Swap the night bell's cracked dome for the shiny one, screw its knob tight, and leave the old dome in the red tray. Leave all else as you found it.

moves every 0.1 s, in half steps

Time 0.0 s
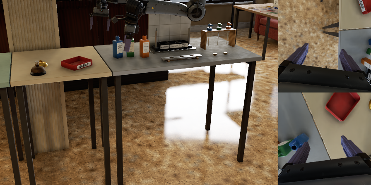C523 R436623795487598483402485488094e530578807 L483624698481597516494482598094e573579711

hold
B500500503
B501499509
B502499518
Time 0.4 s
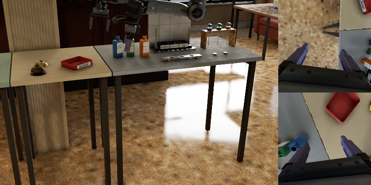C523 R436623794488598483402485487094e529578806 L484624697481597516493482598094e573579711

B503498528
B504498537
B505497545
B506497552
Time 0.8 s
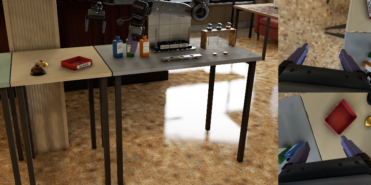C523 R431623776490598482405485474094e523578802 L491624686479597514481482597094e577579712

B507497559
B508496565
B508496570
B508496573
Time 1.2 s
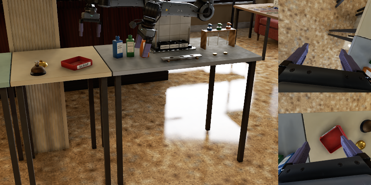C523 R427623751493598480411485458094e513578791 L502624673476597510464482592094e583579713

B509496576
B509496579
B509495580
B509495580
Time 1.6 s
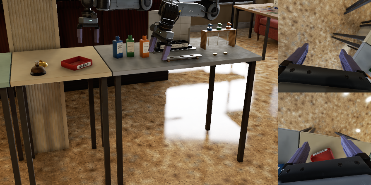C523 R431623711499598479425485435094e504578775 L525624656475597503441482579094e591579717

B509496578
B509496576
B508496572
B507496568
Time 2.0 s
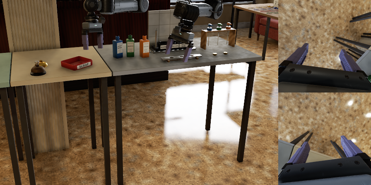C523 R443623680504598480442485420094e499578759 L546624648475597497424482563094e597579722

B507496563
B507497557
B506497549
B505498541
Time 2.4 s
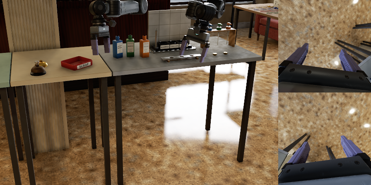C523 R456623659507598480456485411094e497578745 L563624645476597493415482549094e601579727

B503498533
B502498525
B502499516
hold
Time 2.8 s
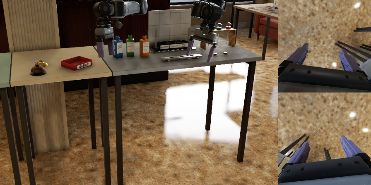C523 R462623652508598481462485409094e498578739 L570624645476597491412482544094e602579730

hold
hold
hold
hold
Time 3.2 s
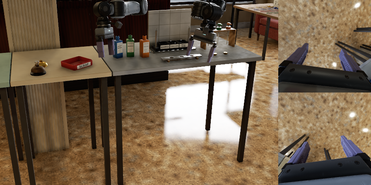C523 R462623652508598481462485409094e498578739 L570624645476597491412482544094e602579729

R479490511501508506500
R457480526499518510500
R434470539498526514500
R423462544498532518500
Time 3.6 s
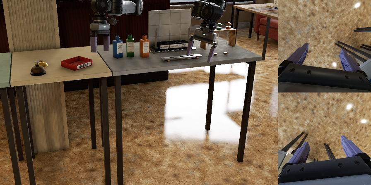C523 R451618659497598480450481416094e491579745 L570624645476597491412482544094e602579729

R415458547497536521500
R414458550495536521500
R414458552495536521500
R414456550493536521500
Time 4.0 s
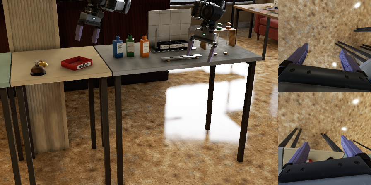C523 R432609670475595480433468433094e474577757 L570624645476597491412482544094e602579729

R412456550489536522500
R414456552489534522500
R414456552487534522500
R414456550485534522500
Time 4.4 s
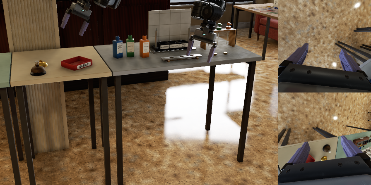C523 R413599682455587480425451456094e460572768 L570624645476597491412482544094e602579729

R414460552483534522500
R410462552482532520466
R412470552482530514500
R412480554485530506500
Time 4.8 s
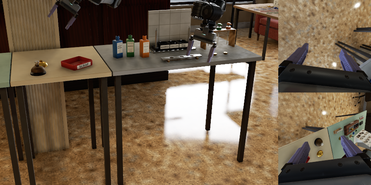C523 R394591693440578482424437483094e460571774 L570624645476597491412482544094e602579729

R417494557490530485500
R417504559493528465500
R421512559496528454500
R425518556498530454500
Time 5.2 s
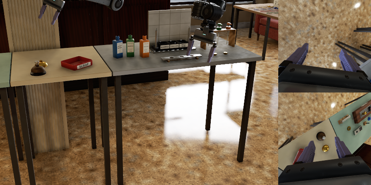C523 R376592707459591490409459504060e462573761 L570624645476597491412482544094e602579729

R425518558500530456500
R427520556503530457500
R430518553505528459500
R438514548506526465500
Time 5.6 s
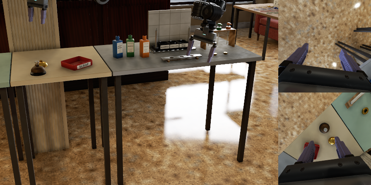C523 R360597719489599497404490525060e445563751 L570624645476597491412482544094e602579729

R453510538505522473500
R469510524504514483500
R485506512503506492500
hold
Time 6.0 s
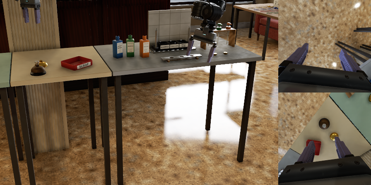C523 R355598724501600500406501533060e436554747 L570624645476597491412482544094e602579729

hold
hold
R500504500 L500502500
R500512500e502514502 L500512500e500512500
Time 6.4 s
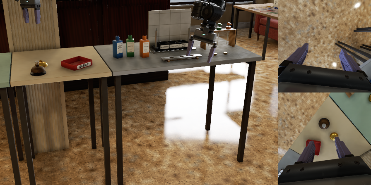C523 R355599724500600500406500533060e436554747 L570625645476597491412482544094e602579729

R500524500e502528502 L500524500e502526500
R502536500e500538502 L500536502e502538500
R500546500e502542498 L500546500e494540503
R500552500e501544496 L500552500e488540504
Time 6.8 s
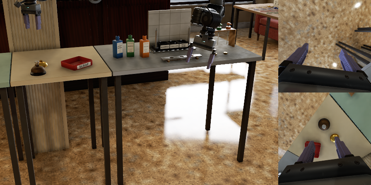C523 R355606724500600500406500533060e436561747 L570632645476597491412482544094e601586730

R500548500e502542498 L500548500e490540503
R500542500e500542500 L500542500e496540501
R498540500e500540500 L500540500e500540500
R498536500e498540502 L500538500e504540499
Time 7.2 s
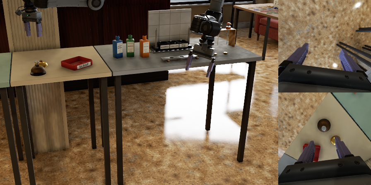C523 R355617724500600500406500533060e436571746 L570644645476597491412482544094e600595730

R500536500e498540502 L500538500e504540499
R500538500e500540500 L500540500e502540500
R500540500e500540500 L500540500e500540500
R500542500e500540500 L500540500e498540500
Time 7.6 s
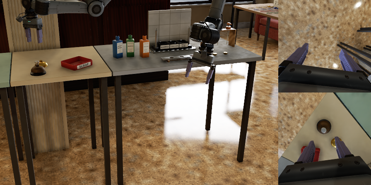C523 R355626724500600500406500533060e436579746 L570652645476597491412482544094e600604730

R500542500e500540500 L500540500e498540500
R500538500e500540500 L500538500e502540500
R500538500e500540500 L500538500e502540500
R500536500e498540502 L500538500e504540499
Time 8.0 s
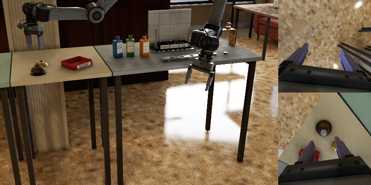C523 R355635724500600500406500533060e436588746 L570661645476597491412482544094e600613730

R500530500e497540504 L500530500e513544494
R500516500e497528504 L500516500e515532494
R500506500
hold
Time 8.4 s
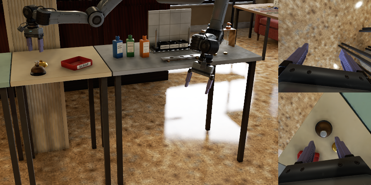C523 R355638724500600500406500533060e436594747 L570664645476597491412482544094e603619729

L498502500
hold
hold
R501524496500500500478
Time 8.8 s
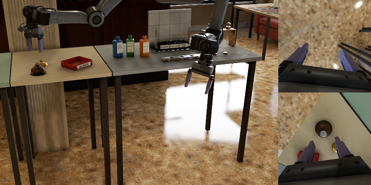C523 R354638724500600500406500533060e436594747 L570664645476597491412482544094e602619729

R503546494
R505556491
R501552494
R499540496
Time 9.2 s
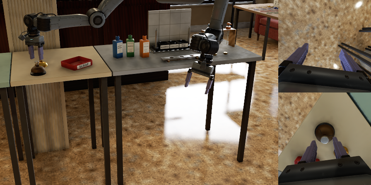C523 R355650722501600500406501533042e438595742 L570664645476597491412482544094e602619730

R500528498
R500524498
R500524498
R500516500
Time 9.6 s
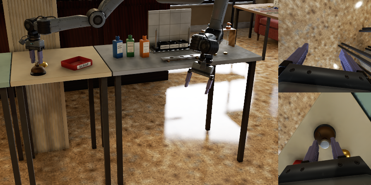C523 R355655722500600500406500533038e439595740 L570664645476597491412482544094e602619730

hold
hold
R500500500500500502462
hold
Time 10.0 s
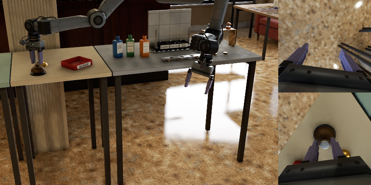C523 R355656722499600500406500533038e439595740 L570664645476597491412482544094e602619730

hold
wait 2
R500500500
R500502500
R502508502
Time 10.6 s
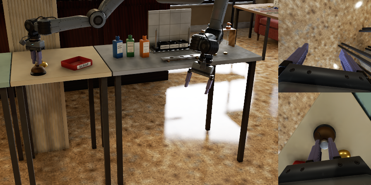C523 R355656722500600500406500533023e439595740 L570664645476597491412482544094e602619730

R504514501
R504516501
hold
hold
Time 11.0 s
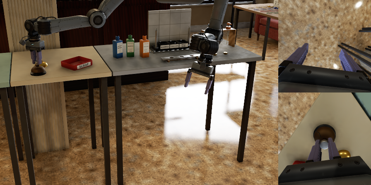C523 R355656722500600500406500533023e439595740 L569664645476597491412482544094e602619730

R504516501502488500500
R504518501502472500500
R504518501500450500500
R504516501500430500500
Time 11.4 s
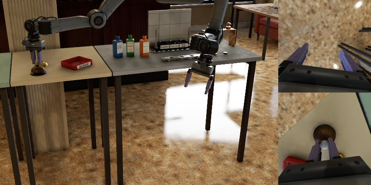C523 R355656722500600500400500507024e440596741 L569664645476597491412482544094e602619730

R504516501500408500500
R504516501500392500500
R504514501502384502500
R504514501502382502500
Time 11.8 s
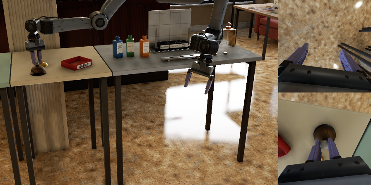C523 R355656722500600500427500432024e442599744 L569664645476597491412482544094e602619730

R504512501500384500500
R504512501500384500500
R504510501500382500500
R504510501502382500500
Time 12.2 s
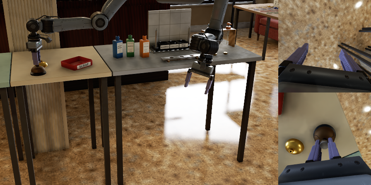C523 R355656722500600500494500400024e443600746 L569664645476597491412482544094e602619730

R504510501502384500500
R504510501502384500500
R502510502502382500500
R502510502502382500500
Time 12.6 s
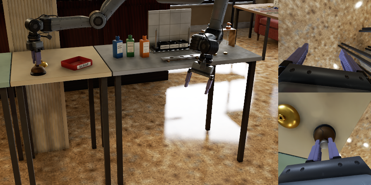C523 R355656722500600500573500432024e440598748 L569664645476597491412482544094e602619730

R502510502502384500500e474480516
R502510502502384500500e470476516
R502510502500384500500e470474518
R502510502500382500500e470470520
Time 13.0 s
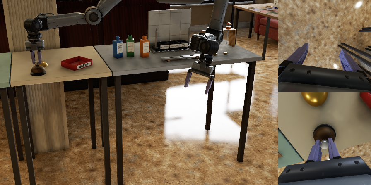C523 R355656722500600500599500513024e434593750 L570664645476597491412482544094e602619729

R502510502500382502500e468466520
R502510502500384502500e470466520
R502510502500384500500e472468516
R504510501500382500500
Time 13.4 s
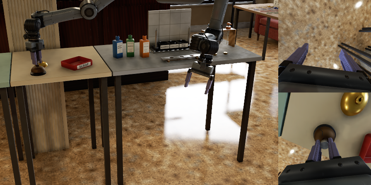C523 R355656722500600500544500590024e427585754 L570665645476597491412482544094e602619730

R504510501500382502500
R504510501500384500500
R504510501500384500500
R504510501500382500500
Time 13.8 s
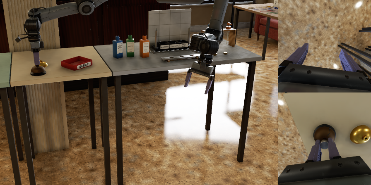C523 R355656722500600500458500591024e423578756 L569664645476597491412482544094e602619729

R504510501502382500500e492486499
R504510501502384500500e494488499
R504510501500384500500e494486499
R504510501500392500500e494488499
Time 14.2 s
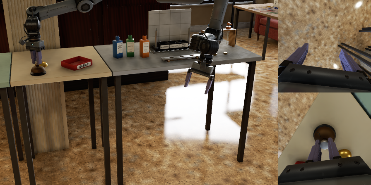C523 R355656722500600500404500527024e421574756 L569664645476597491412482544094e602619730

R504510501502432500500e498496498
R504510501502474500500
hold
hold
R502504500500500500510
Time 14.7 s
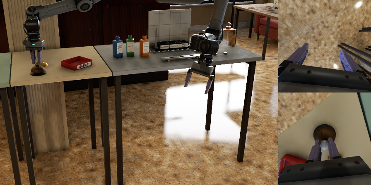C523 R355655722500600500400500507024e420573755 L569664645476597491412482544094e602619730

R502500500500500500512
R500498500
hold
hold
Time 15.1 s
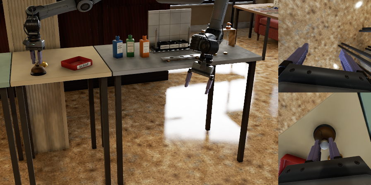C523 R355655722500600500400500507034e420573755 L570664645476597491412482544094e602619729

hold
hold
R502500500500508500500
R500500500500548500500
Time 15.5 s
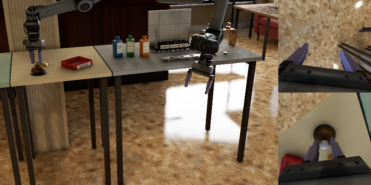C523 R355655722500600500400500509036e420573756 L570664645476597491412482544094e602619729

R500502500500592500500
R500502500500610500500
R500500500500614500500e512522500
R500500500500614500500
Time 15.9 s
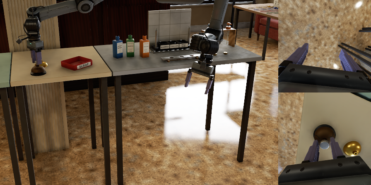C523 R355655722500600500435500576036e422576755 L570664645476597491412482544094e602619730

R502502500500614500500
R500500500500614500500
R500500500500614500500e518526496
R500500500502614500500
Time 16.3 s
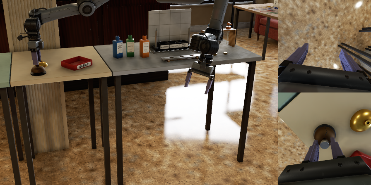C523 R355655722500600500506500600036e425581755 L570664645476597491412482544094e602619730

R502502500502614500500
R500500498500614502500e527538488
R500500500500614502500
R500502502500614500500
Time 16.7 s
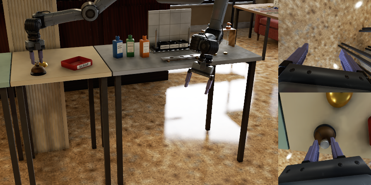C523 R355655722500600500580500559036e430588752 L570665645476597491412482544094e602619730

R498500500500614500500
R498500500500612500500
R500500500500612500500
R502502500500614500500
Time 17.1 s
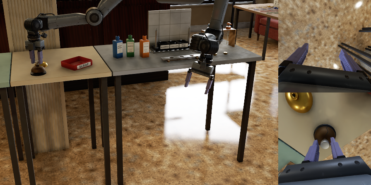C523 R355655722500600500594500466036e436595749 L570664645476597491412482544094e602619729

R500500500500614502500
R500500500502614502500
R500500500500612500500
R500500498500612500500
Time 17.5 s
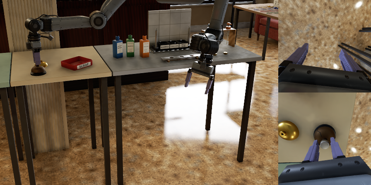C523 R355655722500600500534500406036e441599747 L570664645476597491412482544094e602619729

R500500498500614500500
R500500500500614500500
R500500500500614500500
R500500500502614500500
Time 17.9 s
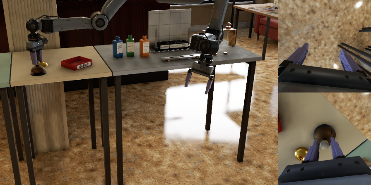C523 R355655722500600500450500413036e443600746 L570664645476597491412482544094e602619729

R500500500502614500500
R498500500500612502500
R498500500500612502500
R500500500500614500500
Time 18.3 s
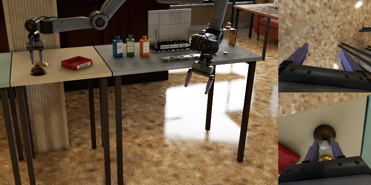C523 R355655722500600500404500472036e441598743 L570664645476597491412482544094e602619729

R500500500500606500464
R500500500500564500500
R500500502502522500500
hold
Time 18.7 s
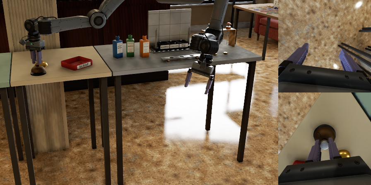C523 R355655722500600500406500533024e440596741 L570664645476597491412482544094e602619730

hold
R500500500
hold
R500504500
R502508502500492500500
R502510502500450500500
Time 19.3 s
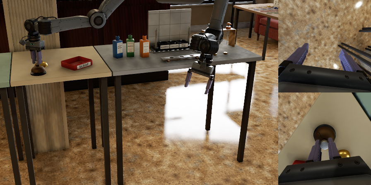C523 R355655722500600500405500533024e440596741 L570664645476597491412482544094e602619730

R502510502500408500500
R502510502500388500500
R502510502500384500500
R502510502500384500500
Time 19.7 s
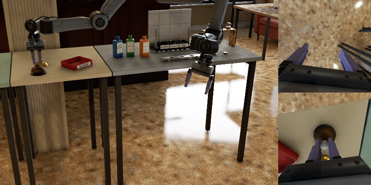C523 R355655722500600500406500466024e442599744 L570664645476597491412482544094e602619730

R502510500500384500500
R502510500500384500500
R502510500500382500500
R502510500500384500500
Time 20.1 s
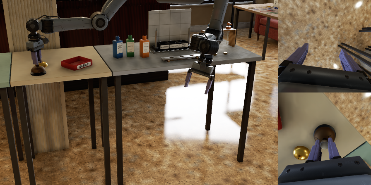C523 R355655722500600500476500403024e443600746 L570664645476597491412482544094e602619730

R502510500500384500500
R502510500500384500500
R502510500500384500500
R502510500500382500500e479484513
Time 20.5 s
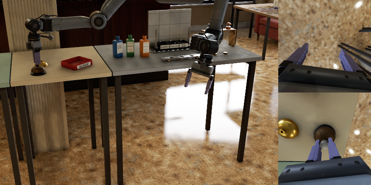C523 R355655722500600500559500419024e441599747 L570664645476597491412482544094e602619730

R502510500500382500500e474478514
R502510498500384500500
R502510498500384500500
R502510498500384500500
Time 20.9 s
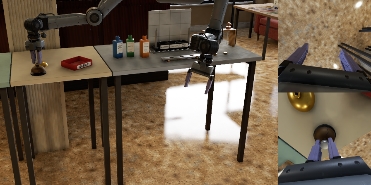C523 R355655722500600500600500493024e435593750 L570664645476597491412482544094e602619730

R502508498500384500500
R504508499500384500500
R504508499500384500500
R504508499500382500500
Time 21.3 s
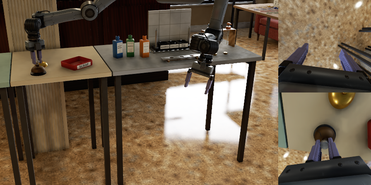C523 R355655722500600500577500564024e428586754 L569665645476597491412482544094e602619730

R504508499500382500500
R504508499500384500500e483476506
R504508499500384500500e486480504
R504508499500384500500e488480504
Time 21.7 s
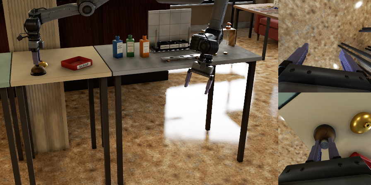C523 R355655722500600500489500599024e423579756 L569664645476597491412482544094e602619730

R504508499500384500500e490482501
R504508499502384500500e490484499
R504508501502384500500e492486499 L502500500
R504508501500384500500e494488499
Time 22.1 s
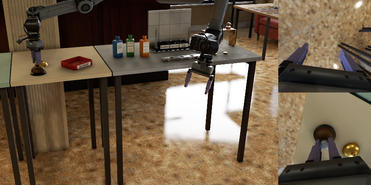C523 R355655722500600500417500556024e421575756 L569664645476597491412482544094e602619730

R502508502502392500500e494488499
R502508502502432500500
R502508502500474500500
R502508502500494500500
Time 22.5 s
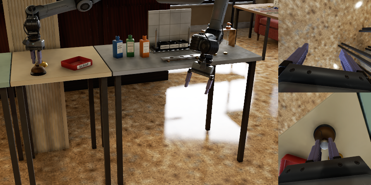C523 R355655722500600500400500507024e420573756 L570664645476597491412482544094e602619729

hold
R502508502500500500510
R502504502500500500508
R500500502500500500512
R500498500
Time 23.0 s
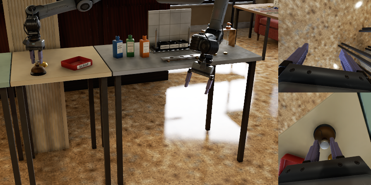C523 R355655722500600500400500507032e420573756 L570664645476597491412482544094e602619729

hold
hold
R500500500500508500500
R500500500500548500500
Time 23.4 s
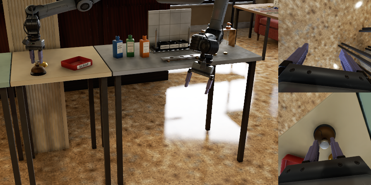C523 R355655722500600500401500514036e420573756 L570664645476597491412482544094e602619729

R500502500500592500500
R500502500500610500500
R500500500500614500500e512520500
R500500500500614500500
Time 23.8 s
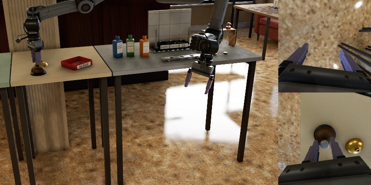C523 R355655722500600500435500576036e421575756 L570664645476597491412482544094e602619729

R502502502500614500500
R500500500500614500500
R500500500500614500500e515526494
R500500500500614500500
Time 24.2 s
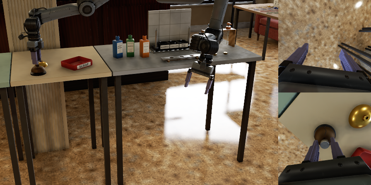C523 R355655722500600500528500596036e424580755 L570664645476597491412482544094e602619730

R502502500500614500500
R500500500502614500500e525534489
R500500498500614500500
R502502498500614500500
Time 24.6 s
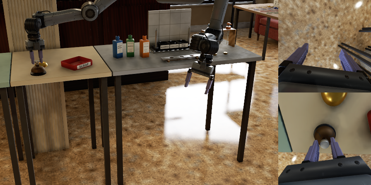C523 R355655722500600500591500540036e429587753 L570664645476597491412482544094e602619729

R500502502502614500500
R498500500500612500500
R500500500500612502500
R500500500500614500500
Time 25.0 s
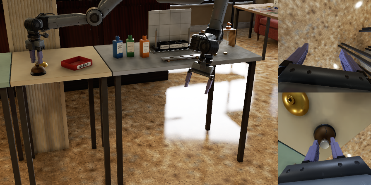C523 R355655722500600500594500466036e436594750 L570664645476597491412482544094e602619729

R500502500500614500500
R500500500502612500500
R500500500502612500500
R500500500500614502500
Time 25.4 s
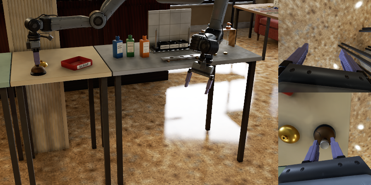C523 R355655722500600500524500403036e440598747 L570664645476597491412482544094e602619729

R500500500500614502500
R500502500500614500500
R500500498500614500500
R500498500500612500500
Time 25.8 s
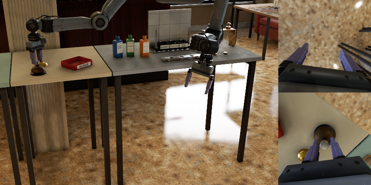C523 R355655722500600500441500419036e442600746 L570664645476597491412482544094e602619729

R500500500500612500500
R500502500502614500500
R498500500502614500500
R498498500500614502500
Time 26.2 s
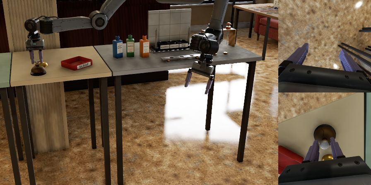C523 R355655722500600500400500494036e441598743 L570664645476597491412482544094e602619729

R500498500500606502464
R502500500500564500500
R500500500500522500500
hold
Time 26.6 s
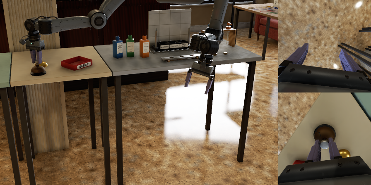C523 R355655722500600500406500533026e440597741 L570664645476597491412482544094e602619729

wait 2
R500502500
R502506502
R504510501500490500500
R504510501502450500500
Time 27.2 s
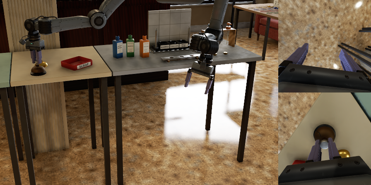C523 R355655722500600500405500531024e440597741 L569664645476597491412482544094e602619729

R504510501502408500500
R504510501500388500500
R504510501500384500500
R504510501500384500500
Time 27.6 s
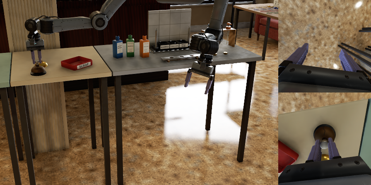C523 R355655722500600500406500466024e442599744 L569664645476597491412482544094e602619729

R502510502500384500500
R502510502500384500500
R502510502500384500500
R502510502500384500500
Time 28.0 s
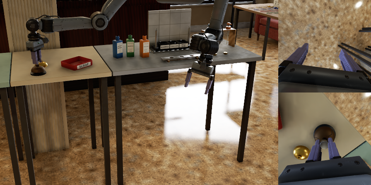C523 R355655722500600500476500403024e443600746 L570664645476597491412482544094e602619729

R502510502500382500500
R502510502500382500500e483490512
R502510500500384500500e479484513
R502510500500384502500e479484513
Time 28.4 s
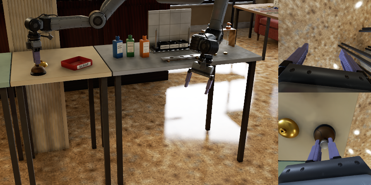C523 R355655722500600500559500419024e440598748 L569664645476597491412482544094e602619729

R502510500500384500500
R502510500502384500500
R502510500500384502500
R504510499500384500500
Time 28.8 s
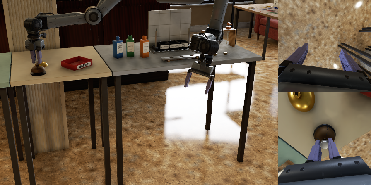C523 R355655722500600500598500482024e434592750 L569664645476597491412482544094e602619729

R504510499500382500500
R504510499500382500500
R504510499500384500500
R504510499500384500500
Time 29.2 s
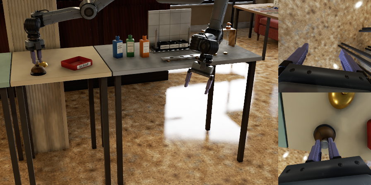C523 R355655722500600500569500572024e426584754 L569664645476597491412482544094e602619729

R504510499500384500500e485478510
R504510499500384500500e489482507
R504510499500384500500e489482506
R504510499500384500500
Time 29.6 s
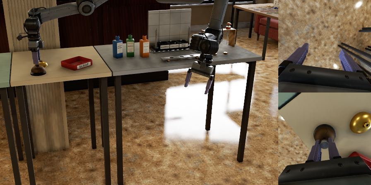C523 R355655722500600500490500599024e423578755 L569664645476597491412482544094e602619730

R504510499500382500500
R504510501500382500500
R504510501500384500500
R504510501500384500500e496492499
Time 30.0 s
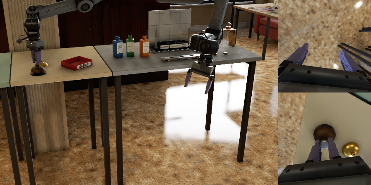C523 R355655722500600500417500555024e420574756 L569664645476597491412482544094e602619730

R504510501500392500500e496494499
R504510501500432500500e498496498
R504510501502476500500e500500498
Re502504498
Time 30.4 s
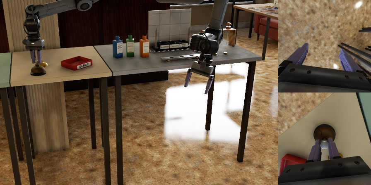C523 R355655722500600500400500507024e420572756 L569664645476597491412482544094e602619730

hold
hold
R502504502500498500510
R500500500500498500512
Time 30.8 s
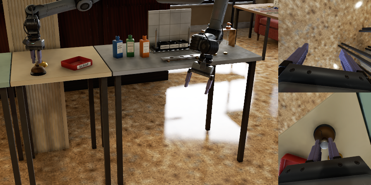C523 R355655722500600500400500507024e420572756 L570664645476597491412482544094e602619729

hold
hold
hold
hold
hold
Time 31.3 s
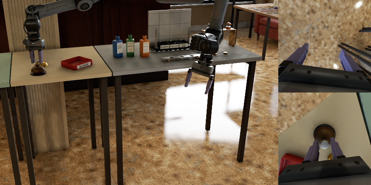C523 R355655722500600500400500506036e419572756 L570664645476597491412482544094e602619729

R500500500500508500500
R500500500500546500500
R500500500500588500500
R500500500500606500500
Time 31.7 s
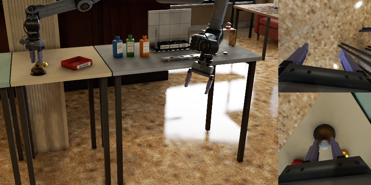C523 R355654722500600500408500540036e420573756 L570664645476597491412482544094e602619729

R500500500500608500500e510518501
R502500500500608500500
R502502500500608500500
R500502500500608500500
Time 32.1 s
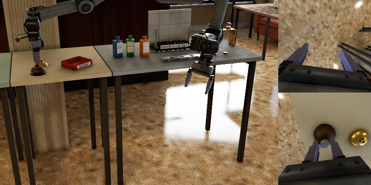C523 R355654722500600500468500595036e422576755 L570664645476597491412482544094e602619730

R500500500500608500500e514524498
R500500500500610500500
R500502500500610500500
R498500500502608502500
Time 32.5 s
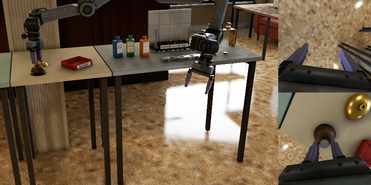C523 R355654722500600500549500587036e425581755 L570664645476597491412482544094e602619730

R500500500502608500500e523534491
R502500500500608500500
R502502500500608500500
R500500500500608502500
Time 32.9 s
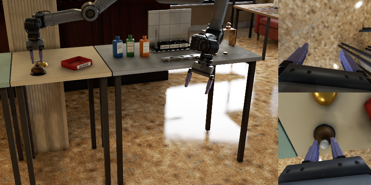C523 R355654722500600500594500533036e430588752 L570664645476597491412482544094e602619729

R498500500500608502500
R500502500500608500500
R500500500500608500500
R500500500500606500500
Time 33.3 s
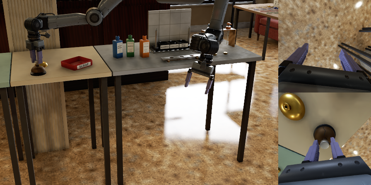C523 R355654722500600500582500443036e436595749 L570664645476597491412482544094e602619729

R500500500500606500500
R500500500500608500500
R500500500502608500500
R500500500502608500500
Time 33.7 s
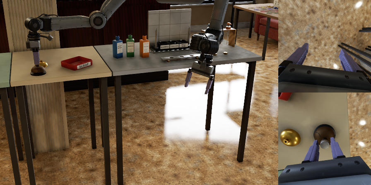C523 R355654722500600500514500401036e441599747 L570664645476597491412482544094e602619729

R500500500500608502500
R500502500500606502500
R500502500500606500500
R498498498500608500500
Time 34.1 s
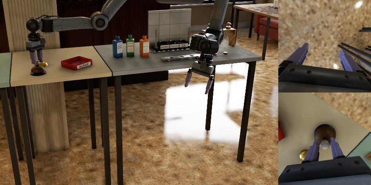C523 R355655722500600500445500416036e443600746 L570664645476597491412482544094e602619729

R498498500500608500500
R500500500500608500500
R500500500502600500464
R500500500502562500500
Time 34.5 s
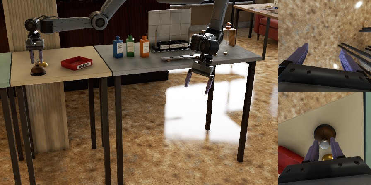C523 R355655722500600500400500492036e442599744 L570664645476597491412482544094e602619729

R500500500500522502500
hold
hold
R500500500
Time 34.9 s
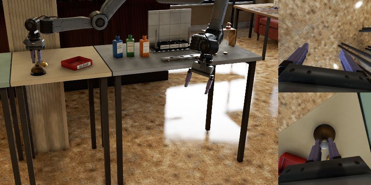C523 R355654722499600500400499502024e442599744 L570664645476597491412482544094e602619729

hold
R502506502
R502510502500492500500
R504510501500454500500
R504510501500412500500
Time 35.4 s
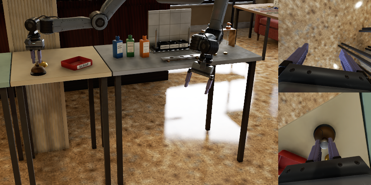C523 R355654722499600500401499487023e442599744 L569664645476597491412482544094e602619729

R504510501500394500500
R502510502502392500500
R502510502502390500500
R502510502500390500500
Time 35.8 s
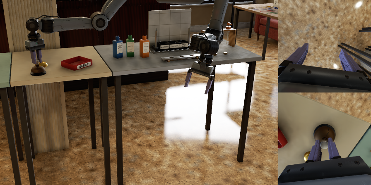C523 R355654722500600500440500420023e443600746 L570664645476597491412482544094e602619729

R502510502500390500500
R502510502502390500500
R502510502502390500500e485488510
R502510502500390500500
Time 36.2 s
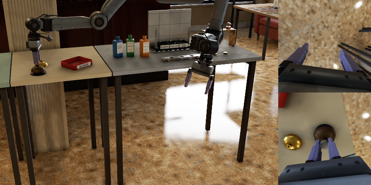C523 R355654722500600500519500402023e441599747 L570664645476597491412482544094e602619729

R502510502500392500500
R502510500502392500500
R502510500502390500500
R502510500500390500500
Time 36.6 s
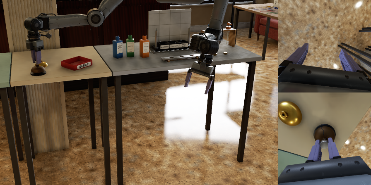C523 R355654722500600500584500446023e437595749 L569664645476597491412482544094e602619730

R502510500500390500500
R504510499500390500500
R504510499500390500500
R504510499500390500500
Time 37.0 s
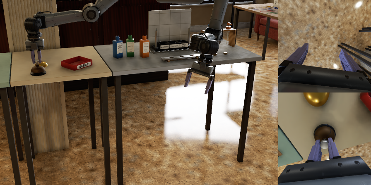C523 R355654722500600500597500525023e430588752 L569664645476597491412482544094e602619730

R504510499500390500500
R504510499500390500500
R504510499500390500500
R504508499500390500500
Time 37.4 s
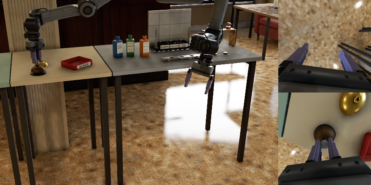C523 R355654722500600500556500583023e424581755 L569664645476597491412482544094e602619730

R504508501500390500500
R504508501500390500500e492488503
R504508501500390500500
R504508499500390500500
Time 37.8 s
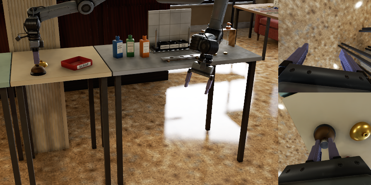C523 R355654722500600500477500597023e422576756 L569664645476597491412482544094e602619729

R504508501502390500500
R504508501500392500500
R504508501500392500500
R504508501502398500500e498494498
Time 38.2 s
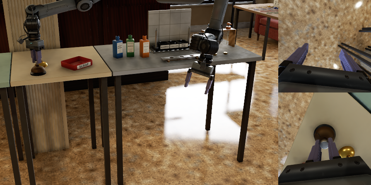C523 R355654722500600500413500549023e420572756 L569664645476597491412482544094e602619729

R502502502502436500500
R502496502500476500500
R500490500
R500486500
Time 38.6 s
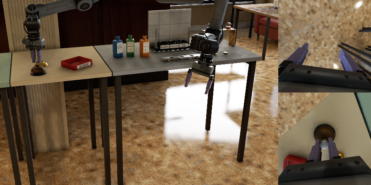C523 R355653722499600500401499513023e419572756 L570664645476597491412482544094e602619730

R500490500
R500496500
hold
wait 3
Re492484497
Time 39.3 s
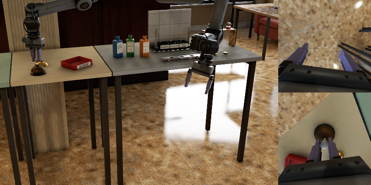C523 R355652722500600500401500513023e419571756 L570664645476597491412482544094e602619730

Re488476498
hold
Re490476497
Re490478499
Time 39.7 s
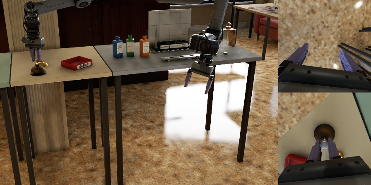C523 R355652722500600500401500513023e418568756 L570664645476597491412482544094e602619729

hold
Re492480499
hold
Re492482501
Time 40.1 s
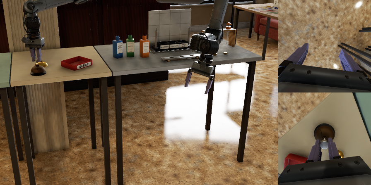C523 R355652722500600500401500513023e416564756 L570664645476597491412482544094e602619729

hold
Re494484501
Re492480499
hold
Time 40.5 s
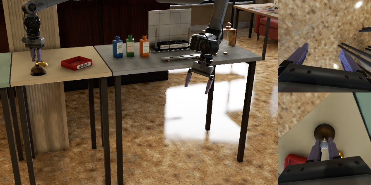C523 R355652722500600500401500512023e415560757 L570664645476597491412482544094e602619729

R506498503500506500500e494480517
R526496511500518500500e491466552
R545496518500530500500e487450570
R559496521500540500500e490418566
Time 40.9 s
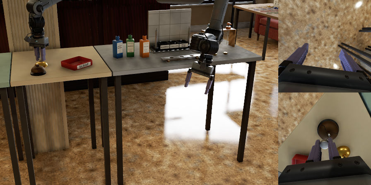C523 R362651725499600500404499529023e413553766 L570664645476597491412482544094e602619729

R569500521498546500500
R573518521500552498500
R565540518500552498500
R540556511498540498500
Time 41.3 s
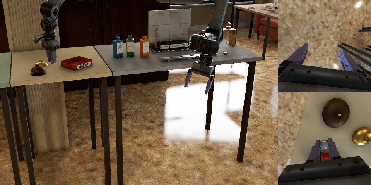C523 R376657729500600501421499562023e412538772 L570664645476597491412482544094e602619729

R515558504498526500500
R502546502500516500500
R500532500500508500500
R498524498
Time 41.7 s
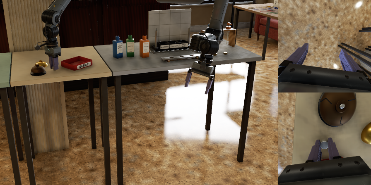C523 R377667729500600500428500570023e412546772 L570664645476597491412482544094e602619729

R500518498
R500508500
R500502500500500500518
R498500500
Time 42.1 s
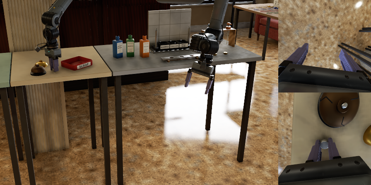C523 R377668729500600500428500570023e413549772 L570664645476597491412482544094e602619729

hold
R500500500
hold
hold
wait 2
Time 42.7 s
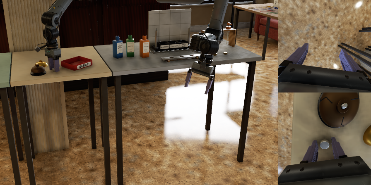C523 R377668729500600500428500570041e413549772 L570664645476597491412482544094e602619729

R500474500500502500500
R498446500500506502521
R490426497500516502500
R483422492499526504500
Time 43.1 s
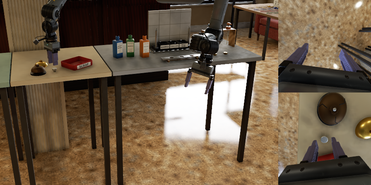C523 R375656728498600500435499576045e412539772 L570664645476597491412482544094e602619729

R475440491493528521500
R471468492487526536500
R468482490481524543500
R464484487479522543500
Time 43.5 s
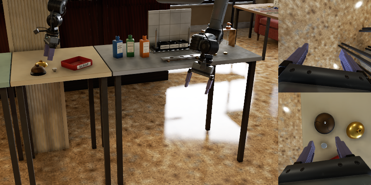C523 R369649726471595492452493587062e412524772 L570664645476597491412482544094e602619729

R460482485477522543500
R458482485477522541500
R462484487477520539500
R466486488476516535500
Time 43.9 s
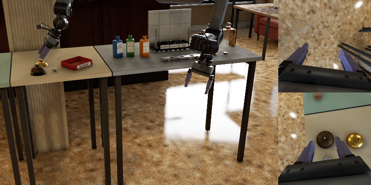C523 R360645723442580484469496595062e413523773 L570664645476597491412482544094e602619729

R475490491481512527500
R481492494488508520500
R490496497
R498500498498500502500
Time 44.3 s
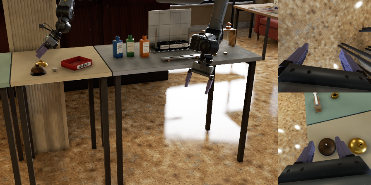C523 R357643722432571482474500596062e412526773 L570664645476597491412482544094e602619729

hold
R500500500
R498504500500500500469
R490522497
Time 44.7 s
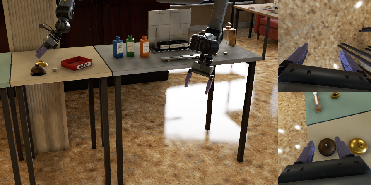C523 R356644722432571481474500596062e412526773 L570664645476597491412482544094e602619729

R483540494
R485544496
R492538497
R496530499
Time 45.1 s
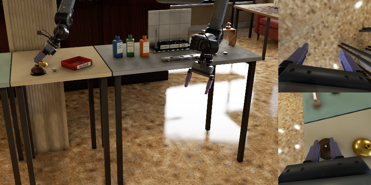C523 R353653721432571481474500596031e412536774 L570664645476597491412482544094e602619729

R496522499
R498514500
R500506500
hold
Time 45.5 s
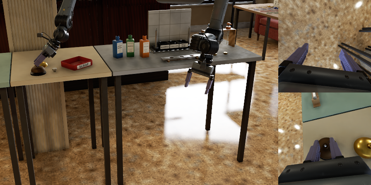C523 R353656721432571481474500596031e412540774 L570664645476597491412482544094e602619729

hold
R500500500500500500468
hold
hold
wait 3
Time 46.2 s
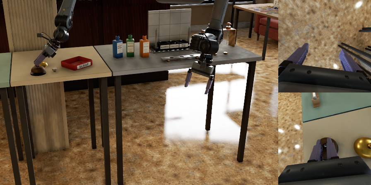C523 R353656721432571481474500596017e412540774 L570664645476597491412482544094e602619729

hold
hold
R500486500
R500470500
R498458500
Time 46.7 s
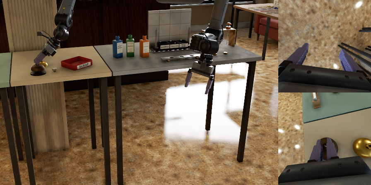C523 R353653721432571481474500596017e412537774 L570664645476597491412482544094e602619729

R500450500
R511442507
R524438517500502500500
R547462536500506500500
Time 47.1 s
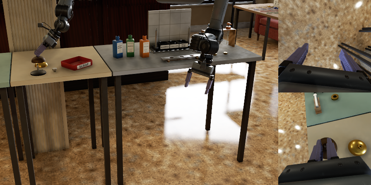C523 R356641723432571482474500597017e413523773 L570664645476597491412482544094e602619729

R569492552500510500500
R580510558500512500500
R578512558500512500500
R576512557500510500500
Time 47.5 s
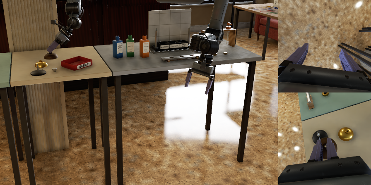C523 R372641735431571487482500598017e414517773 L570664645476597491412482544094e602619729

R578512556502510500500
R578512558502510500500
R578512556500510500500
R571510553500510500500
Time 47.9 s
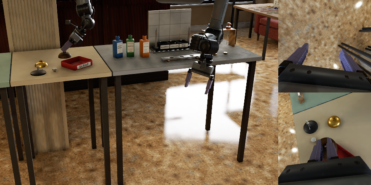C523 R390643747430571493490500599017e414517773 L570664645476597491412482544094e602619729

R563510548500508500500
R547508536500506500500
R531504524500504500500
R515502510
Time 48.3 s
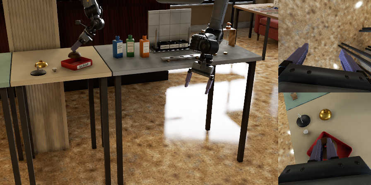C523 R401644755429571496495500600017e413520772 L570664645476597491412482544094e602619729

hold
hold
hold
hold
R502526500
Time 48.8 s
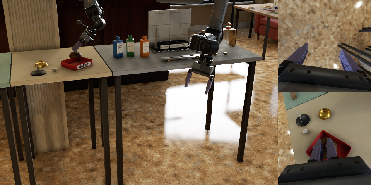C523 R401645756430571496495500600017e413521772 L570664645476597491412482544094e602619729

R504550501
R506556501
R502548502
R500536500
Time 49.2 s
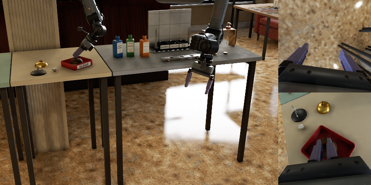C523 R402656756429571496495500600017e412533775 L570664645476597491412482544094e602619729

R500524500
R500512500
R500504500500500500527
hold
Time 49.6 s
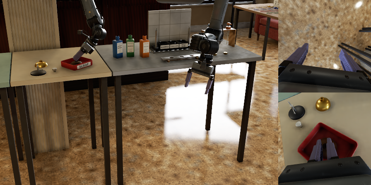C523 R402659756430571496495500600017e412537776 L570664645476597491412482544094e602619729

hold
hold
hold
hold
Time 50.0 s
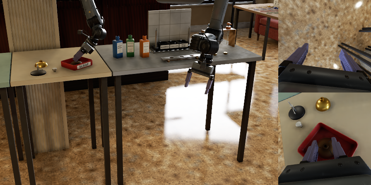C523 R402659756429571496495500600044e412537776 L570664645476597491412482544094e602619729

hold
hold
R500478500
R496456499500500500518
R476444499
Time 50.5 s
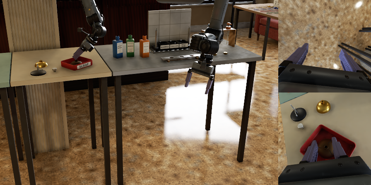C523 R402656756429571496495500600044e412531774 L570664645476597491412482544094e602619729

R454444500500500502500
R430464503500502502500
R413490501500502502500
R405500500500502502500
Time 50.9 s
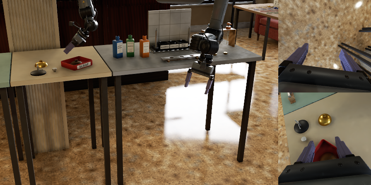C523 R387647756428570497495500600062e413520772 L570664645476597491412482544094e602619729

R405502500500502502500
R405502500
R407504500500502502500
R413502501
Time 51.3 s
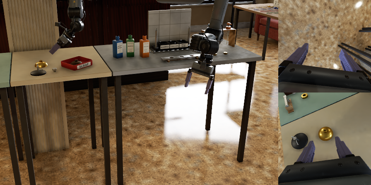C523 R366647756427569498497500600062e413521773 L570664645476597491412482544094e602619729

R423502500498500502500
R443500499498500502500
R464500501
R482500500
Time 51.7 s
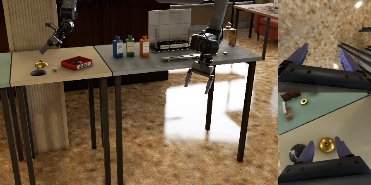C523 R353648757427568498497500600062e413523773 L570664645476597491412482544094e602619729

R494500501
hold
hold
R490522499500500502470
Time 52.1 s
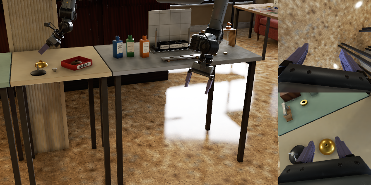C523 R352648757426568498497500600062e413523773 L570664645476597491412482544094e602619729

R480544499
R484546498
R488536498
R492528499
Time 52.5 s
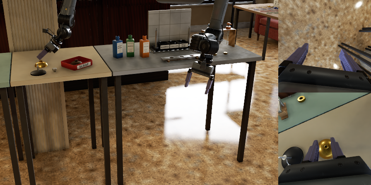C523 R348658756426567498497500600032e412534775 L570664645476597491412482544094e602619729

R496524501
R498516500
hold
hold
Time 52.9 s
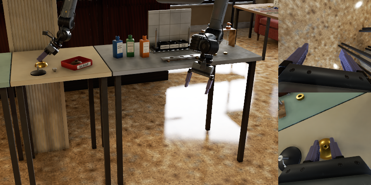C523 R348660756426567498497500600032e412537775 L570664645476597491412482544094e602619729

R500500500502500500468
hold
hold
hold
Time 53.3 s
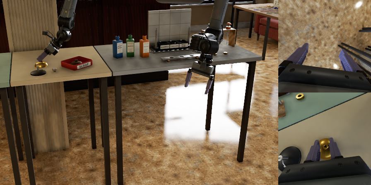C523 R348660756426567498497499600022e412538775 L570664645476597491412482544094e602619729

hold
hold
hold
hold
R502476500
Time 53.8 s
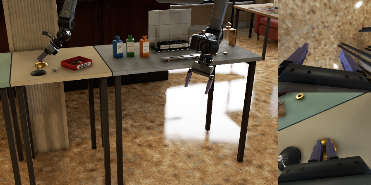C523 R348660756426567498497499600016e412538775 L570664645476597491412482544094e602619729

R502450498
R501426492
R510420481500496500500
R525440456500482498500
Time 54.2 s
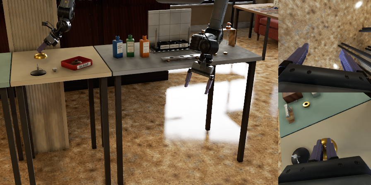C523 R350644753426567496494499600016e413523773 L570664645476597491412482544094e602619729

R536468437500466498500
R535488441500468500500
R525498456498478502500
R511500476498488500500
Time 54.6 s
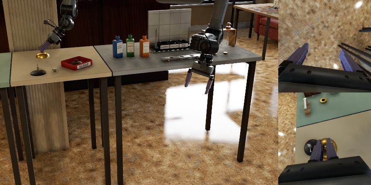C523 R356642742429567481474500597016e413518771 L570664645476597491412482544094e602619729

R503500494500496500500
hold
hold
R497500480
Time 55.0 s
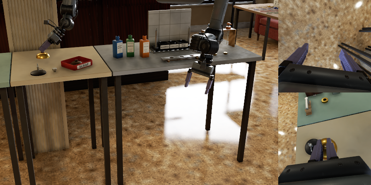C523 R356642741429568481473500596016e413518771 L570664645476597491412482544094e602619729

R492500457
R490500437
R491502429
R492508435
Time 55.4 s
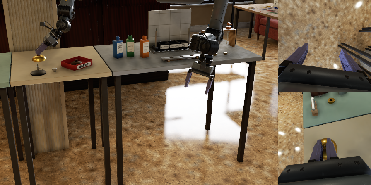C523 R354642727429568481473500596016e413523772 L570664645476597491412482544094e602619729

R495516446
R498528468
R498536488
R500534500
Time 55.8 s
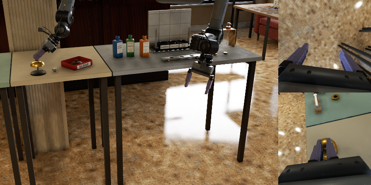C523 R353649721429568481473500596016e412532773 L570664645476597491412482544094e602619729

R500524502
R500516500
R500514500
hold
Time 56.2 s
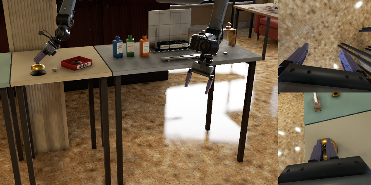C523 R353653721429567481473500596016e412537773 L570664645476597491412482544094e602619729

R500502500
hold
hold
R500506500
R500512500
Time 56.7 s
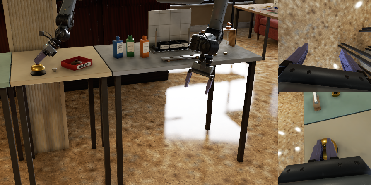C523 R353654721429568481473500596016e412538774 L570664645476597491412482544094e602619729

R500512500
R500510500
R500508500
R500506500500500500528
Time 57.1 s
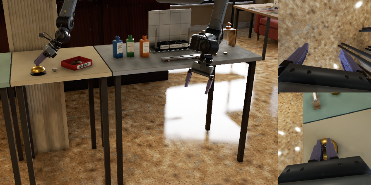C523 R353656721429567481473500596016e412541774 L570664645476597491412482544094e602619729

hold
hold
hold
hold
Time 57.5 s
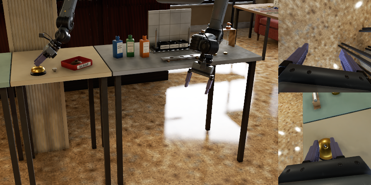C523 R353656721429567481473500596041e412541774 L570664645476597491412482544094e602619729

hold
hold
hold
R500476500
R502452500502500498500
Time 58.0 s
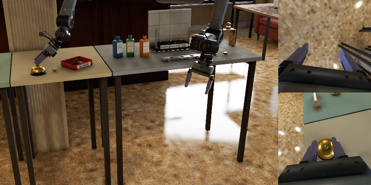C523 R353652722429568481473500596044e412539774 L570664645476597491412482544094e602619729

R508448503509492493503
R523462507520484483500
R534484512531474474500
R538502511536466467500
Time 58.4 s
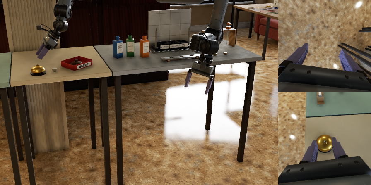C523 R359646723443580484458488590046e412525772 L570664645476597491412482544094e602619729

R542512515538462463500
R544516516536460463500
R544516514531456462500
R544514514527456460500
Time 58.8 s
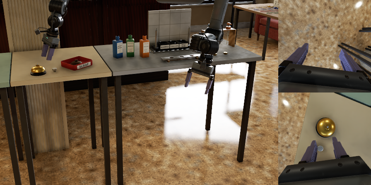C523 R367649726469595491431484571047e412523771 L570664645476597491412482544094e602619729

R542512515521458461500
R540512513516462466500
R529508508511472474500
R521506507508480481500
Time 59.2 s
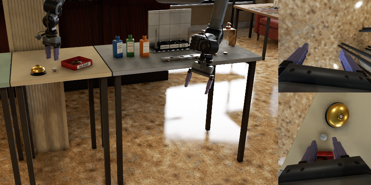C523 R376651729497600499411498546047e412527770 L570664645476597491412482544094e602619729

R508502503503490490500
R502500502
hold
hold
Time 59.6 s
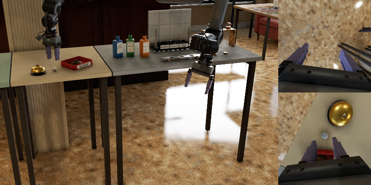C523 R377651729500600500410500544047e412529770 L570664645476597491412482544094e602619729

R500522498500500500491
R500544500
R502554502502500500500
R500548500
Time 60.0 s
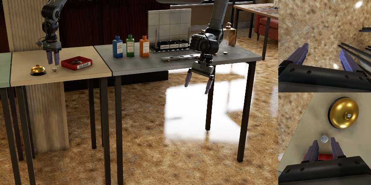C523 R377659729500600500410500543038e412539772 L570664645476597491412482544094e602619729

R500538500
R498528500
R498524498
R500524500
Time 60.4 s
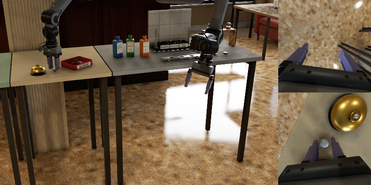C523 R377667729500600500410500543038e413549773 L570664645476597491412482544094e602619729

R502516500
R500506500
R498502500
hold
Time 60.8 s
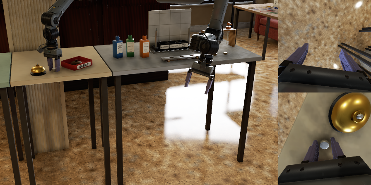C523 R377669729500600500410500543038e413551773 L570664645476597491412482544094e602619729

hold
R500500500500500500462
hold
hold
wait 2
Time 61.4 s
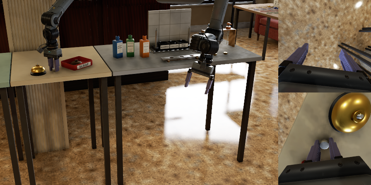C523 R377669729500600500410500543025e413551773 L570664645476597491412482544094e602619729

hold
hold
hold
R500476500500490500500
R500448500500478500500
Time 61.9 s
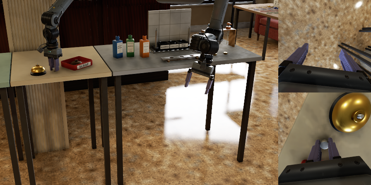C523 R377667729500600500409500541023e413549773 L570664645476597491412482544094e602619729

R496424499500466500500
R494414497500458500500
R470428490500448500500
R445450481500440500500e499508492
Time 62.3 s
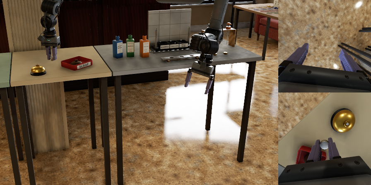C523 R374650728499600500400499510023e412530770 L570664645476597491412482544094e602619729

R443472479500450500500e500576512
R457490492500468500500e504610518
R473504495502478498500e510598499
R475506495502478500500e508562481
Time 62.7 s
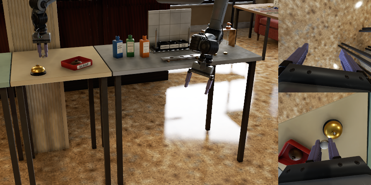C523 R364646725500600500401500483023e413549771 L570665645476597491412482544094e602619729

R470500484500478502500
R466500486500478500500
R466500488500476500500
R474500489500482500500
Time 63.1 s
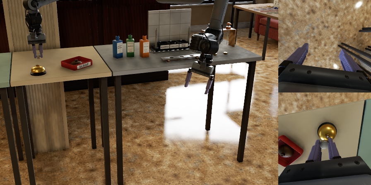C523 R358647723500600500406500467023e414556762 L570664645476597491412482544094e602619729

hold
R498500498502498502500
hold
R500500502500500500500
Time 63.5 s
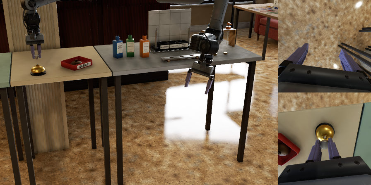C523 R355647722500600501408500461023e414557759 L570664645476597491412482544094e602619729

R498510500e499496496
R498528498e502504484
R500534498e503512479
R500528498e506510485
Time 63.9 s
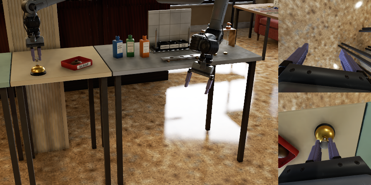C523 R355651722500600500408500461023e414558756 L570664645476597491412482544094e602619729

R498520498e505506489
R498516500
R500510500
hold
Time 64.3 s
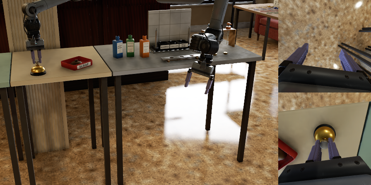C523 R355655722500600500408500461023e415559754 L570664645476597491412482544094e602619729

R500508500
hold
hold
R500508500500530500500
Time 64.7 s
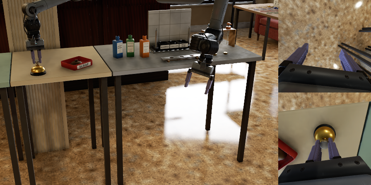C523 R355655722500600500408500461023e415559754 L570664645476597491412482544094e602619729

R502510500500576500500
R502510502500604502500
R502510502500612502500
R502510502500614500500
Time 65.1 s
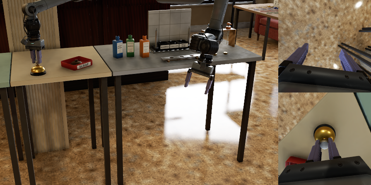C523 R355655722500600500404500529023e415561754 L569664645476597491412482544094e602619729

R502510500500614500500
R502510500500614502500
R502510500500616502500
R502510502500614500500
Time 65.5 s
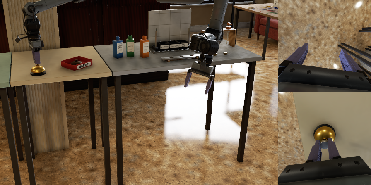C523 R355655722500600500460500592023e416562754 L569664645476597491412482544094e602619729

R502510502500614500500
R504510501500614500500
R504510499500614500500
R504510499500614500500
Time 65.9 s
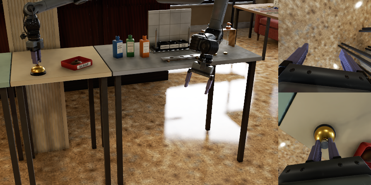C523 R355655722500600500533500594023e416564754 L569664645476597491412482544094e602619729

R504510499500616500500
R504510499500616500500
R502510500500614500500
R502510500500614500500
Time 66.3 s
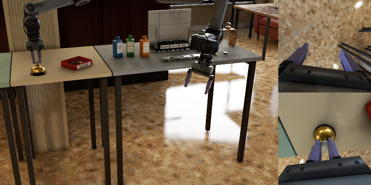C523 R355655722500600500597500526023e417566754 L569664645476597491412482544094e602619729

R504510499500614500500
R504510499500614500500
R502510500500614500500
R502510500500616500500
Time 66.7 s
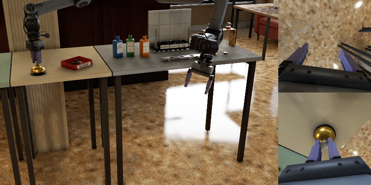C523 R355655722500600500583500444023e417567755 L570664645476597491412482544094e602619729

R502510500500616500500
R502510500500614500500
R502510500500614502500e509522507
R502510500500616502500e511524507
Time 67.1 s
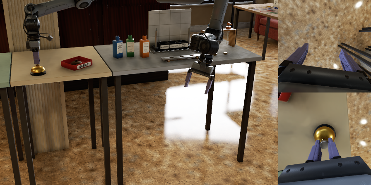C523 R355655722500600500511500401024e418570755 L569664645476597491412482544094e602619729

R502510500500614500500
R502510500500614500500
R502510500498616500500
R502510500498616500500
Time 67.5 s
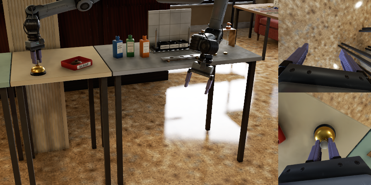C523 R355655722500600500432500427023e420573755 L569664645476597491412482544094e602619729

R502510500500614500500e522542501
R502510500500584500500e526548501
R504512501498540500500
hold
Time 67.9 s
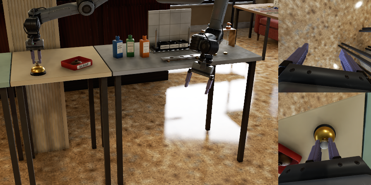C523 R355655722500600500402500478023e423579755 L570664645476597491412482544094e602619729

hold
R502510502500500500510
R502506502500500500508
R500502502500500500512
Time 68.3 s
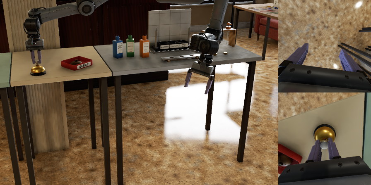C523 R355655722500600500402500478023e423579755 L570664645476597491412482544094e602619729

R500500502
hold
R498498500
hold
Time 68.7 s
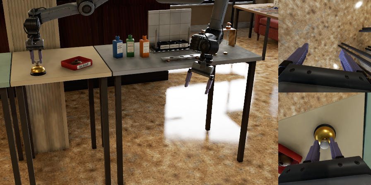C523 R355655722500600500402500478036e423579755 L570664645476597491412482544094e602619729

hold
R500502500500492500500e506510499
R500500500500454500500e512518498
R500500500500412500500e508512499
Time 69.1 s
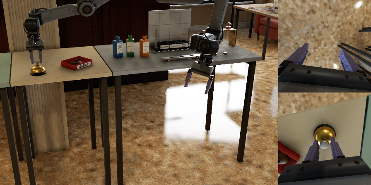C523 R355655722500600500404500471035e424581755 L570664645476597491412482544094e602619729

R500500500500392502500
R500500500500388502500
R498500502500386500500
R498500500500388498500
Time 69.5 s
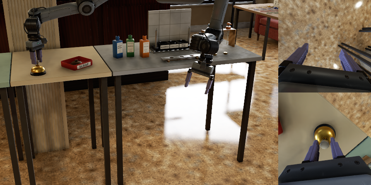C523 R355655722499600500465500406035e423578756 L570664645476597491412482544094e602619729

R500500500500388500500
R502500500500388500500
R502500500502388500500
R500500500500388500500
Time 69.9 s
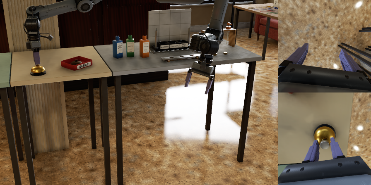C523 R355655722500600500548500412035e420574756 L570664645476597491412482544094e602619729

R498500500500388500500
R500500500500388500500
R500498500500388500500
R500500500500388500500
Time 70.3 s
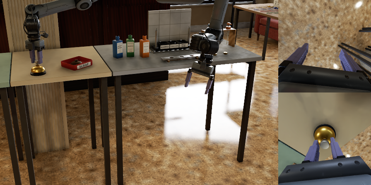C523 R355655722500600500598500479035e419571755 L570664645476597491412482544094e602619729

R500500500500390500500
R500500500500388500500
R500500500500388500500
R500500500500388500500e497496494
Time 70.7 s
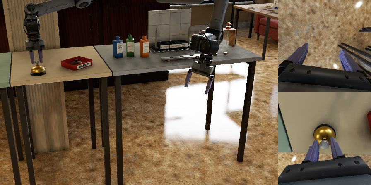C523 R355655722500600500580500559035e418568755 L570664645476597491412482544094e602619729

R500500500500388500500
R500500500500388500500
R498498500500388500500
R500500498500388500500
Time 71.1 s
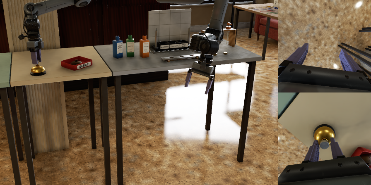C523 R355655722500600500518500598035e417566754 L570664645476597491412482544094e602619729

R500500500500388500500
R500500500500388500500
R500500500500388500500
R500500500500388500500
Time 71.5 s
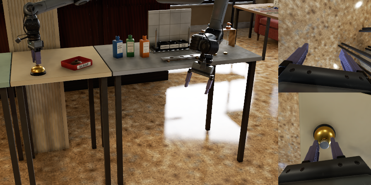C523 R355655722500600500430500571035e416564754 L570664645476597491412482544094e602619729

R500500500500388500500
R500500500500388500500
R500500500500388500500
R500500500500396500464
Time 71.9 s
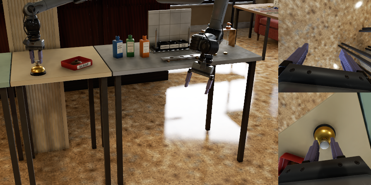C523 R355655722500600500400500504035e416563754 L570664645476597491412482544094e602619729

R500500500500436500500
R500500500500478500500
hold
hold
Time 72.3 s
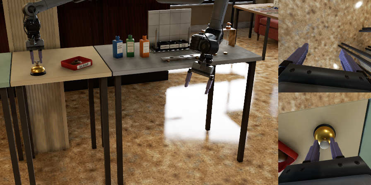C523 R355655722500600500406500465026e415562754 L570664645476597491412482544094e602619729

hold
hold
R500504500
R502508500500508500500
R502510500500548500500e500496498
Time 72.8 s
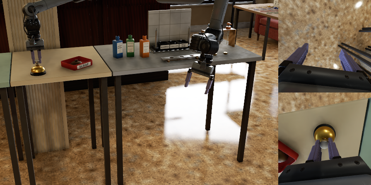C523 R355655722500600500406500466023e415562754 L570664645476597491412482544094e602619729

R502510500500592500500
R502510500500610500500
R502510500500614500500
R502510500500616500500
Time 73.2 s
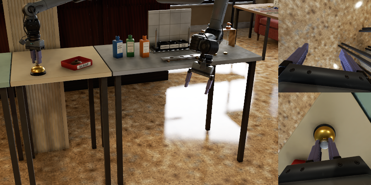C523 R355655722500600500405500531023e415562754 L570664645476597491412482544094e602619729

R502510500500616502500
R502510500500616502500
R500510500498616500500
R500510502500616500500
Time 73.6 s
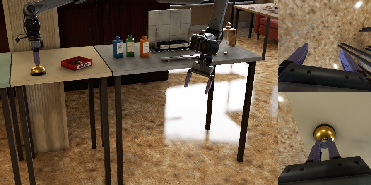C523 R355655722500600500463500593024e416563754 L569664645476597491412482544094e602619729

R500510502500616502500
R500510502500616502500
R500510502500616500500
R500510502500616500500
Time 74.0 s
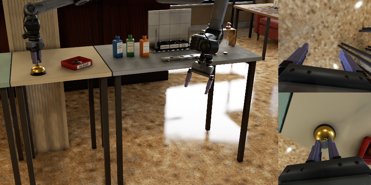C523 R355655722500600500547500588023e417565754 L570664645476597491412482544094e602619729

R500510502500614500500e508518501
R500510502500616500500
R502510502500616500500
R502510502500616500500
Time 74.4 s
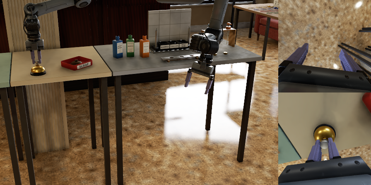C523 R355655722500600500599500511023e418568755 L570664645476597491412482544094e602619729

R502510504500616500500
R502510504500616500500
R502510502500616500500
R502510502500614500500
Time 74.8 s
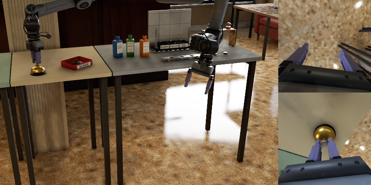C523 R355655722500600500572500431023e418570755 L569664645476597491412482544094e602619729

R502510502500614500500
R502510502500616500500
R504510501500616500500
R504510501500616500500
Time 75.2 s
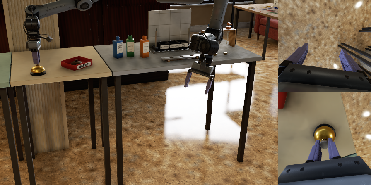C523 R355655722499600500494500400023e420572756 L569664645476597491412482544094e602619729

R504510501500616500500e512524500
R504510501500616500500
R504510499498616500500
R502510498498614500500e526546497
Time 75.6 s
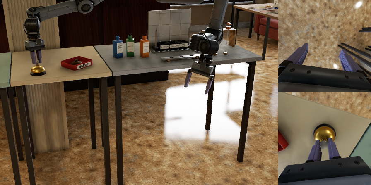C523 R355655722500600501427500432023e422576756 L569664645476597491412482544094e602619729

R502510500498606500500e543568490
R504510501498568500500e535552493
R504510501500526500500e516522498
hold
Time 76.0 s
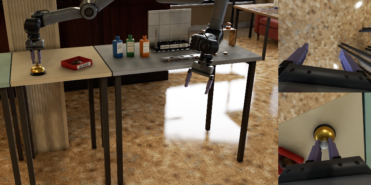C523 R355655722500600500401500486023e427585754 L570664645476597491412482544094e602619729

hold
R502506500500500500510
R500502500500500500513e504504498
Re506506497
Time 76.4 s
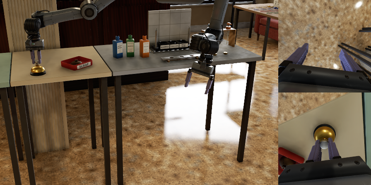C523 R355655722500600500401500487023e428586754 L570664645476597491412482544094e602619729

hold
R500500500
R500500500
hold
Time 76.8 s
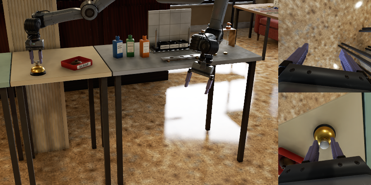C523 R355655722500600500401500487036e428586753 L570664645476597491412482544094e602619729

R500500500500492500500
R500500500500452500500e496496501
R500500500500410500500
R500500500500392500500
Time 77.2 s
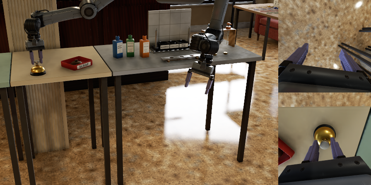C523 R355655722500600500417500444036e427584754 L570664645476597491412482544094e602619729

R498500500500388500500
R500500500500388500500
R500500500500388500500
R500500502500388500500
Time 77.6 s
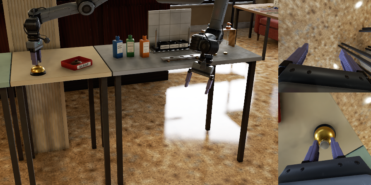C523 R355655722499600500488500401036e423578755 L570664645476597491412482544094e602619729

R500498500500388500500
R500500500500388500500
R500500500500388500500
R500500500502388500500
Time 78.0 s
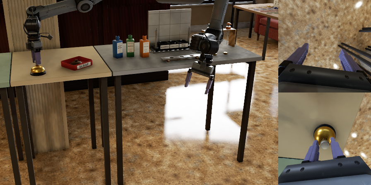C523 R355655722499600500568500426036e420574756 L570664645476597491412482544094e602619729

R500500500502388500500
R500500498500388498500
R500500500500388498500
R500498500500388500500
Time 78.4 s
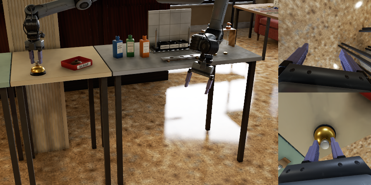C523 R355655722500600500600500503036e419570754 L570664645476597491412482544094e602619729

R500500500500388500500
R500500500500388500500
R500500500500386500500
R500500500500386500500
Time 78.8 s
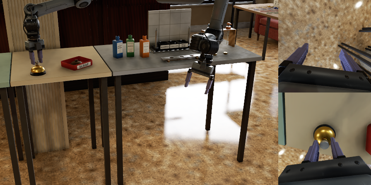C523 R355655722500600500563500578036e418568754 L570664645476597491412482544094e602619729

R500500500500388500500
R500500500500388500500
R500500500500388500500
R498500500500388500500
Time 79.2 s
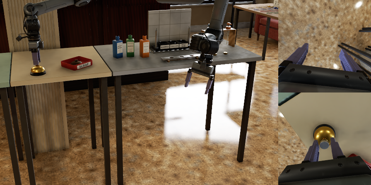C523 R355655722500600500482500598036e417566754 L570664645476597491412482544094e602619729

R498500500500388500500
R500500500500388500500
R502500500500388500500
R500498500500386500500
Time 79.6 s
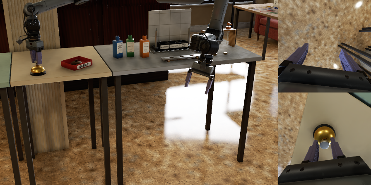C523 R355655722499600500414499551036e416564754 L570664645476597491412482544094e602619729

R500500500500386498500
R500500498500388498500e503498494
R500500498500396500464
R500502502500436500500
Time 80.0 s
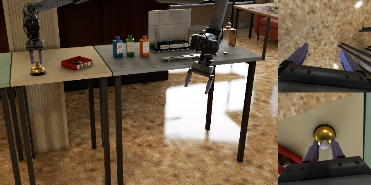C523 R355655722500600500403500475036e416563753 L570664645476597491412482544094e602619729

R500500500500478500500
hold
hold
hold
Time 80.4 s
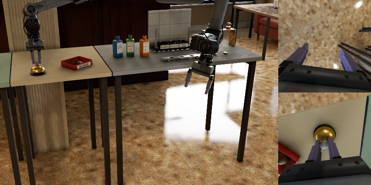C523 R355655722500600500404500471024e416563753 L570664645476597491412482544094e602619729

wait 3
R500504502
R502508502500508500500
R502510502500548500500
R502510502500592500500
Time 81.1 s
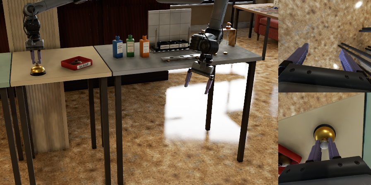C523 R355655722500600500401500486023e416563753 L569664645476597491412482544094e602619729

R502510502500612500500
R502510502500616500500
R502510502500616500500
R502510502500616500500
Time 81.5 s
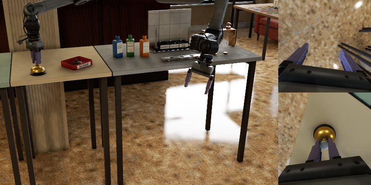C523 R355655722500600500424500566023e416565753 L570664645476597491412482544094e602619729

R502510502500616500500
R502510502500616500500
R502510502500616500500
R502510502500616500500
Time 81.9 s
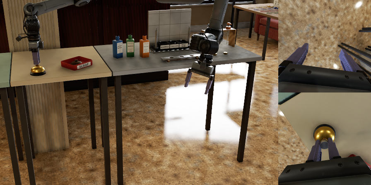C523 R355655722500600500501500600023e417566754 L569664645476597491412482544094e602619729

R502510502500616500500
R502510502500616500500
R502510502500618500500
R502510502500618500500
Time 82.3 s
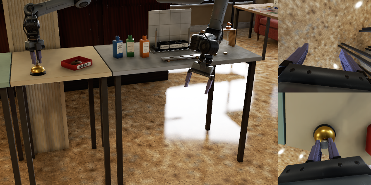C523 R355655722500600500578500563023e418568754 L570664645476597491412482544094e602619729

R502510502500616500500
R502510502500616500500
R502510502500616500500
R502510502500616500500
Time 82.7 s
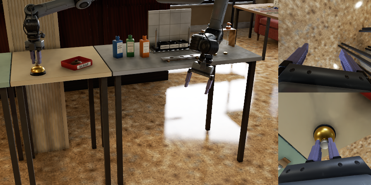C523 R355655722500600500598500481023e418569754 L570664645476597491412482544094e602619729

R502510502500616500500e511524507
R502510502500616500500e511524505
R502510502500616500500
R502510502500616500500
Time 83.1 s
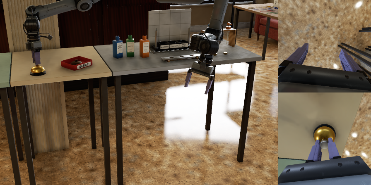C523 R355655722500600500549500413023e420573755 L570664645476597491412482544094e602619729

R502510502500616500500
R502510502500618500500
R502510502500618500500
R502510502500616500500
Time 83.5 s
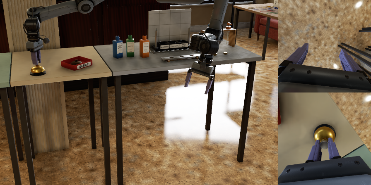C523 R355655722500600500474500403023e422576755 L570664645476597491412482544094e602619729

R502510502500616500500
R502510500500616500500e524538497
R502510500500616500500e541560489
R502510500500608500500e556574481
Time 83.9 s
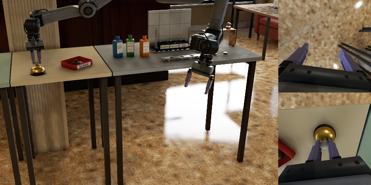C523 R355655722500600500405500468023e427584754 L570664645476597491412482544094e602619729

R504510501500568500500e542552484
hold
hold
R504510501500502500500
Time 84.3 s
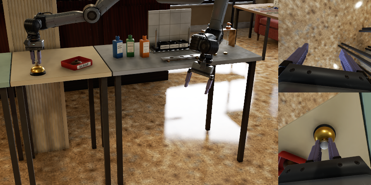C523 R354655722500600500400500497023e432591752 L569664645476597491412482544094e602619729

hold
R504510501500500500510
R502506502500500500508
R500502500500500500512
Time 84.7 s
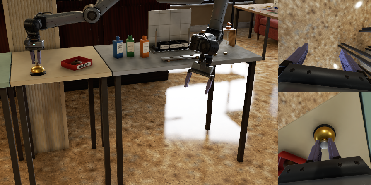C523 R355655722500600500400500497026e432591752 L569664645476597491412482544094e602619729

R500500500e506504497
R498498500500492500500
R500500498500454500500
R498498500500412500500
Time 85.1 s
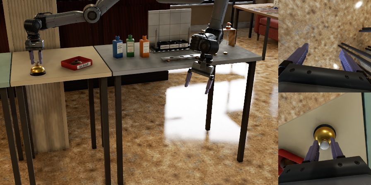C523 R355656722500600500401500490035e431590752 L570664645476597491412482544094e602619729

R498500502500392500500
R500500500500388500500
R502500500500388500500
R500500500500388498500
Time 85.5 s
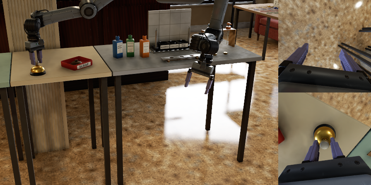C523 R355656722499600500448500415035e426583754 L570664645476597491412482544094e602619729

R500500500500390498500
R500498500500390500500
R500500500500388500500
R500500500500388498500
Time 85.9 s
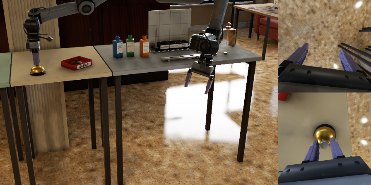C523 R355656722500600500530500405035e422577755 L570664645476597491412482544094e602619729

R498498500500390500500
R500500500500390500500
R502500500500388500500
R500500498500388500500
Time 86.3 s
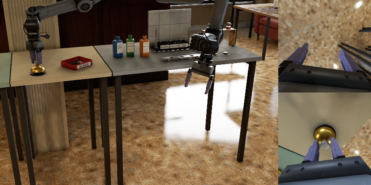C523 R355656722500600500587500450035e420573755 L570664645476597491412482544094e602619729

R498500500500388500500
R500500500500388500500
R500500500500388500500
R500500500500388500500
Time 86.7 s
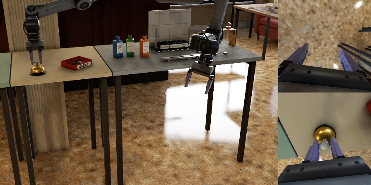C523 R354656722500600500594500533035e419570755 L570664645476597491412482544094e602619729

R500498500500388500500
R500500500502388500500
R500502500502390500500
R500500498500390500500e498496498
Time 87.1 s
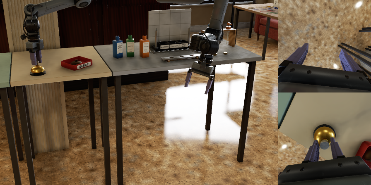C523 R354656722500600501527500596035e418567753 L570664645476597491412482544094e602619729

R500498500500388500500
R500500500500388500500
R500500500500388500500
R500500500500388500500
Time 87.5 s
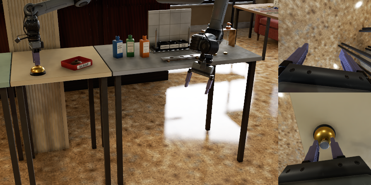C523 R354656722500600500455500589035e417566754 L570664645476597491412482544094e602619729

R500500500500388498500
R500500500500388498500
R500500500500388500500
R500500500500396500464
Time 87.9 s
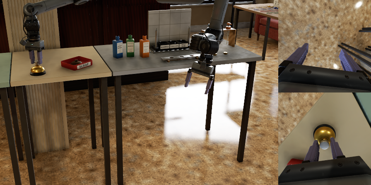C523 R354656722500600500401500513035e416564753 L570664645476597491412482544094e602619729

R500500500500436500500
R500498500500478500500
R500500502
hold
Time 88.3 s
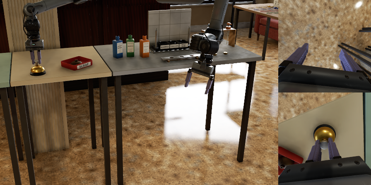C523 R355655722500600500401500484024e416563753 L570664645476597491412482544094e602619729

hold
hold
R500506502
R502510502
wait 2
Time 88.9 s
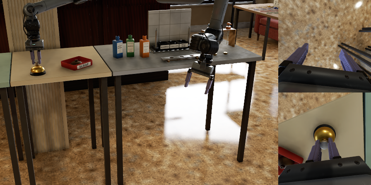C523 R354656722500600500401500485024e416563753 L570664645476597491412482544094e602619729

hold
R502512502500548500500
R502512502500598500500e506518499
R502512502500616500500
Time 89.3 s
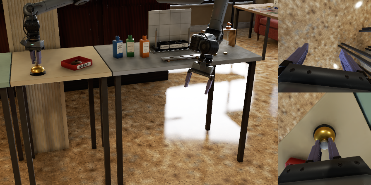C523 R354656722500600500405500531024e416565753 L570665645476597491412482544094e602619729

R502512502500616500500
R502514502500616500500
R502514502500618500500
R502514502500618500500
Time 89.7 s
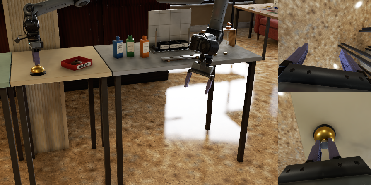C523 R354656722500600500463500593024e417566753 L570664645476597491412482544094e602619729

R502514502500616500500
R502514502500616502500
R502514502500618502500
R502514502500618500500e509518505
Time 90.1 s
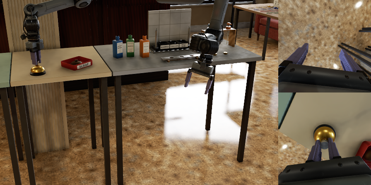C523 R354656722500600500548500588024e418568754 L569664645476597491412482544094e602619729

R502514500500618500500e511522505
R502514500500616500500e511522505
R502514500500616500500e509516505
R502514500500618500500e507514505
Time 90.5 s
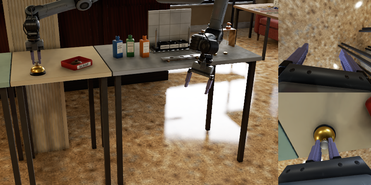C523 R354656722500600500598500520024e419571754 L569664645476597491412482544094e602619729

R502514500500618500500e509518505
R502514500500618502500e509520505
R502514500500618502500e511520505
R502514500500618500500
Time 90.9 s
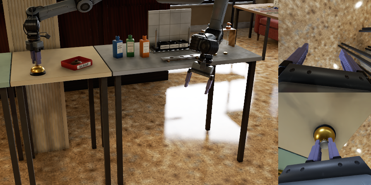C523 R354656722500600500577500437024e420574755 L569664645476597491412482544094e602619729

R502514502500616502500
R502516502500616502500
R504516501500618500500
R504518501500618500500
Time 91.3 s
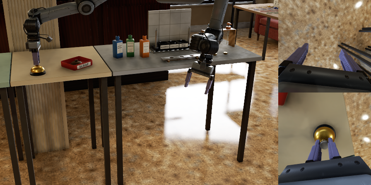C523 R354656722500600500501500400024e423578755 L569664645476597491412482544094e602619729

R504520501500616500500
R504520501500618500500e528542496
R504520501500616500500
R504520501500602500500
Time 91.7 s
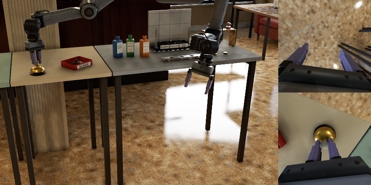C523 R354656722500600500425500434024e427585754 L570664645476597491412482544094e602619729

R504520501500586500500
R504520501500572500500
R506516501500560500500
R506516501500550500500
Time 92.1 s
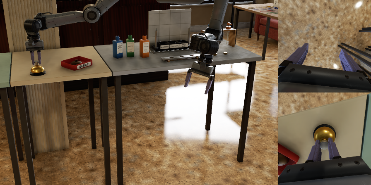C523 R354656722500600500403500476024e432590752 L569664645476597491412482544094e602619729

R506516501500542500500
R506516501500526500500
hold
hold
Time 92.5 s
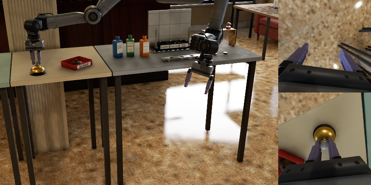C523 R354656722499600500401499490024e434592751 L569664645476597491412482544094e602619729

R504510499500504500510
R502504500500504500516
R500504500
hold
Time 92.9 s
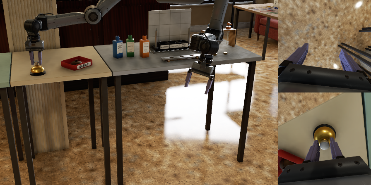C523 R354657722500600500400500491039e433592751 L570664645476597491412482544094e602619729

hold
R500494500500500500540
R500476500500492500540
R502454498500486500540e496494488
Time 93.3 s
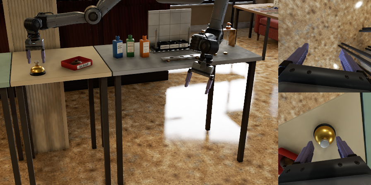C523 R354654722500600500401499489068e434592751 L570664645476597491412482544094e602619729

R504442499497482508500
R506444503495482521500
R515458506494486531500e563558492
R517468506493490539500e578568514
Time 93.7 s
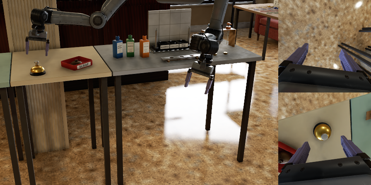C523 R356642722481598495405481477094e441599747 L570664645476597491412482544094e602619729

R517470506492490543500e578566544
R515466508490490546500
R515466508492490545500
R517468504492490545500e553520646
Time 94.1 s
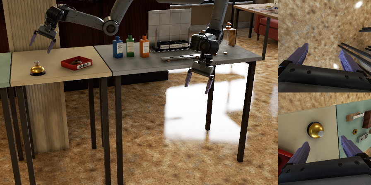C523 R360634724450586488419448472094e457611763 L570664645476597491412482544094e602619729

R516470502491492541500e546498651
R516470502493492537500e531476645
R512476502496494531500
R508484503497496521500
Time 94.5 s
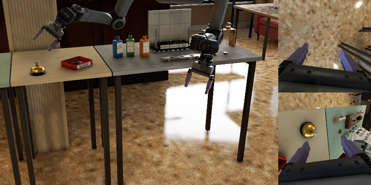C523 R363629725432571482435430471094e464607793 L570664645476597491412482544094e602619729

R504492499497498510500
hold
hold
hold
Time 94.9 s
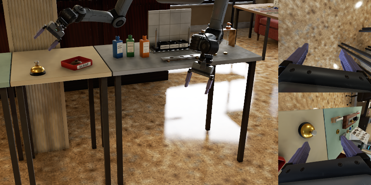C523 R363628724429567481438427471094e464605798 L570664645476597491412482544094e602619729

hold
hold
hold
hold
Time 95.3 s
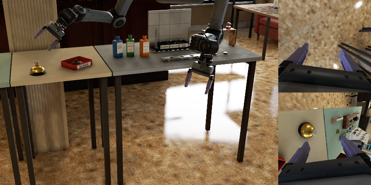C523 R363628725429568481438427471094e464605798 L570664645476597491412482544094e602619729

hold
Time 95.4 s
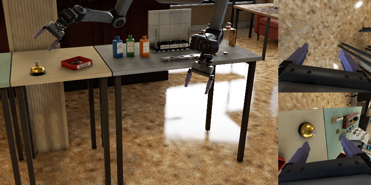C523 R363628725429568481438427471094e464605798 L570664645476597491412482544094e602619729

hold
hold
hold
hold
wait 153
done
